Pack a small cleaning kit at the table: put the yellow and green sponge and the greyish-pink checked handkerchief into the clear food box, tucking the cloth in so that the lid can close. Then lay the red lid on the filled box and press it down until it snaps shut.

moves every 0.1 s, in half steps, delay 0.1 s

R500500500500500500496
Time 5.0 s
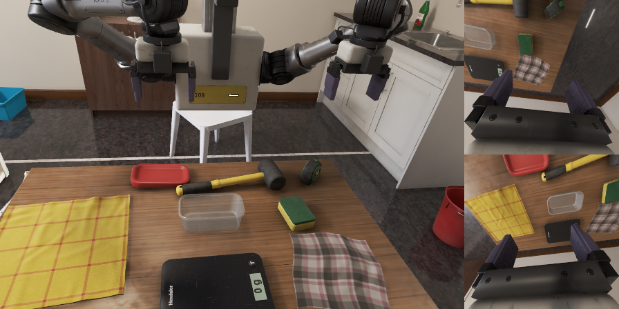C534 R471566396500600500599500515094e404534440 L572563408500600500599500515094e612533477

R482512508500490500500 L492526500500498500500
R455528518500476500492 L478564499500494500497
R434542526500468500500 L467594498500492500500
R428544528500466500496 L462602497500494500500e503524480
R430544529500464500500 L464602498500494500500e497522477
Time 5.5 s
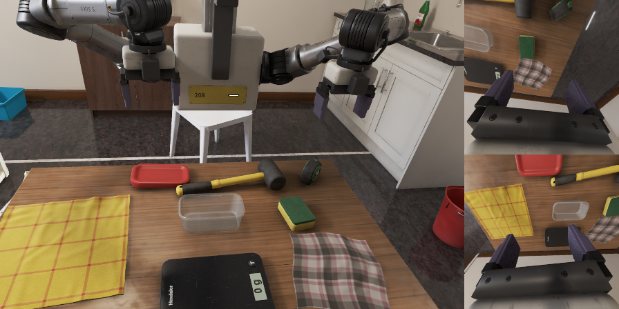C534 R460574401500600500594500534082e391541443 L566580407500600500598500519091e613538474

R432544527500464500496 L466600498500492500500e496526474
R432544527502464500500 L468600497500492500500e495530470
R430544529502464500496 L466600498500492500496e491530469
R430544529500464500500 L464600498500492500500e486530466
R430544529500464500496 L464600498500492500495e484534463
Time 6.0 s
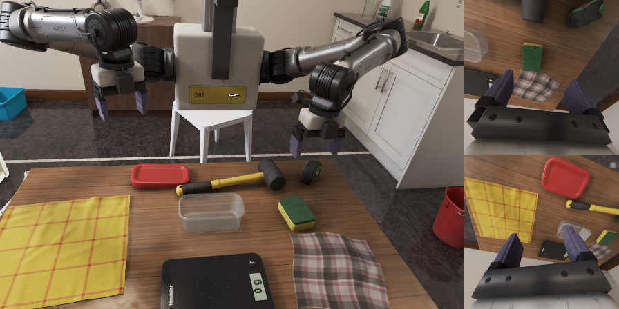C534 R441585408500600500578500563074e373552451 L557607406501600500597499526089e610546466

R430542529500464500500 L466598496500492502500e482534463
R430544527500466502500 L466600496500492502500e478536462
R448534521501474502500 L476574498
R477516511 L487534501
hold
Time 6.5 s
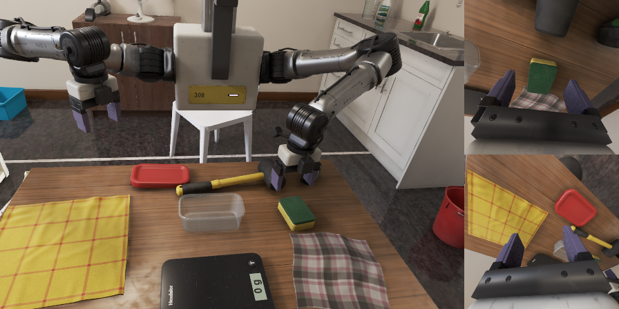C534 R427594414500600500560500580070e362562460 L550627406500600500595500531086e606553458

R505500497500500500500
hold
hold
hold
L505532495
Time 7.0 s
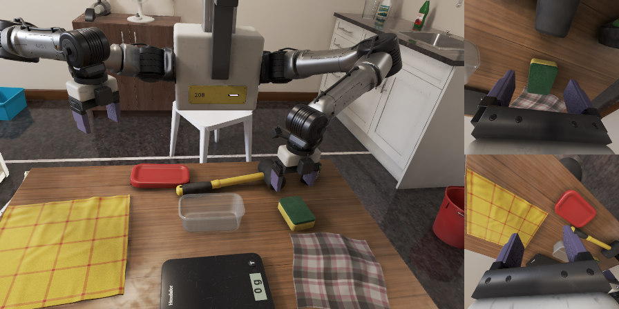C534 R427594413500600500560500580070e362561460 L550627406500600500595500531086e606553458

L512562491500502498500
R500500500 L512570493
L507558497
L504548499e498520491
L502538499e496514493
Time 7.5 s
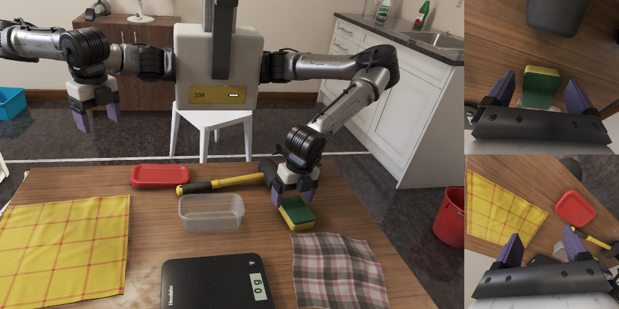C534 R427594413500600500560500580070e362561460 L552642404500600500595499530086e606561455

L500520498
L500508500
hold
L500500502500500500461
hold
hold
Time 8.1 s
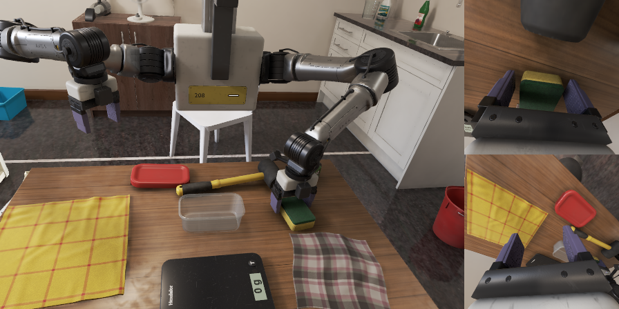C534 R427594413500600500560500580070e362562460 L552644404501600500595499530086e606562454

hold
hold
hold
hold
hold
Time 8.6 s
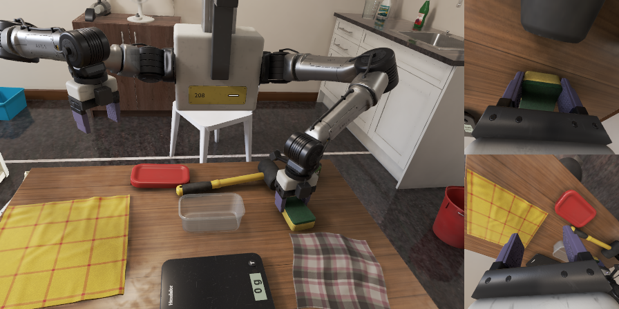C534 R427594413500600500560500580070e362562460 L552644404501600500595499530050e606562454

L500496500
L500464498
L499430498
L491412496e498456516
L481418495501498502500e489458510
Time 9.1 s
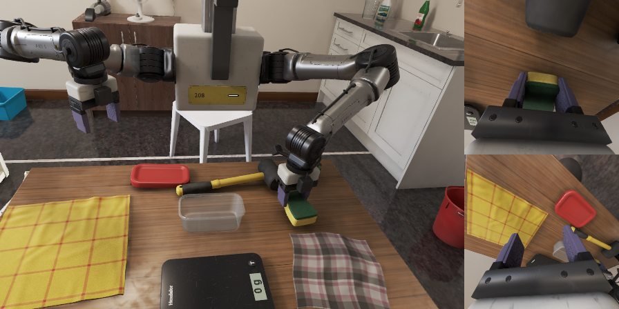C534 R427594413500600500560500580070e362562460 L552635404500600500595500530048e606556457

L473436494504490507500
L469458493507480512500
L471472493511474515500
L471478493512472517500
L469482493512470519500
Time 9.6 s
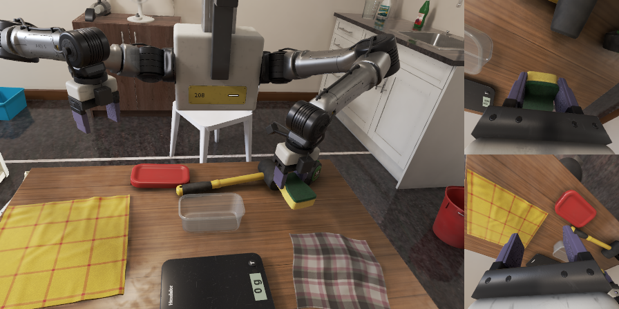C534 R427594413500600500560500580070e362562460 L545621402491599505590506544048e604554456

L467486492512470519500
L463488491512470519500
L461488491512470517500
L460488488512468517500e488502491
L460488488510470519500
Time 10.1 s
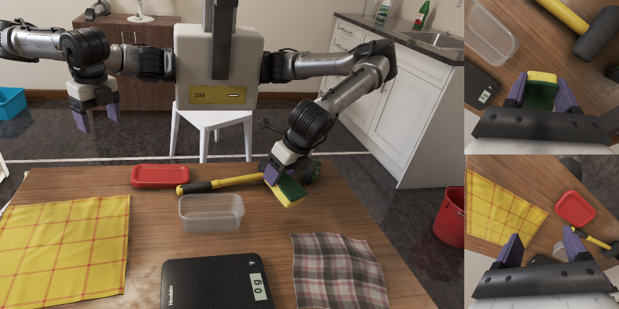C534 R427594413500600500560500580070e362561460 L536618400472595511573513567048e602556454

L460488488510470519500
L460490488512470519500
L460490488512470519500
L458490488512470519500
L458488488512470517500
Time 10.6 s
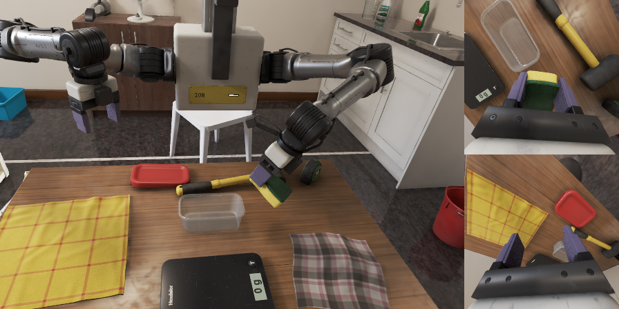C534 R427594413500600500560500580070e362561460 L525615397454588510549516586048e600559452

L460488486512470517500
L460488486510468519500
L460488486510470519500
L460488486512470519500e499520494
L460488486512470519500
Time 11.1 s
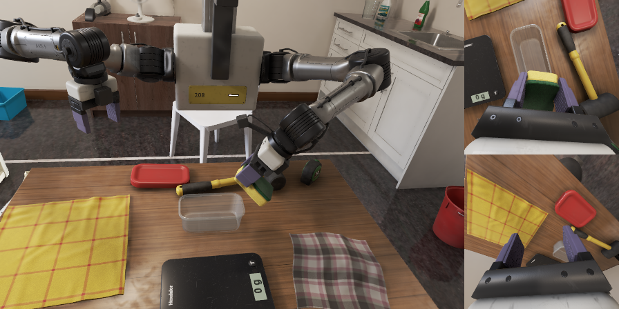C534 R427594413500600500560500580070e362561460 L514612393438578504521512597048e599562450

L462488487512470519500
L462486487510470519500e496514493
L460488486510470519500e497518493
L464490487510472517500e494514492
L477492493508482510500
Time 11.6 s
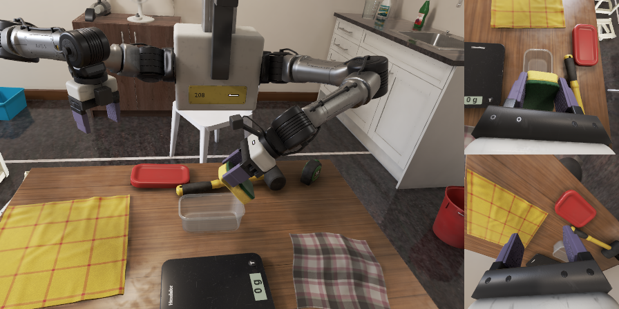C534 R427594413500600500560500580070e362561460 L505609390427568494495504600048e598565448

L493496496503492505500
hold
hold
L488526499
L476552498
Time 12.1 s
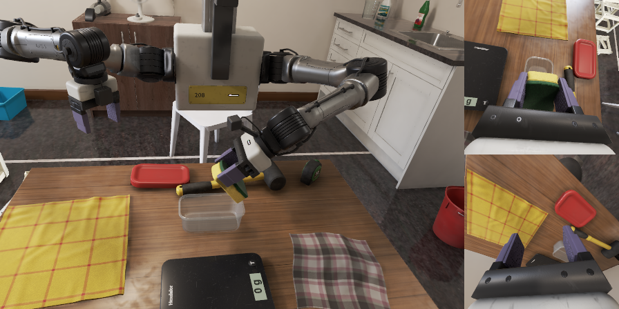C534 R428594413500600500560500580070e362561460 L502608389424564490486500599048e597567447

L469566499
L472560497
L482552498
L490540500
L498534500
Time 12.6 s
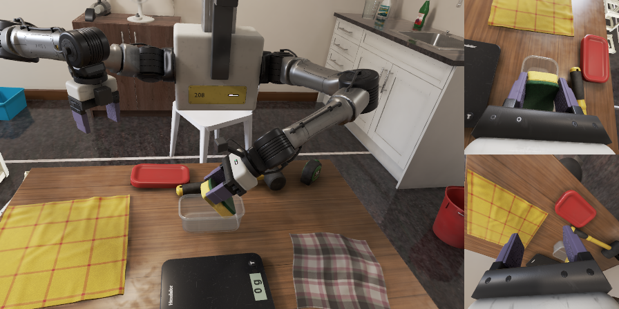C534 R427594413500600500560500580070e362561460 L496623388424564490487500599048e592575443

L500530500500500500526
L500518500
L500506500
hold
hold
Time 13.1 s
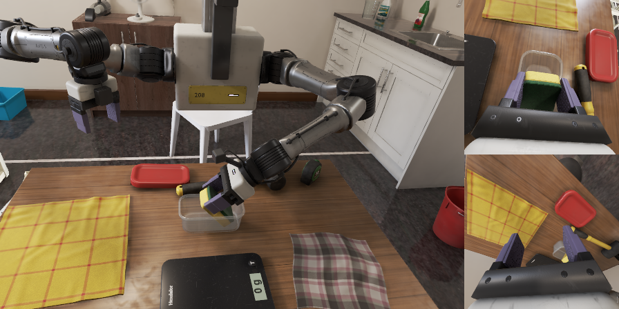C534 R427594413500600500560500580070e362561460 L496628388424564490487500599064e592578443

hold
L502494500
L508458500e506466508
L517422498499500498500
L538418488498502491500
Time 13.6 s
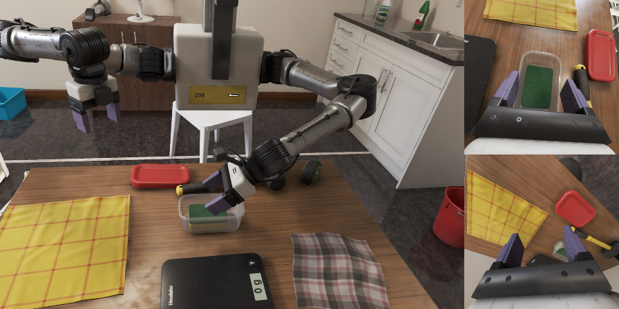C534 R427594413500600500560500580070e362561460 L497622388424564490487500599074e593572444

L556444478500504482503
L573476468502506474500
L583502460502508467504
L591518456501508463500
L593518454501508463503e481482495
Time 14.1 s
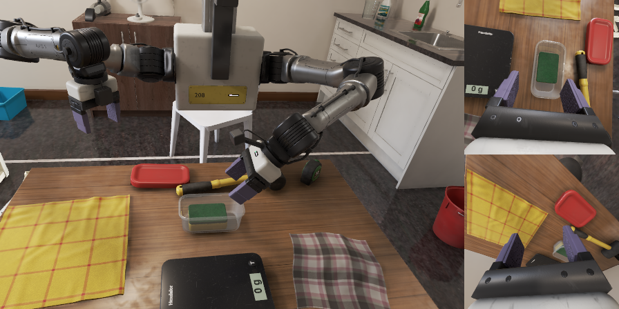C534 R427594413500600500560500580070e362561460 L514614381439579493492502600078e594565446

L595518455501508463500
L595518455501508461500
L595520453501508461500
L594518452501508461503
L595520453501508463500
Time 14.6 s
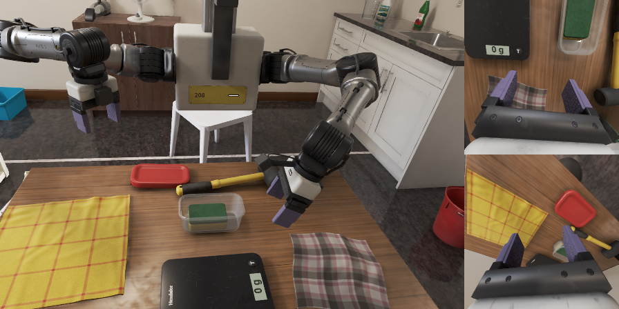C534 R428594413500600500560500580070e362561460 L537618371464593497499502600081e589563444

L595518455501508463500e455510481
L595518455501508461500
L589514455501508463500
L556512470499506477500
L521506489498502489503
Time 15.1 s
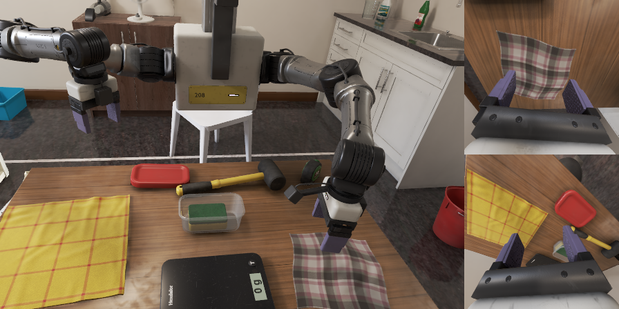C534 R427594413500600500560500580070e362561460 L563622358498600500507500600084e576570438

hold
hold
hold
hold
hold
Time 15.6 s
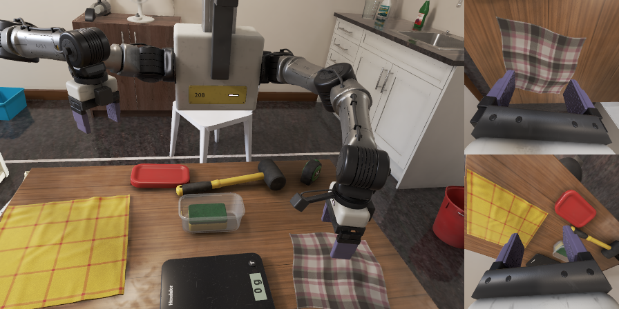C534 R427594413500600500560500580070e362561460 L564622358500600500507500600087e576570438

hold
L511528498
L521556499
L527572498
L527568498
L523564499
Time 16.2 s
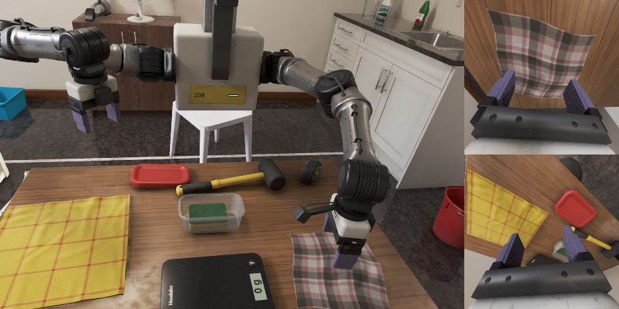C534 R427594413500600500560500580070e362561460 L568633357501600500507500600087e577578438

L517558498500500502500
L511546498
L504536499
L500522500
L500516500
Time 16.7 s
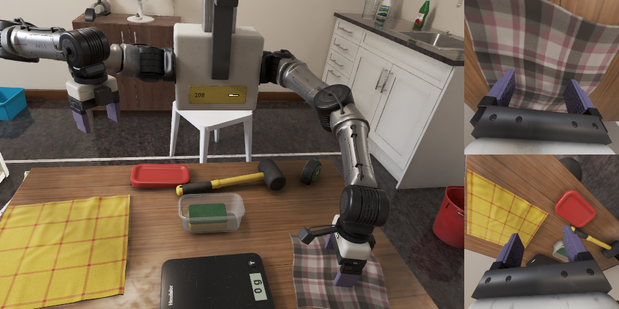C534 R427594413500600500560500580070e362561460 L572646357500600500507500600087e577585437

hold
L500502500500500500497
hold
hold
L500502500500500500490
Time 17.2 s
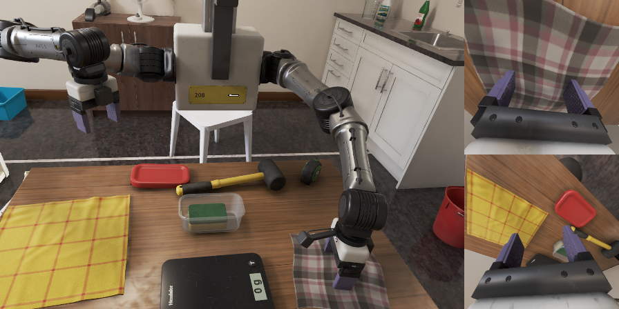C534 R427594413500600500560500580070e362561460 L572647357500600500507500600084e577586437

hold
L500502500500500500510
hold
hold
hold
hold
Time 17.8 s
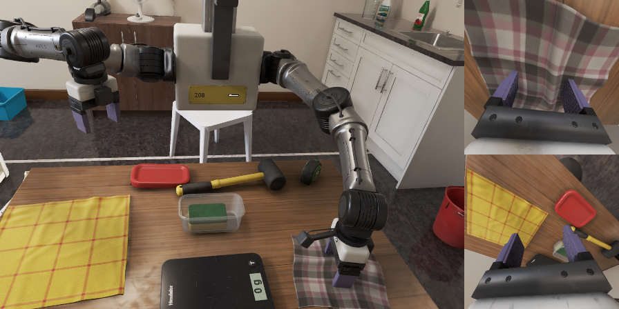C534 R427594413500600500560500580070e362561460 L572647357500600500507500600083e577586437

L500502502
hold
hold
L500504502
L500504502500500500490
L500504502500500500490
L500504502500500500490
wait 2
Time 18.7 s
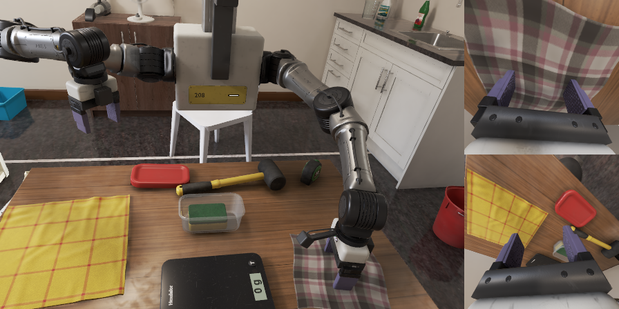C534 R427594413500600500560500580070e362561460 L572647357500600500507500600086e577586437

hold
L500504500500500500490
L500504500500500500490
L500504502500500500490
hold
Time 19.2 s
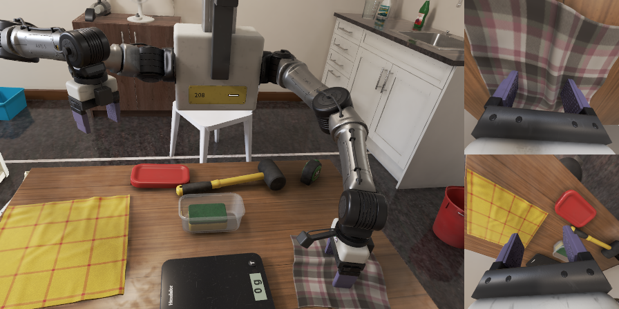C534 R427594413500600500560500580070e362561460 L572647357500600500507500600076e577586437

hold
L498504501500500500490
L498504501500500500490
L498504500500500500490
L500504500500500500490
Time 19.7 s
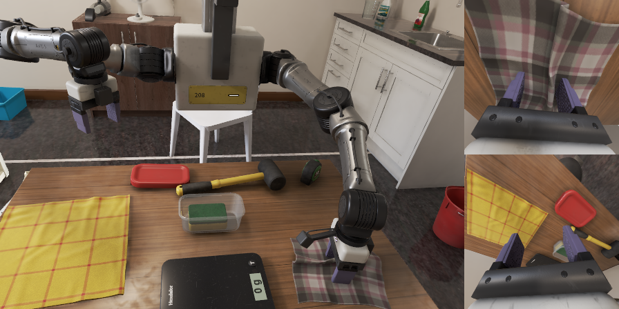C534 R428594413500600500560500580070e362561460 L572647357500600500507500600052e577586437

L500504502500500500490
L500504502500500500490
L500504502500500500490
L500504502500500500490
L500504502500500500490
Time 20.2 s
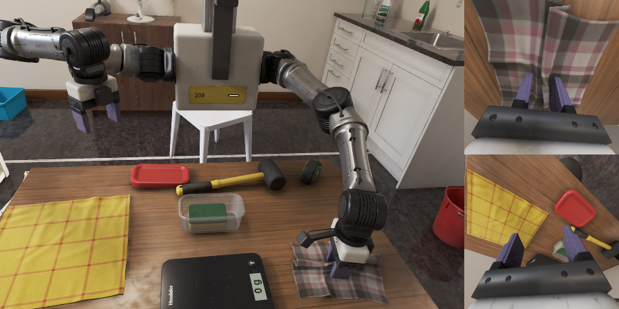C534 R427594413500600500560500580070e362561460 L572647357500600500507500600027e578586437

L500504500500500500490
L498504500500500500491
L498504501500500500491
L500504502500500500495
hold
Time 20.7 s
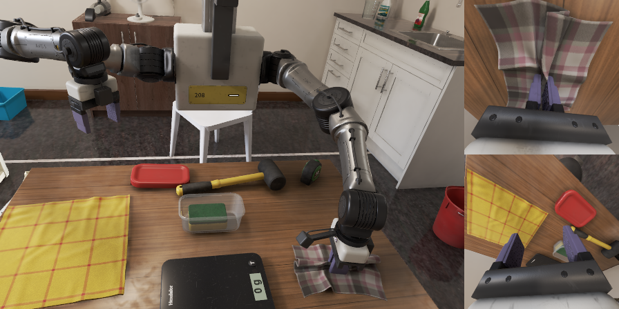C534 R428594413500600500560500580070e362561460 L572647357500600500507500600007e577586437

hold
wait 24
L500496502
L500462502
L500426500
L500404498
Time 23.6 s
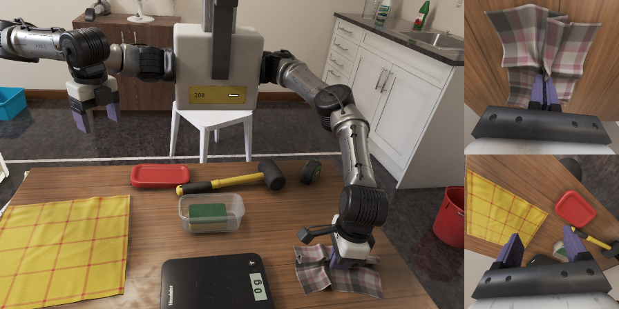C534 R427594414500600500560500580070e362561460 L571640357500600500507500600003e579581438

L500404498
L495406503
L486410509e497446505
L470416515e496440507
L450424521502496500500
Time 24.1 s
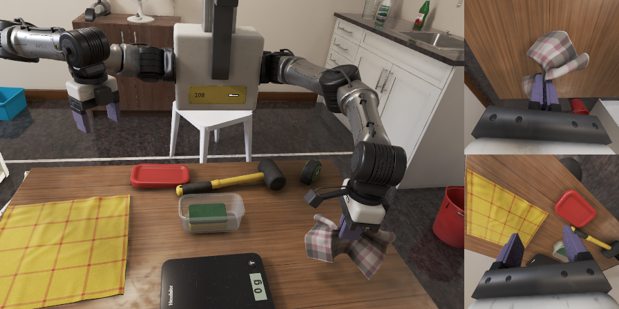C534 R427594413500600500560500580070e362561460 L568616359500600499507501600003e579567440

L429442532502494500500
L410462542500492500500
L400480548500490500500
L398490548500490500500e488460509
L396494547500492500500e478464507
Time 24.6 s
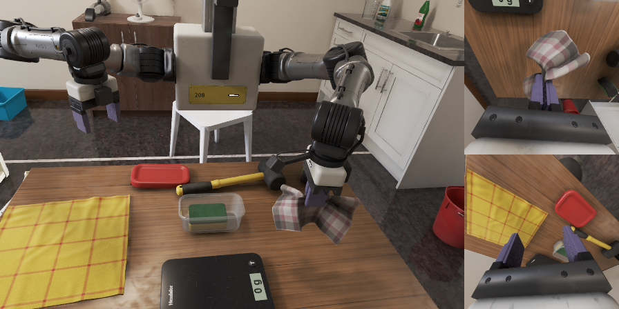C534 R428594413500600500560500580070e362561460 L548606368500600500500500600003e580557443

L396494547501492502500e472470504
L396496547501492502500e467476502
L398496548500492500500e461476501
L399494546500492500500e455478500
L399494546500490500500e451480501
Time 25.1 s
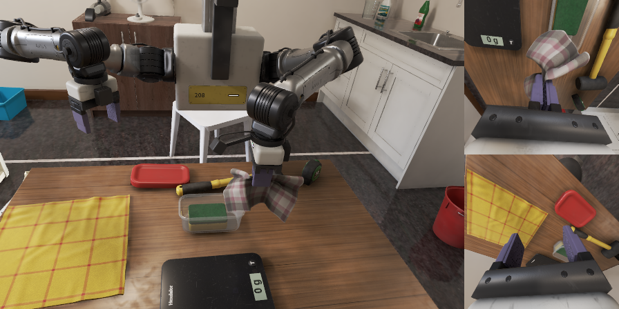C534 R427594413500600500560500580070e362561460 L519605381500600500492500600003e570548444

L397494545500490500500e446482502
L407496544500492500500e448484502
L444496528
R500500500 L481500510
L500500498
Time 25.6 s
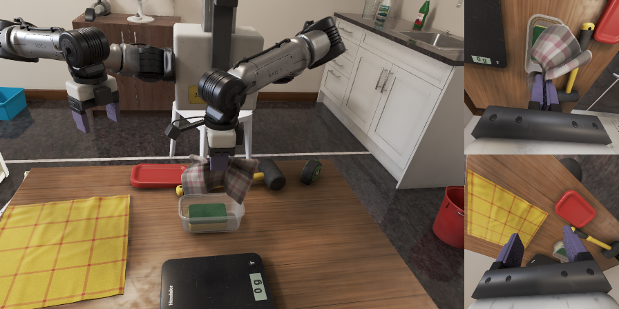C534 R427594413500600500560500580070e362561460 L501604389501600500487501599003e559544444

L502500499501500502500
hold
hold
hold
hold
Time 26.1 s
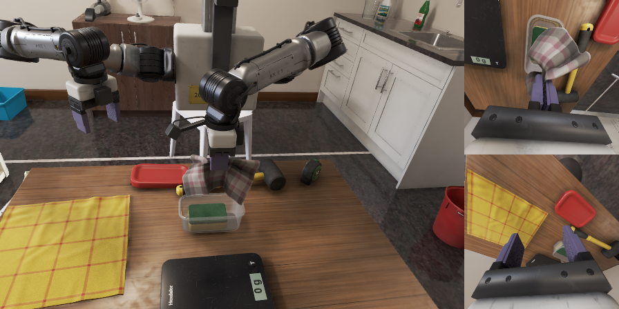C534 R427594413500600500560500580070e362561460 L501604389500600500487500599003e560545444

hold
hold
hold
hold
hold
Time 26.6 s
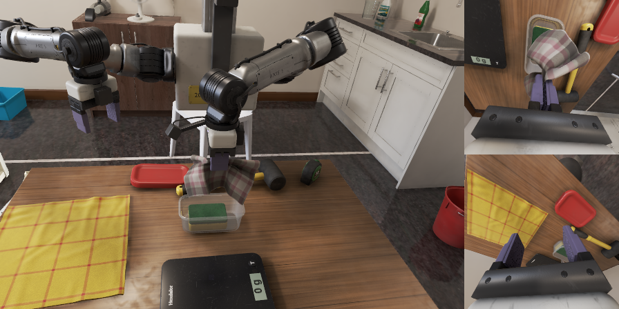C534 R427594413500600500560500580070e362561460 L501604389500600500487500599003e560545444

hold
hold
hold
hold
hold
L496538499500484500500
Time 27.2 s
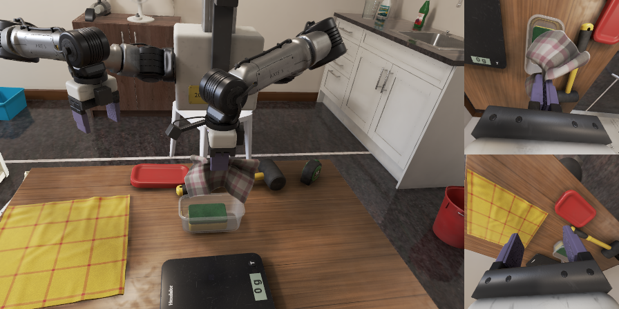C534 R427594413500600500560500580070e362561460 L501604389500600500487500599003e560545444

L492574498500468500500
L492596500500462500500
L491592502500464500500e483530486
L496582501500474500500
L498570500500484500500
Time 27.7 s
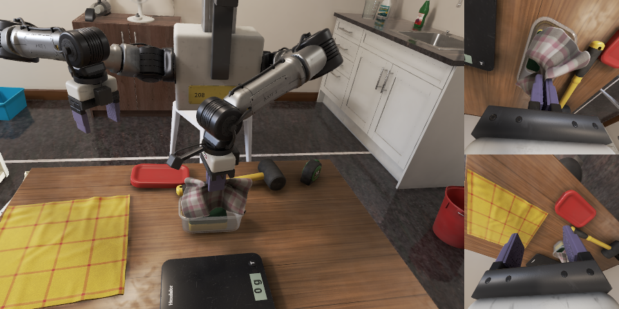C534 R427594413500600500560500580070e362561460 L499623389500600500461499592003e557553440

L500562500
L504556501
L514536501
L524516504
L530504503
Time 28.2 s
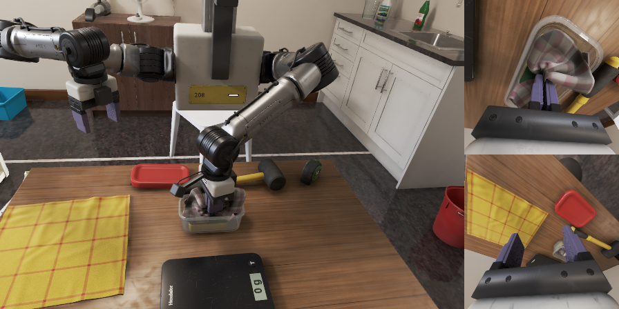C534 R427594413500600500560500580070e362561460 L501636389499600500457499590003e558558439

L530502503
L510502500500506500500e503494503
L486500499500512500500e486500499
L472500497500516500500
L472500497500516500500
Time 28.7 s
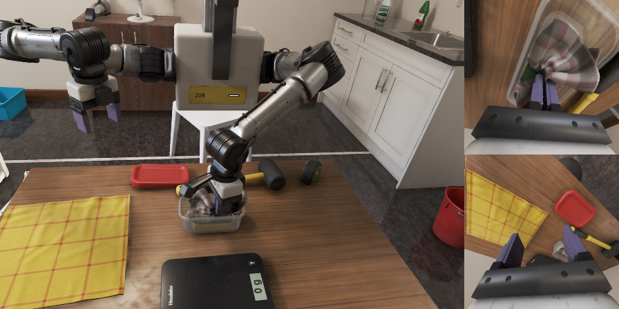C534 R428594413500600500560500580070e362561460 L503637389499600500462500592003e559558439

L474500498500516500500
L476500496500514500500
L474502496500514500500
L472500497500516500500
L472500497500516500500
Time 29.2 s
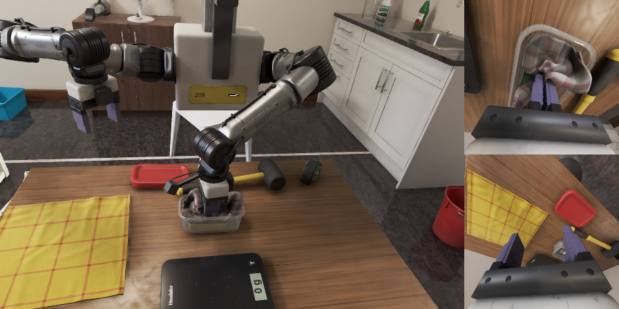C534 R427594413500600500560500580070e362561460 L496637388500600500475500597003e554561438

L476500498500514500500
L486502499500508500500
hold
hold
hold
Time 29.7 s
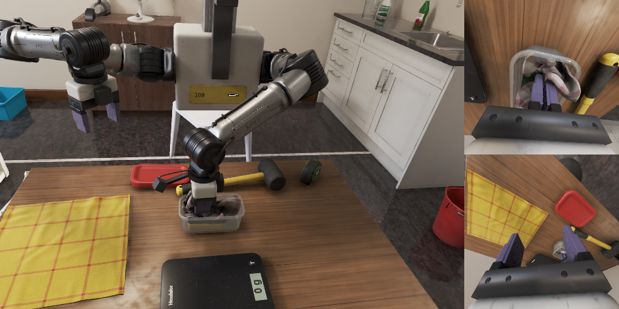C534 R427594413500600500560500580070e362561460 L492637388500600500483500599003e551563437

hold
L503500497500488500500
L506500493500474500500
L506500491500466500500
L506500493498466500500e493490503
L508500494498466500500e493490503
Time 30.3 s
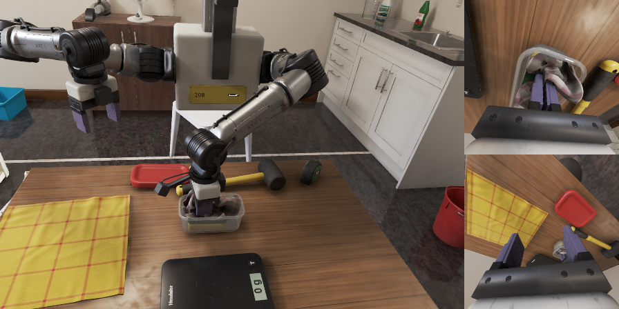C534 R427594413500600500560500580070e362561460 L493637387500600500465499594003e551562437

L506500493500466500500e491488504
L508502494502468500500e469468511
L506500493500470500500e450452519
L506498493498480500500e461466516
hold
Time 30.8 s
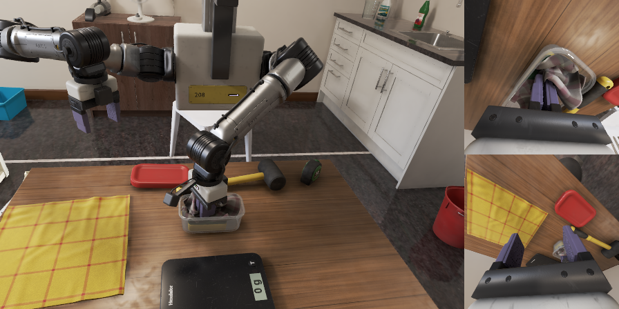C534 R427594413500600500560500580070e362561460 L495637385500600500440500580003e543554440

hold
hold
hold
hold
L500500500500500500513
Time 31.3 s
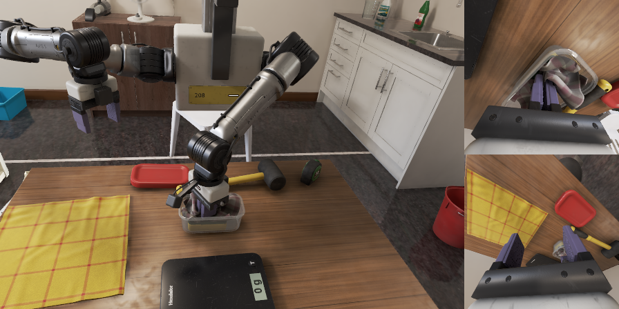C534 R427594413500600500560500580070e362562460 L495637385500600500439500579003e543554440

L500500500
hold
hold
L500496500
L500472500
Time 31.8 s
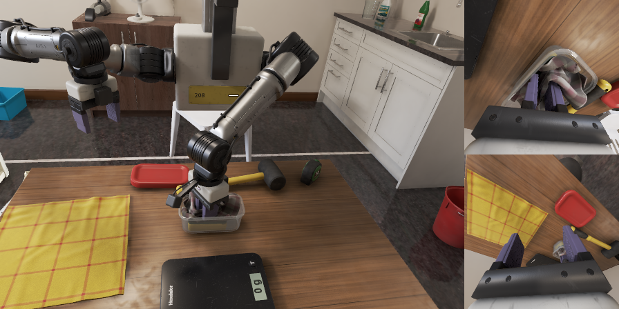C534 R427594413500600500560500580070e362562460 L495637385500600500439500579016e543554441

L500446500500502500509
L500438502500510500500e519476507
L497446505500520500514e524488502
L499454506500530500500
L498458508500536500519
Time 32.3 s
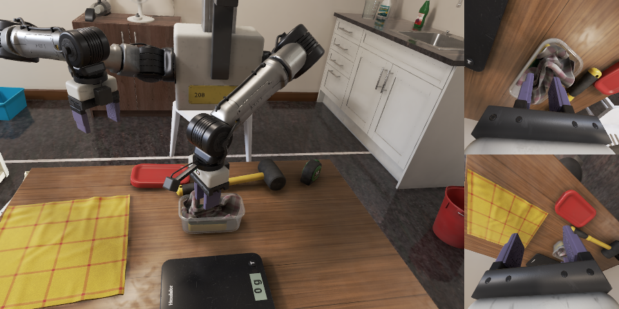C534 R427594413500600500560500580070e362562460 L495624386500600500447500585038e548549442

L498458508500538500500
L496460509500540500519
L496460507502540500500
L498464508502536499500
L499476504500522500500
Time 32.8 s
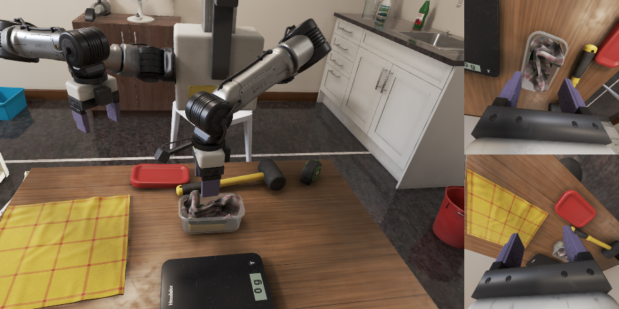C534 R427594413500600500560500580070e362561460 L494613388499600500480500598066e551546443

L500492502500508500500
hold
hold
L500500500500500500500
L498502501500500500460
L495512505500500500460
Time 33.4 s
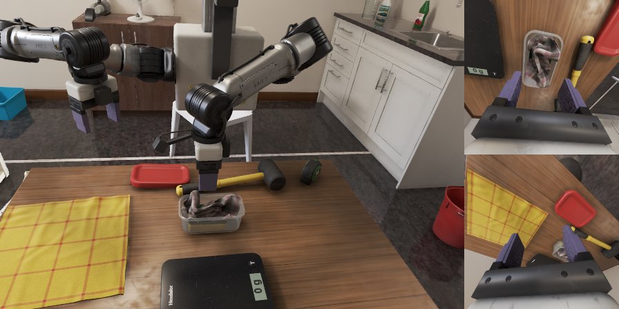C534 R427594413500600500560500580070e362561460 L494611388500600500487500599066e551546444

L490522508500500500460e490500500
L485528511
L485526511500500500460
L488528509500500500460
L488526509500500500460
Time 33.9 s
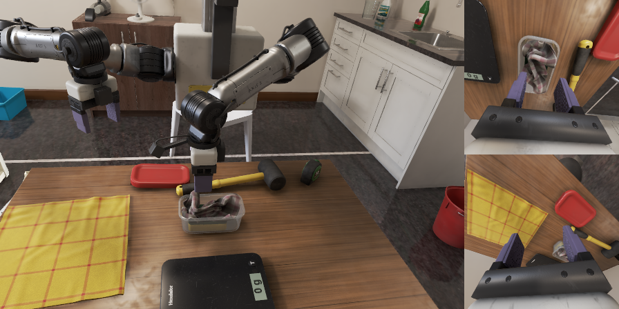C534 R427594413500600500560500580070e362561460 L491617390500600500487500599041e549547443

L487528511500500500463
L485528511
L488530507
L491530504
L496530499
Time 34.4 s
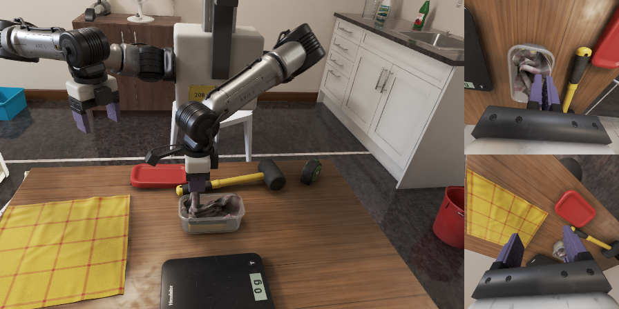C534 R427594413500600500560500580070e362561460 L488625393500600500486500599000e546550442

L499530496
L502532492
L502530490
L505528489e493514496
L507522487e495512497
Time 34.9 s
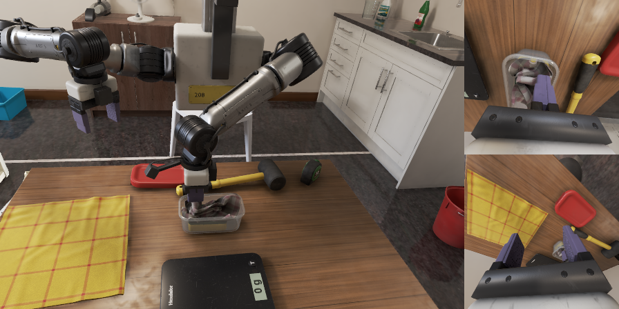C534 R427594413500600500560500580070e362561460 L488633391500600500486500599000e545556440

L510518484e501518494
L510512484e510524492
L507484489e515510495
L503454497500500500510
L502440499498500500508
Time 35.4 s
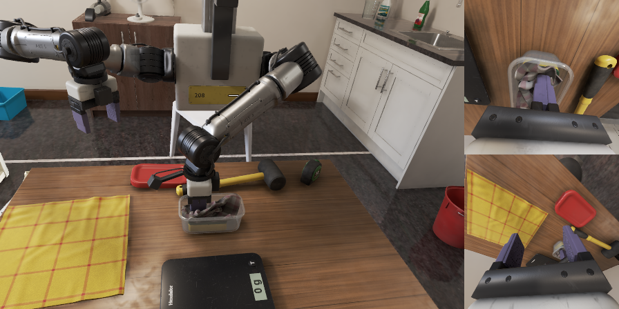C534 R427594413500600500560500580070e362561460 L490633388500600500487500599000e547558439

L504440499500500500536
L510440500
L514440501500500500540
L518440500500500500540
L516444500500500500540e511468513
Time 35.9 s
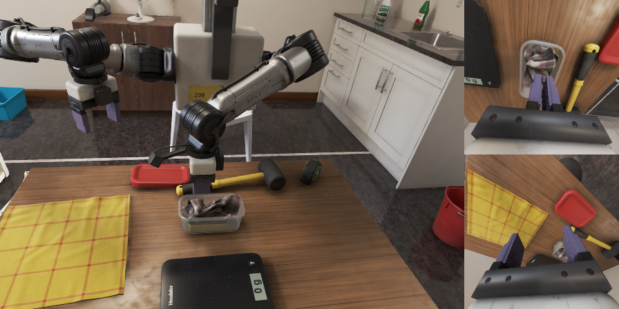C534 R427594413500600500560500580070e362561460 L492617388500600500486500599016e551550442

L510466500500500500540
L504488501500500500537
hold
hold
hold
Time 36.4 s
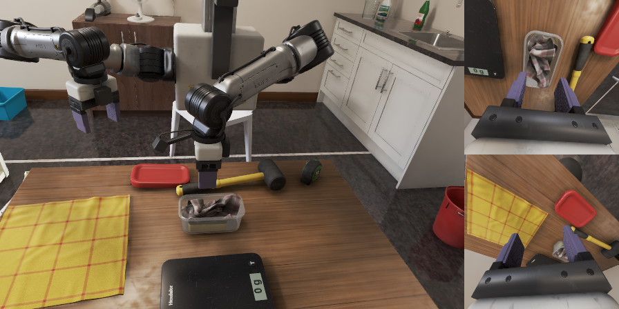C534 R427594413500600500560500580070e362561460 L494611388500600500487500599061e552547443

L514512503500500500460
L526526510500500500460
L534532512500500500460
L532532514500500500460
L532532512500500500460
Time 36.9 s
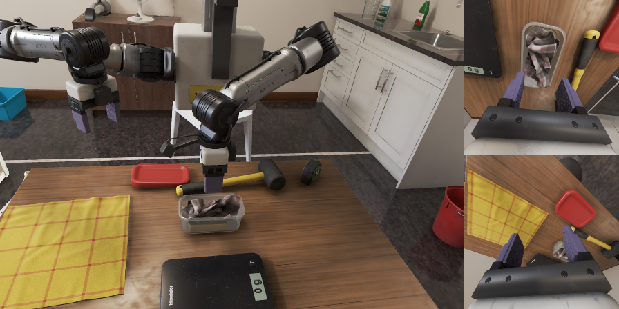C534 R427594413500600500560500580070e362561460 L499616390500600500487500599048e558547443

L532532512500500500460
L530532511500498500465
L528534511
L521534507e511506498
L514534503
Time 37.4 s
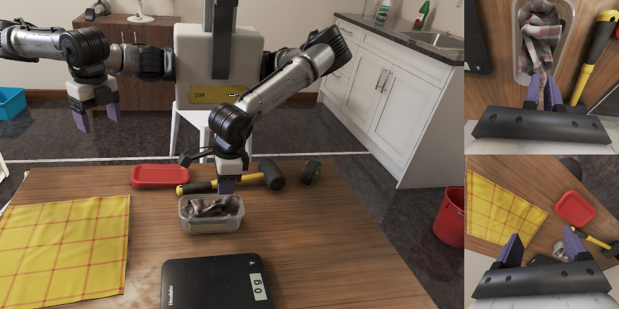C534 R427594413500600500560500580070e362561460 L507625393500600500486500599003e565549443

L504534501
L500536500
L498536500
L498534500
L495522495
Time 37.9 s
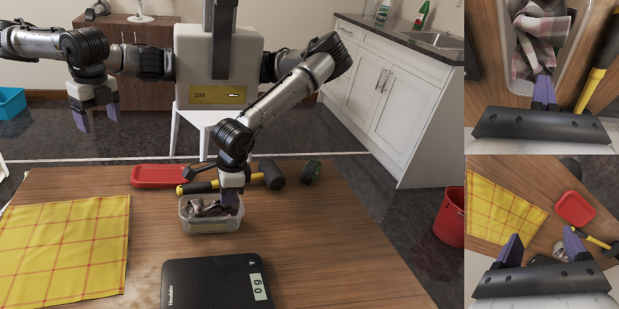C534 R427594413500600500560500580070e362561460 L508634393500600500486500599000e564554441

L490510491
L484500488
L484496490
L491474494
L496450499500500500510e498472510
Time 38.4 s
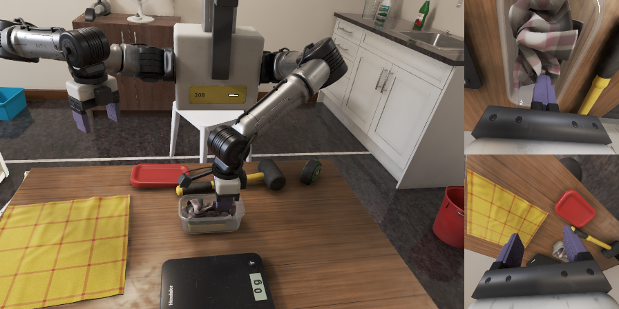C534 R427594413500600500560500580070e362561460 L505636391500600500486500599000e561555440

L497436497e497464514
L491438496500500500538
L481440493
L475442492502500500540
L471444491500500500540
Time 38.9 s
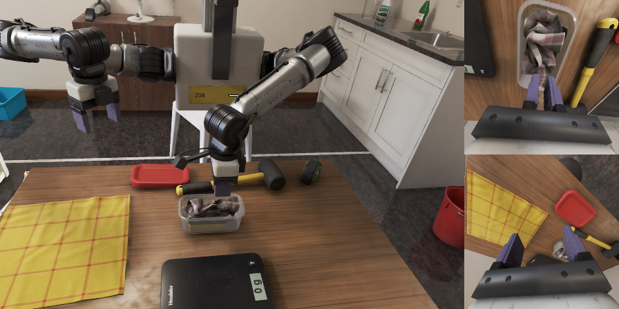C534 R427594413500600500560500580070e362561460 L503622390500600500486500599017e560549442

L471448491500502498540
L481468495
L494490499500500500500
L500500500
hold
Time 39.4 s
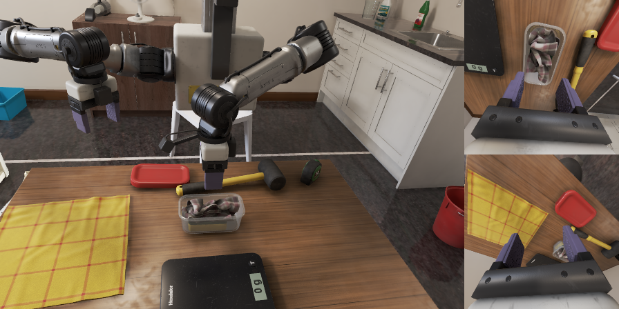C534 R427594413500600500560500580070e362561460 L498611388500600500486500599066e556547443

R502504500500498500494 L508498502
R515518506500486500500 L542490514e538476513
R530534511500472500488 L580482525e574462526
R542544514500466500500 L605476533e595460533
R542548514500466498486 L609476536e598468538
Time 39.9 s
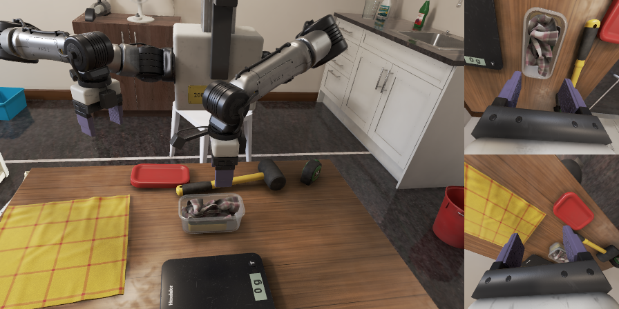C534 R431599415500600500549500587061e363562458 L508609392500600500486501599066e568541448

R538546513500466500500 L605476535e595472543
R536544515500464500494 L603478535e592478546
R538542515500464500500 L603476535e589482550
R540544514500466500494 L605476535e586486553
R540546514500466500500 L605476535e583490557
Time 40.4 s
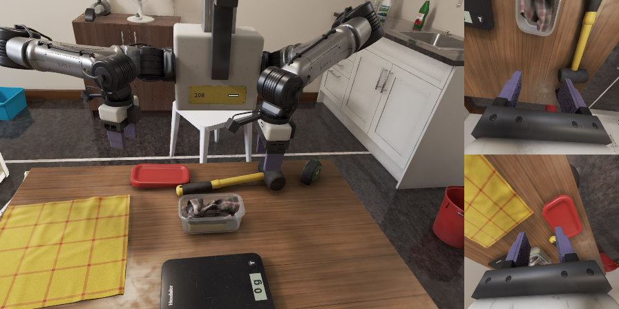C534 R441611419500600500519500598042e368564451 L536603401500600499486501599066e592535460

R538544513500466498494 L603476535e581494558
R538544515500464498500 L603476535
R534542514500468500500 L595478533e582522554
R522528509500480500500 L561486521e556526532
L523496507e522514511
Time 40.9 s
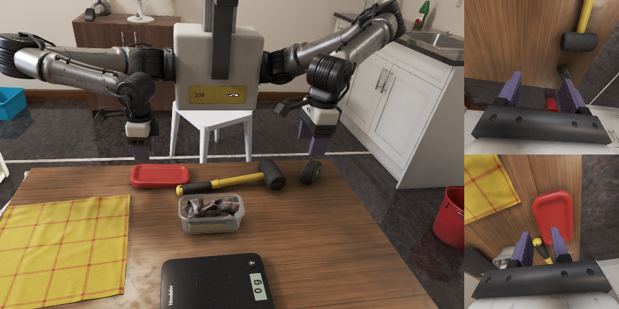C534 R451622422500600500489500599034e373567445 L561597411500600499486501599066e612537474

hold
hold
hold
hold
L504500501
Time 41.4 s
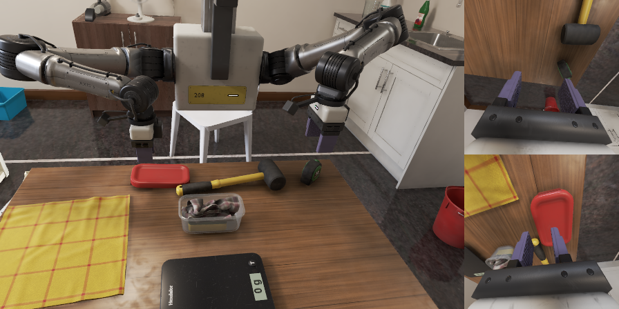C534 R451623422500600500488500599034e373567445 L562597411500600500486500599066e612538474

R502500499 L502500499
hold
hold
hold
R515528495499498504500e521498480
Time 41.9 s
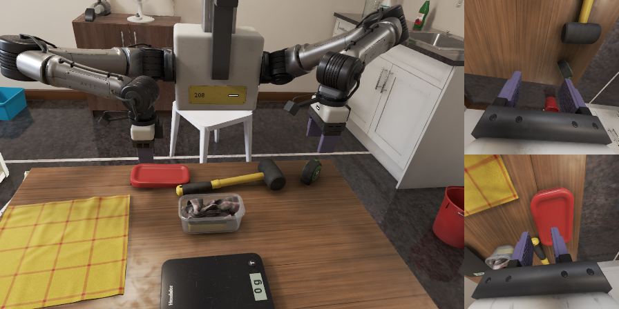C534 R452623422500600500488500599034e374567444 L563596411500600500486500599066e612538474

R531558489498498508500
R541572485498498508500
R538568486499498506500
R524556493499498504500
R509544498 L498500501
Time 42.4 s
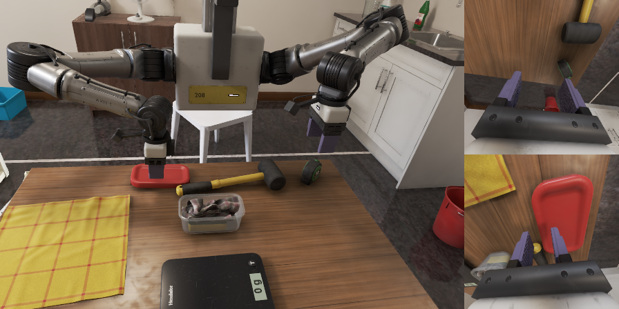C534 R460637419495600499486500599034e385571434 L563596411500600500486500599066e612538474

R502528500
R500516500
hold
R500502498
R500500500500500500466
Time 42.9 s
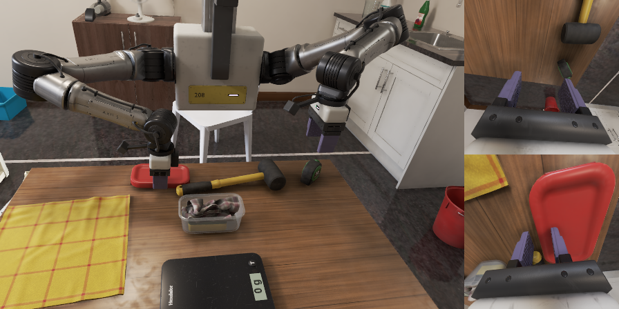C534 R460643419494600499486500599034e386574433 L563596411500600500486500599066e612537474

hold
hold
hold
hold
hold
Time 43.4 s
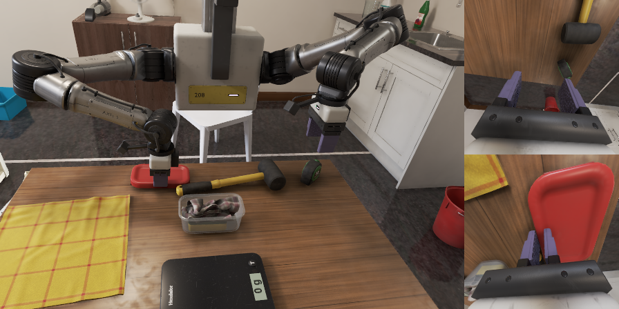C534 R460643419494600499486500599011e386574433 L563596411500600500486500599066e612537474

hold
hold
R500496500
R500474500e501478504
R500448498
R507436496
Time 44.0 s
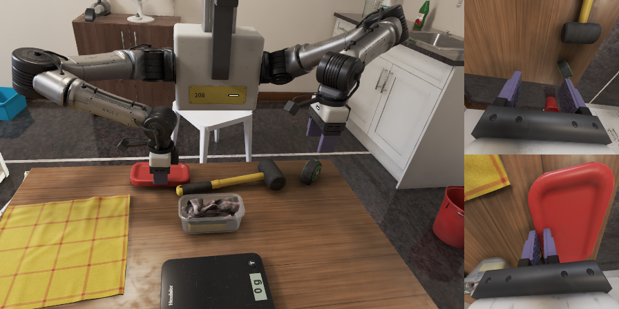C534 R460639419494600499486500599011e386572434 L563597411500600500486500599066e612538474

R518438492
R545442484500500498500
R570444475501500496500
R586452467501500494500
R593460464e580476466
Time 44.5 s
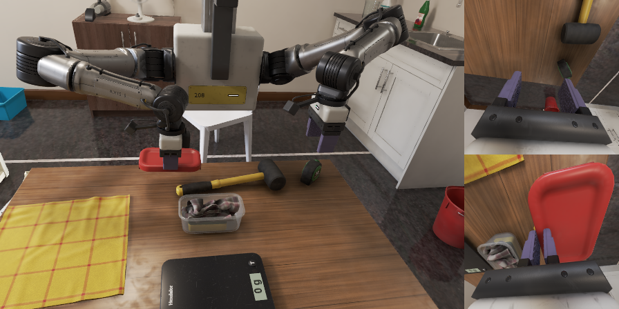C534 R471624415496600499486500599011e392564432 L563596411500600500486500599066e612538474

R593466464499500494500e585478469
R588468467499500494500
R554482480
R520494492
hold
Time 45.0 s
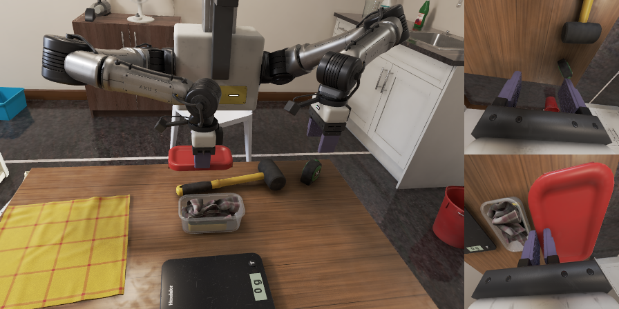C534 R491616408500600500486500599011e411560425 L563596411500600500486500599066e612538474

hold
hold
hold
hold
R498500500
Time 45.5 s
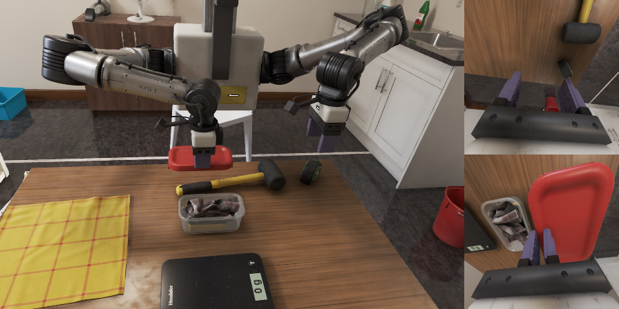C534 R490616408500600500486500599011e411560425 L563596411500600500486500599066e612538474

hold
hold
hold
R511502453493502496500
R522504409485502492500
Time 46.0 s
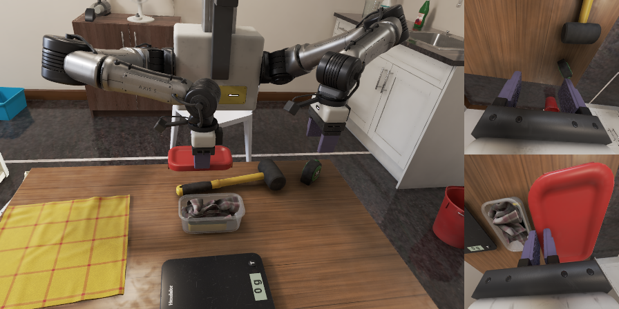C534 R491617405501600498486502599011e412560424 L563597411500600500486500599066e612538474

R529506388483502492500e536514486
R528506391481502491500e538512486
R523516413483502492500e531514489
R514526440489502495500
R507532469
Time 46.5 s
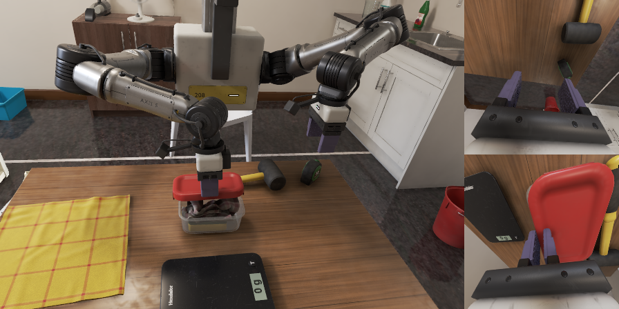C534 R497620381507599485489515598011e420565421 L563597411500600500486500599066e612538474

R505532489496500499500
R506522499
R508508502
R510500502
R510500500
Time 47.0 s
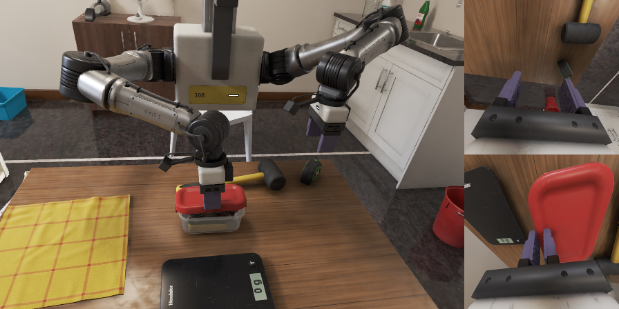C534 R499624380507598484489517598011e422567420 L563596411500600500486500599066e612538474

R508504500501500506500
R504508499500500510500
R503506497
R502502492
R500500490
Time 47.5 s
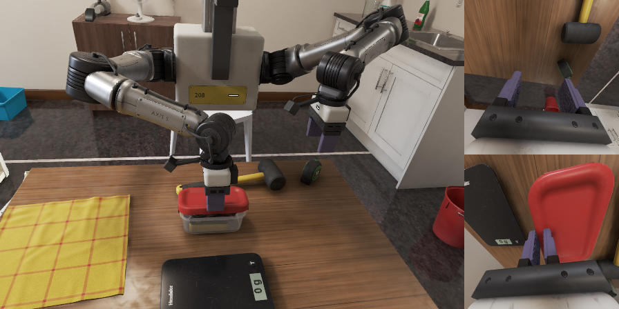C534 R500626379503599483488517598011e425567420 L563596411500600500486500599066e612538474

R500502490
R501504494504500501500
R501506496508500502500
R501506496510500502500
R501508496512500501500
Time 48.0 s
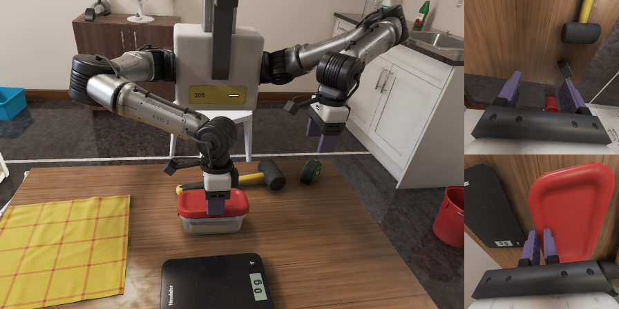C534 R500627377502599488488512599011e427569419 L563596411500600500486500599066e612538474

R501508496512500501500
R501508496510500500500
R500508498510500502500
R500510498510500502500
R500512498510500500500
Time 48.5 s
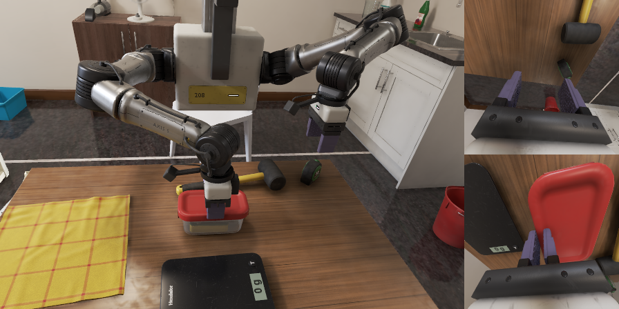C534 R501629377501600497488503599011e430571418 L563596411500600500486500599066e612538474

R499510498508500500500
R500506498
R500502498502500500500
hold
R500500500
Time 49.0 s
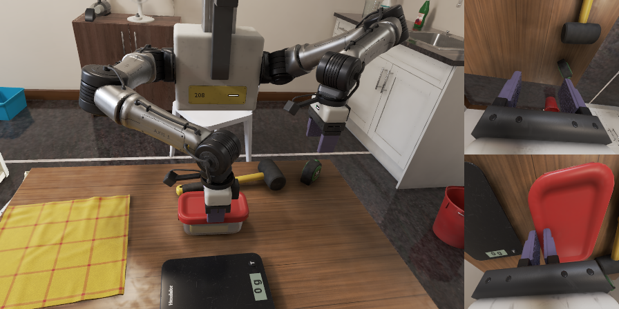C534 R501630376500600502488498599011e432574418 L563596411500600500486500599066e612538474

R500500500500500500513
hold
hold
hold
hold
hold
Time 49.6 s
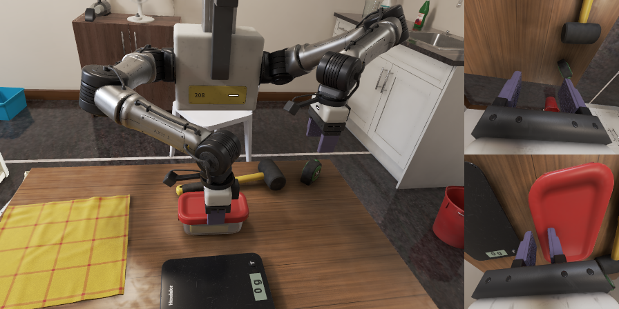C534 R501630376500600502488498599024e432574418 L563596411500600500486500599066e612538474

R500498500500500500504
R500484502
R499472506e497478503
R496474524498500501500
R494488542498498501500
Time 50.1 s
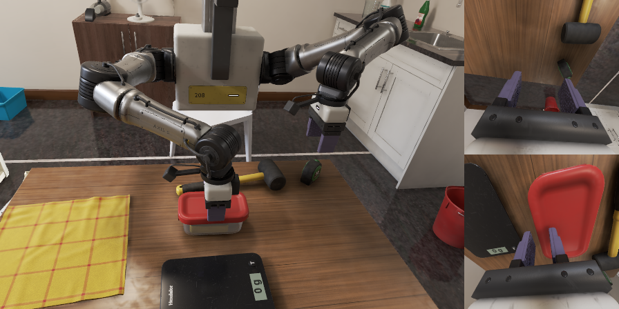C534 R500626378500600502488499599028e430570419 L563596411500600500486500599066e612538474

R495504548498498500500
R496512542498498500500
R496518526
R500522510
R500520500
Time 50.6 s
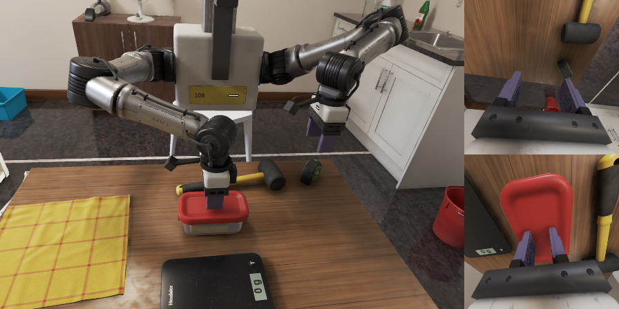C534 R499629387500600500486500599028e425571419 L563596411500600500486500599066e612538474

R500514500
R500510500
R500512500
R500514500
R500518500
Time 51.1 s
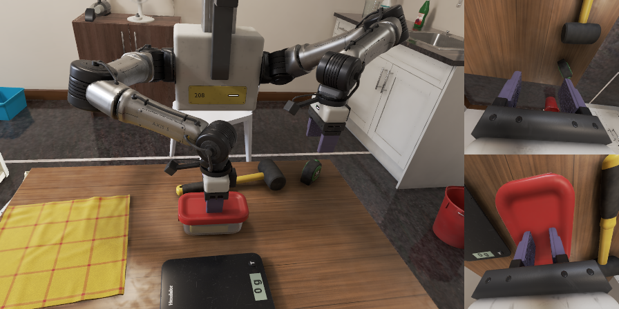C534 R499631387500600500486500599028e425572419 L563596411500600500486500599066e612538474

R500518500
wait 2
R500488500e501486502
R500460500e499472506
R496436499e494466507
R488428497500500500522e488464509
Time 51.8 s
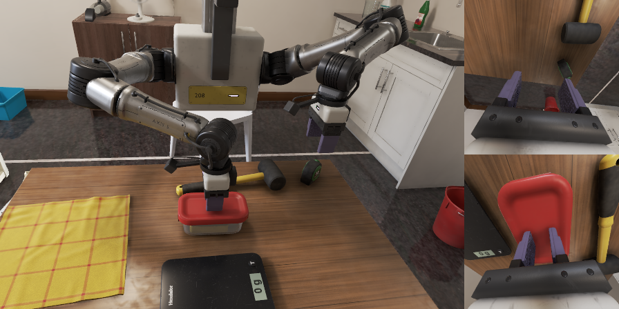C534 R499626387500600500486500599028e425568420 L563597411500600500486500599066e612538474

R472418495e476460513
R458408494500500500540e467452519
R448402494500500500540
R446410493500500500536
R466444496
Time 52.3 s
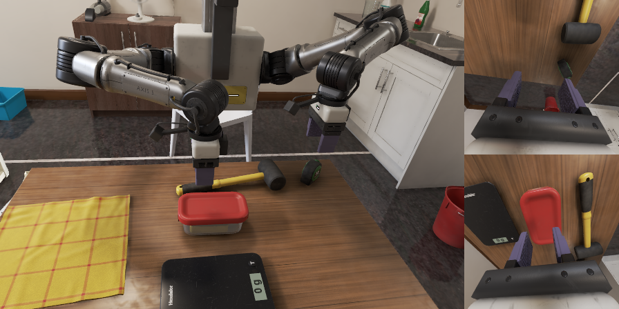C534 R490604385500600500486500599047e416557424 L563596411500600500486500599066e612538474

R488480499
hold
R502502500
hold
hold
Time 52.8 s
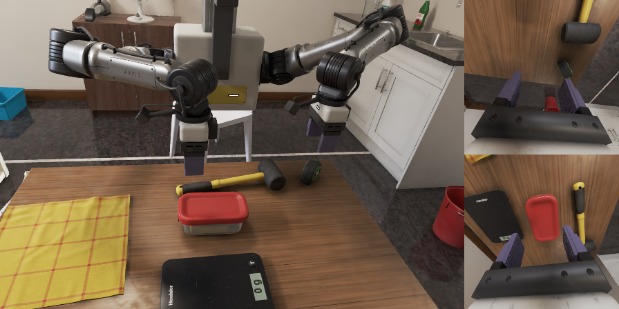C534 R487599385500600500486500599070e415556425 L563596411500600500486500599066e612538474

L500500500
hold
hold
hold
hold
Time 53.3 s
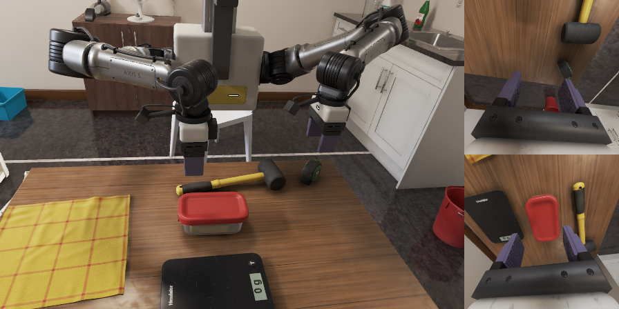C534 R487599385500600500486500599070e415556425 L563596411500600500486500599066e612538474

hold
hold
hold
hold
hold
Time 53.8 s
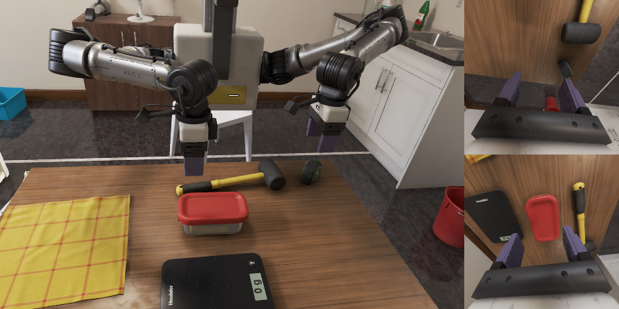C534 R487599385500600500486500599070e415556425 L563596411500600500486500599066e612538474

done
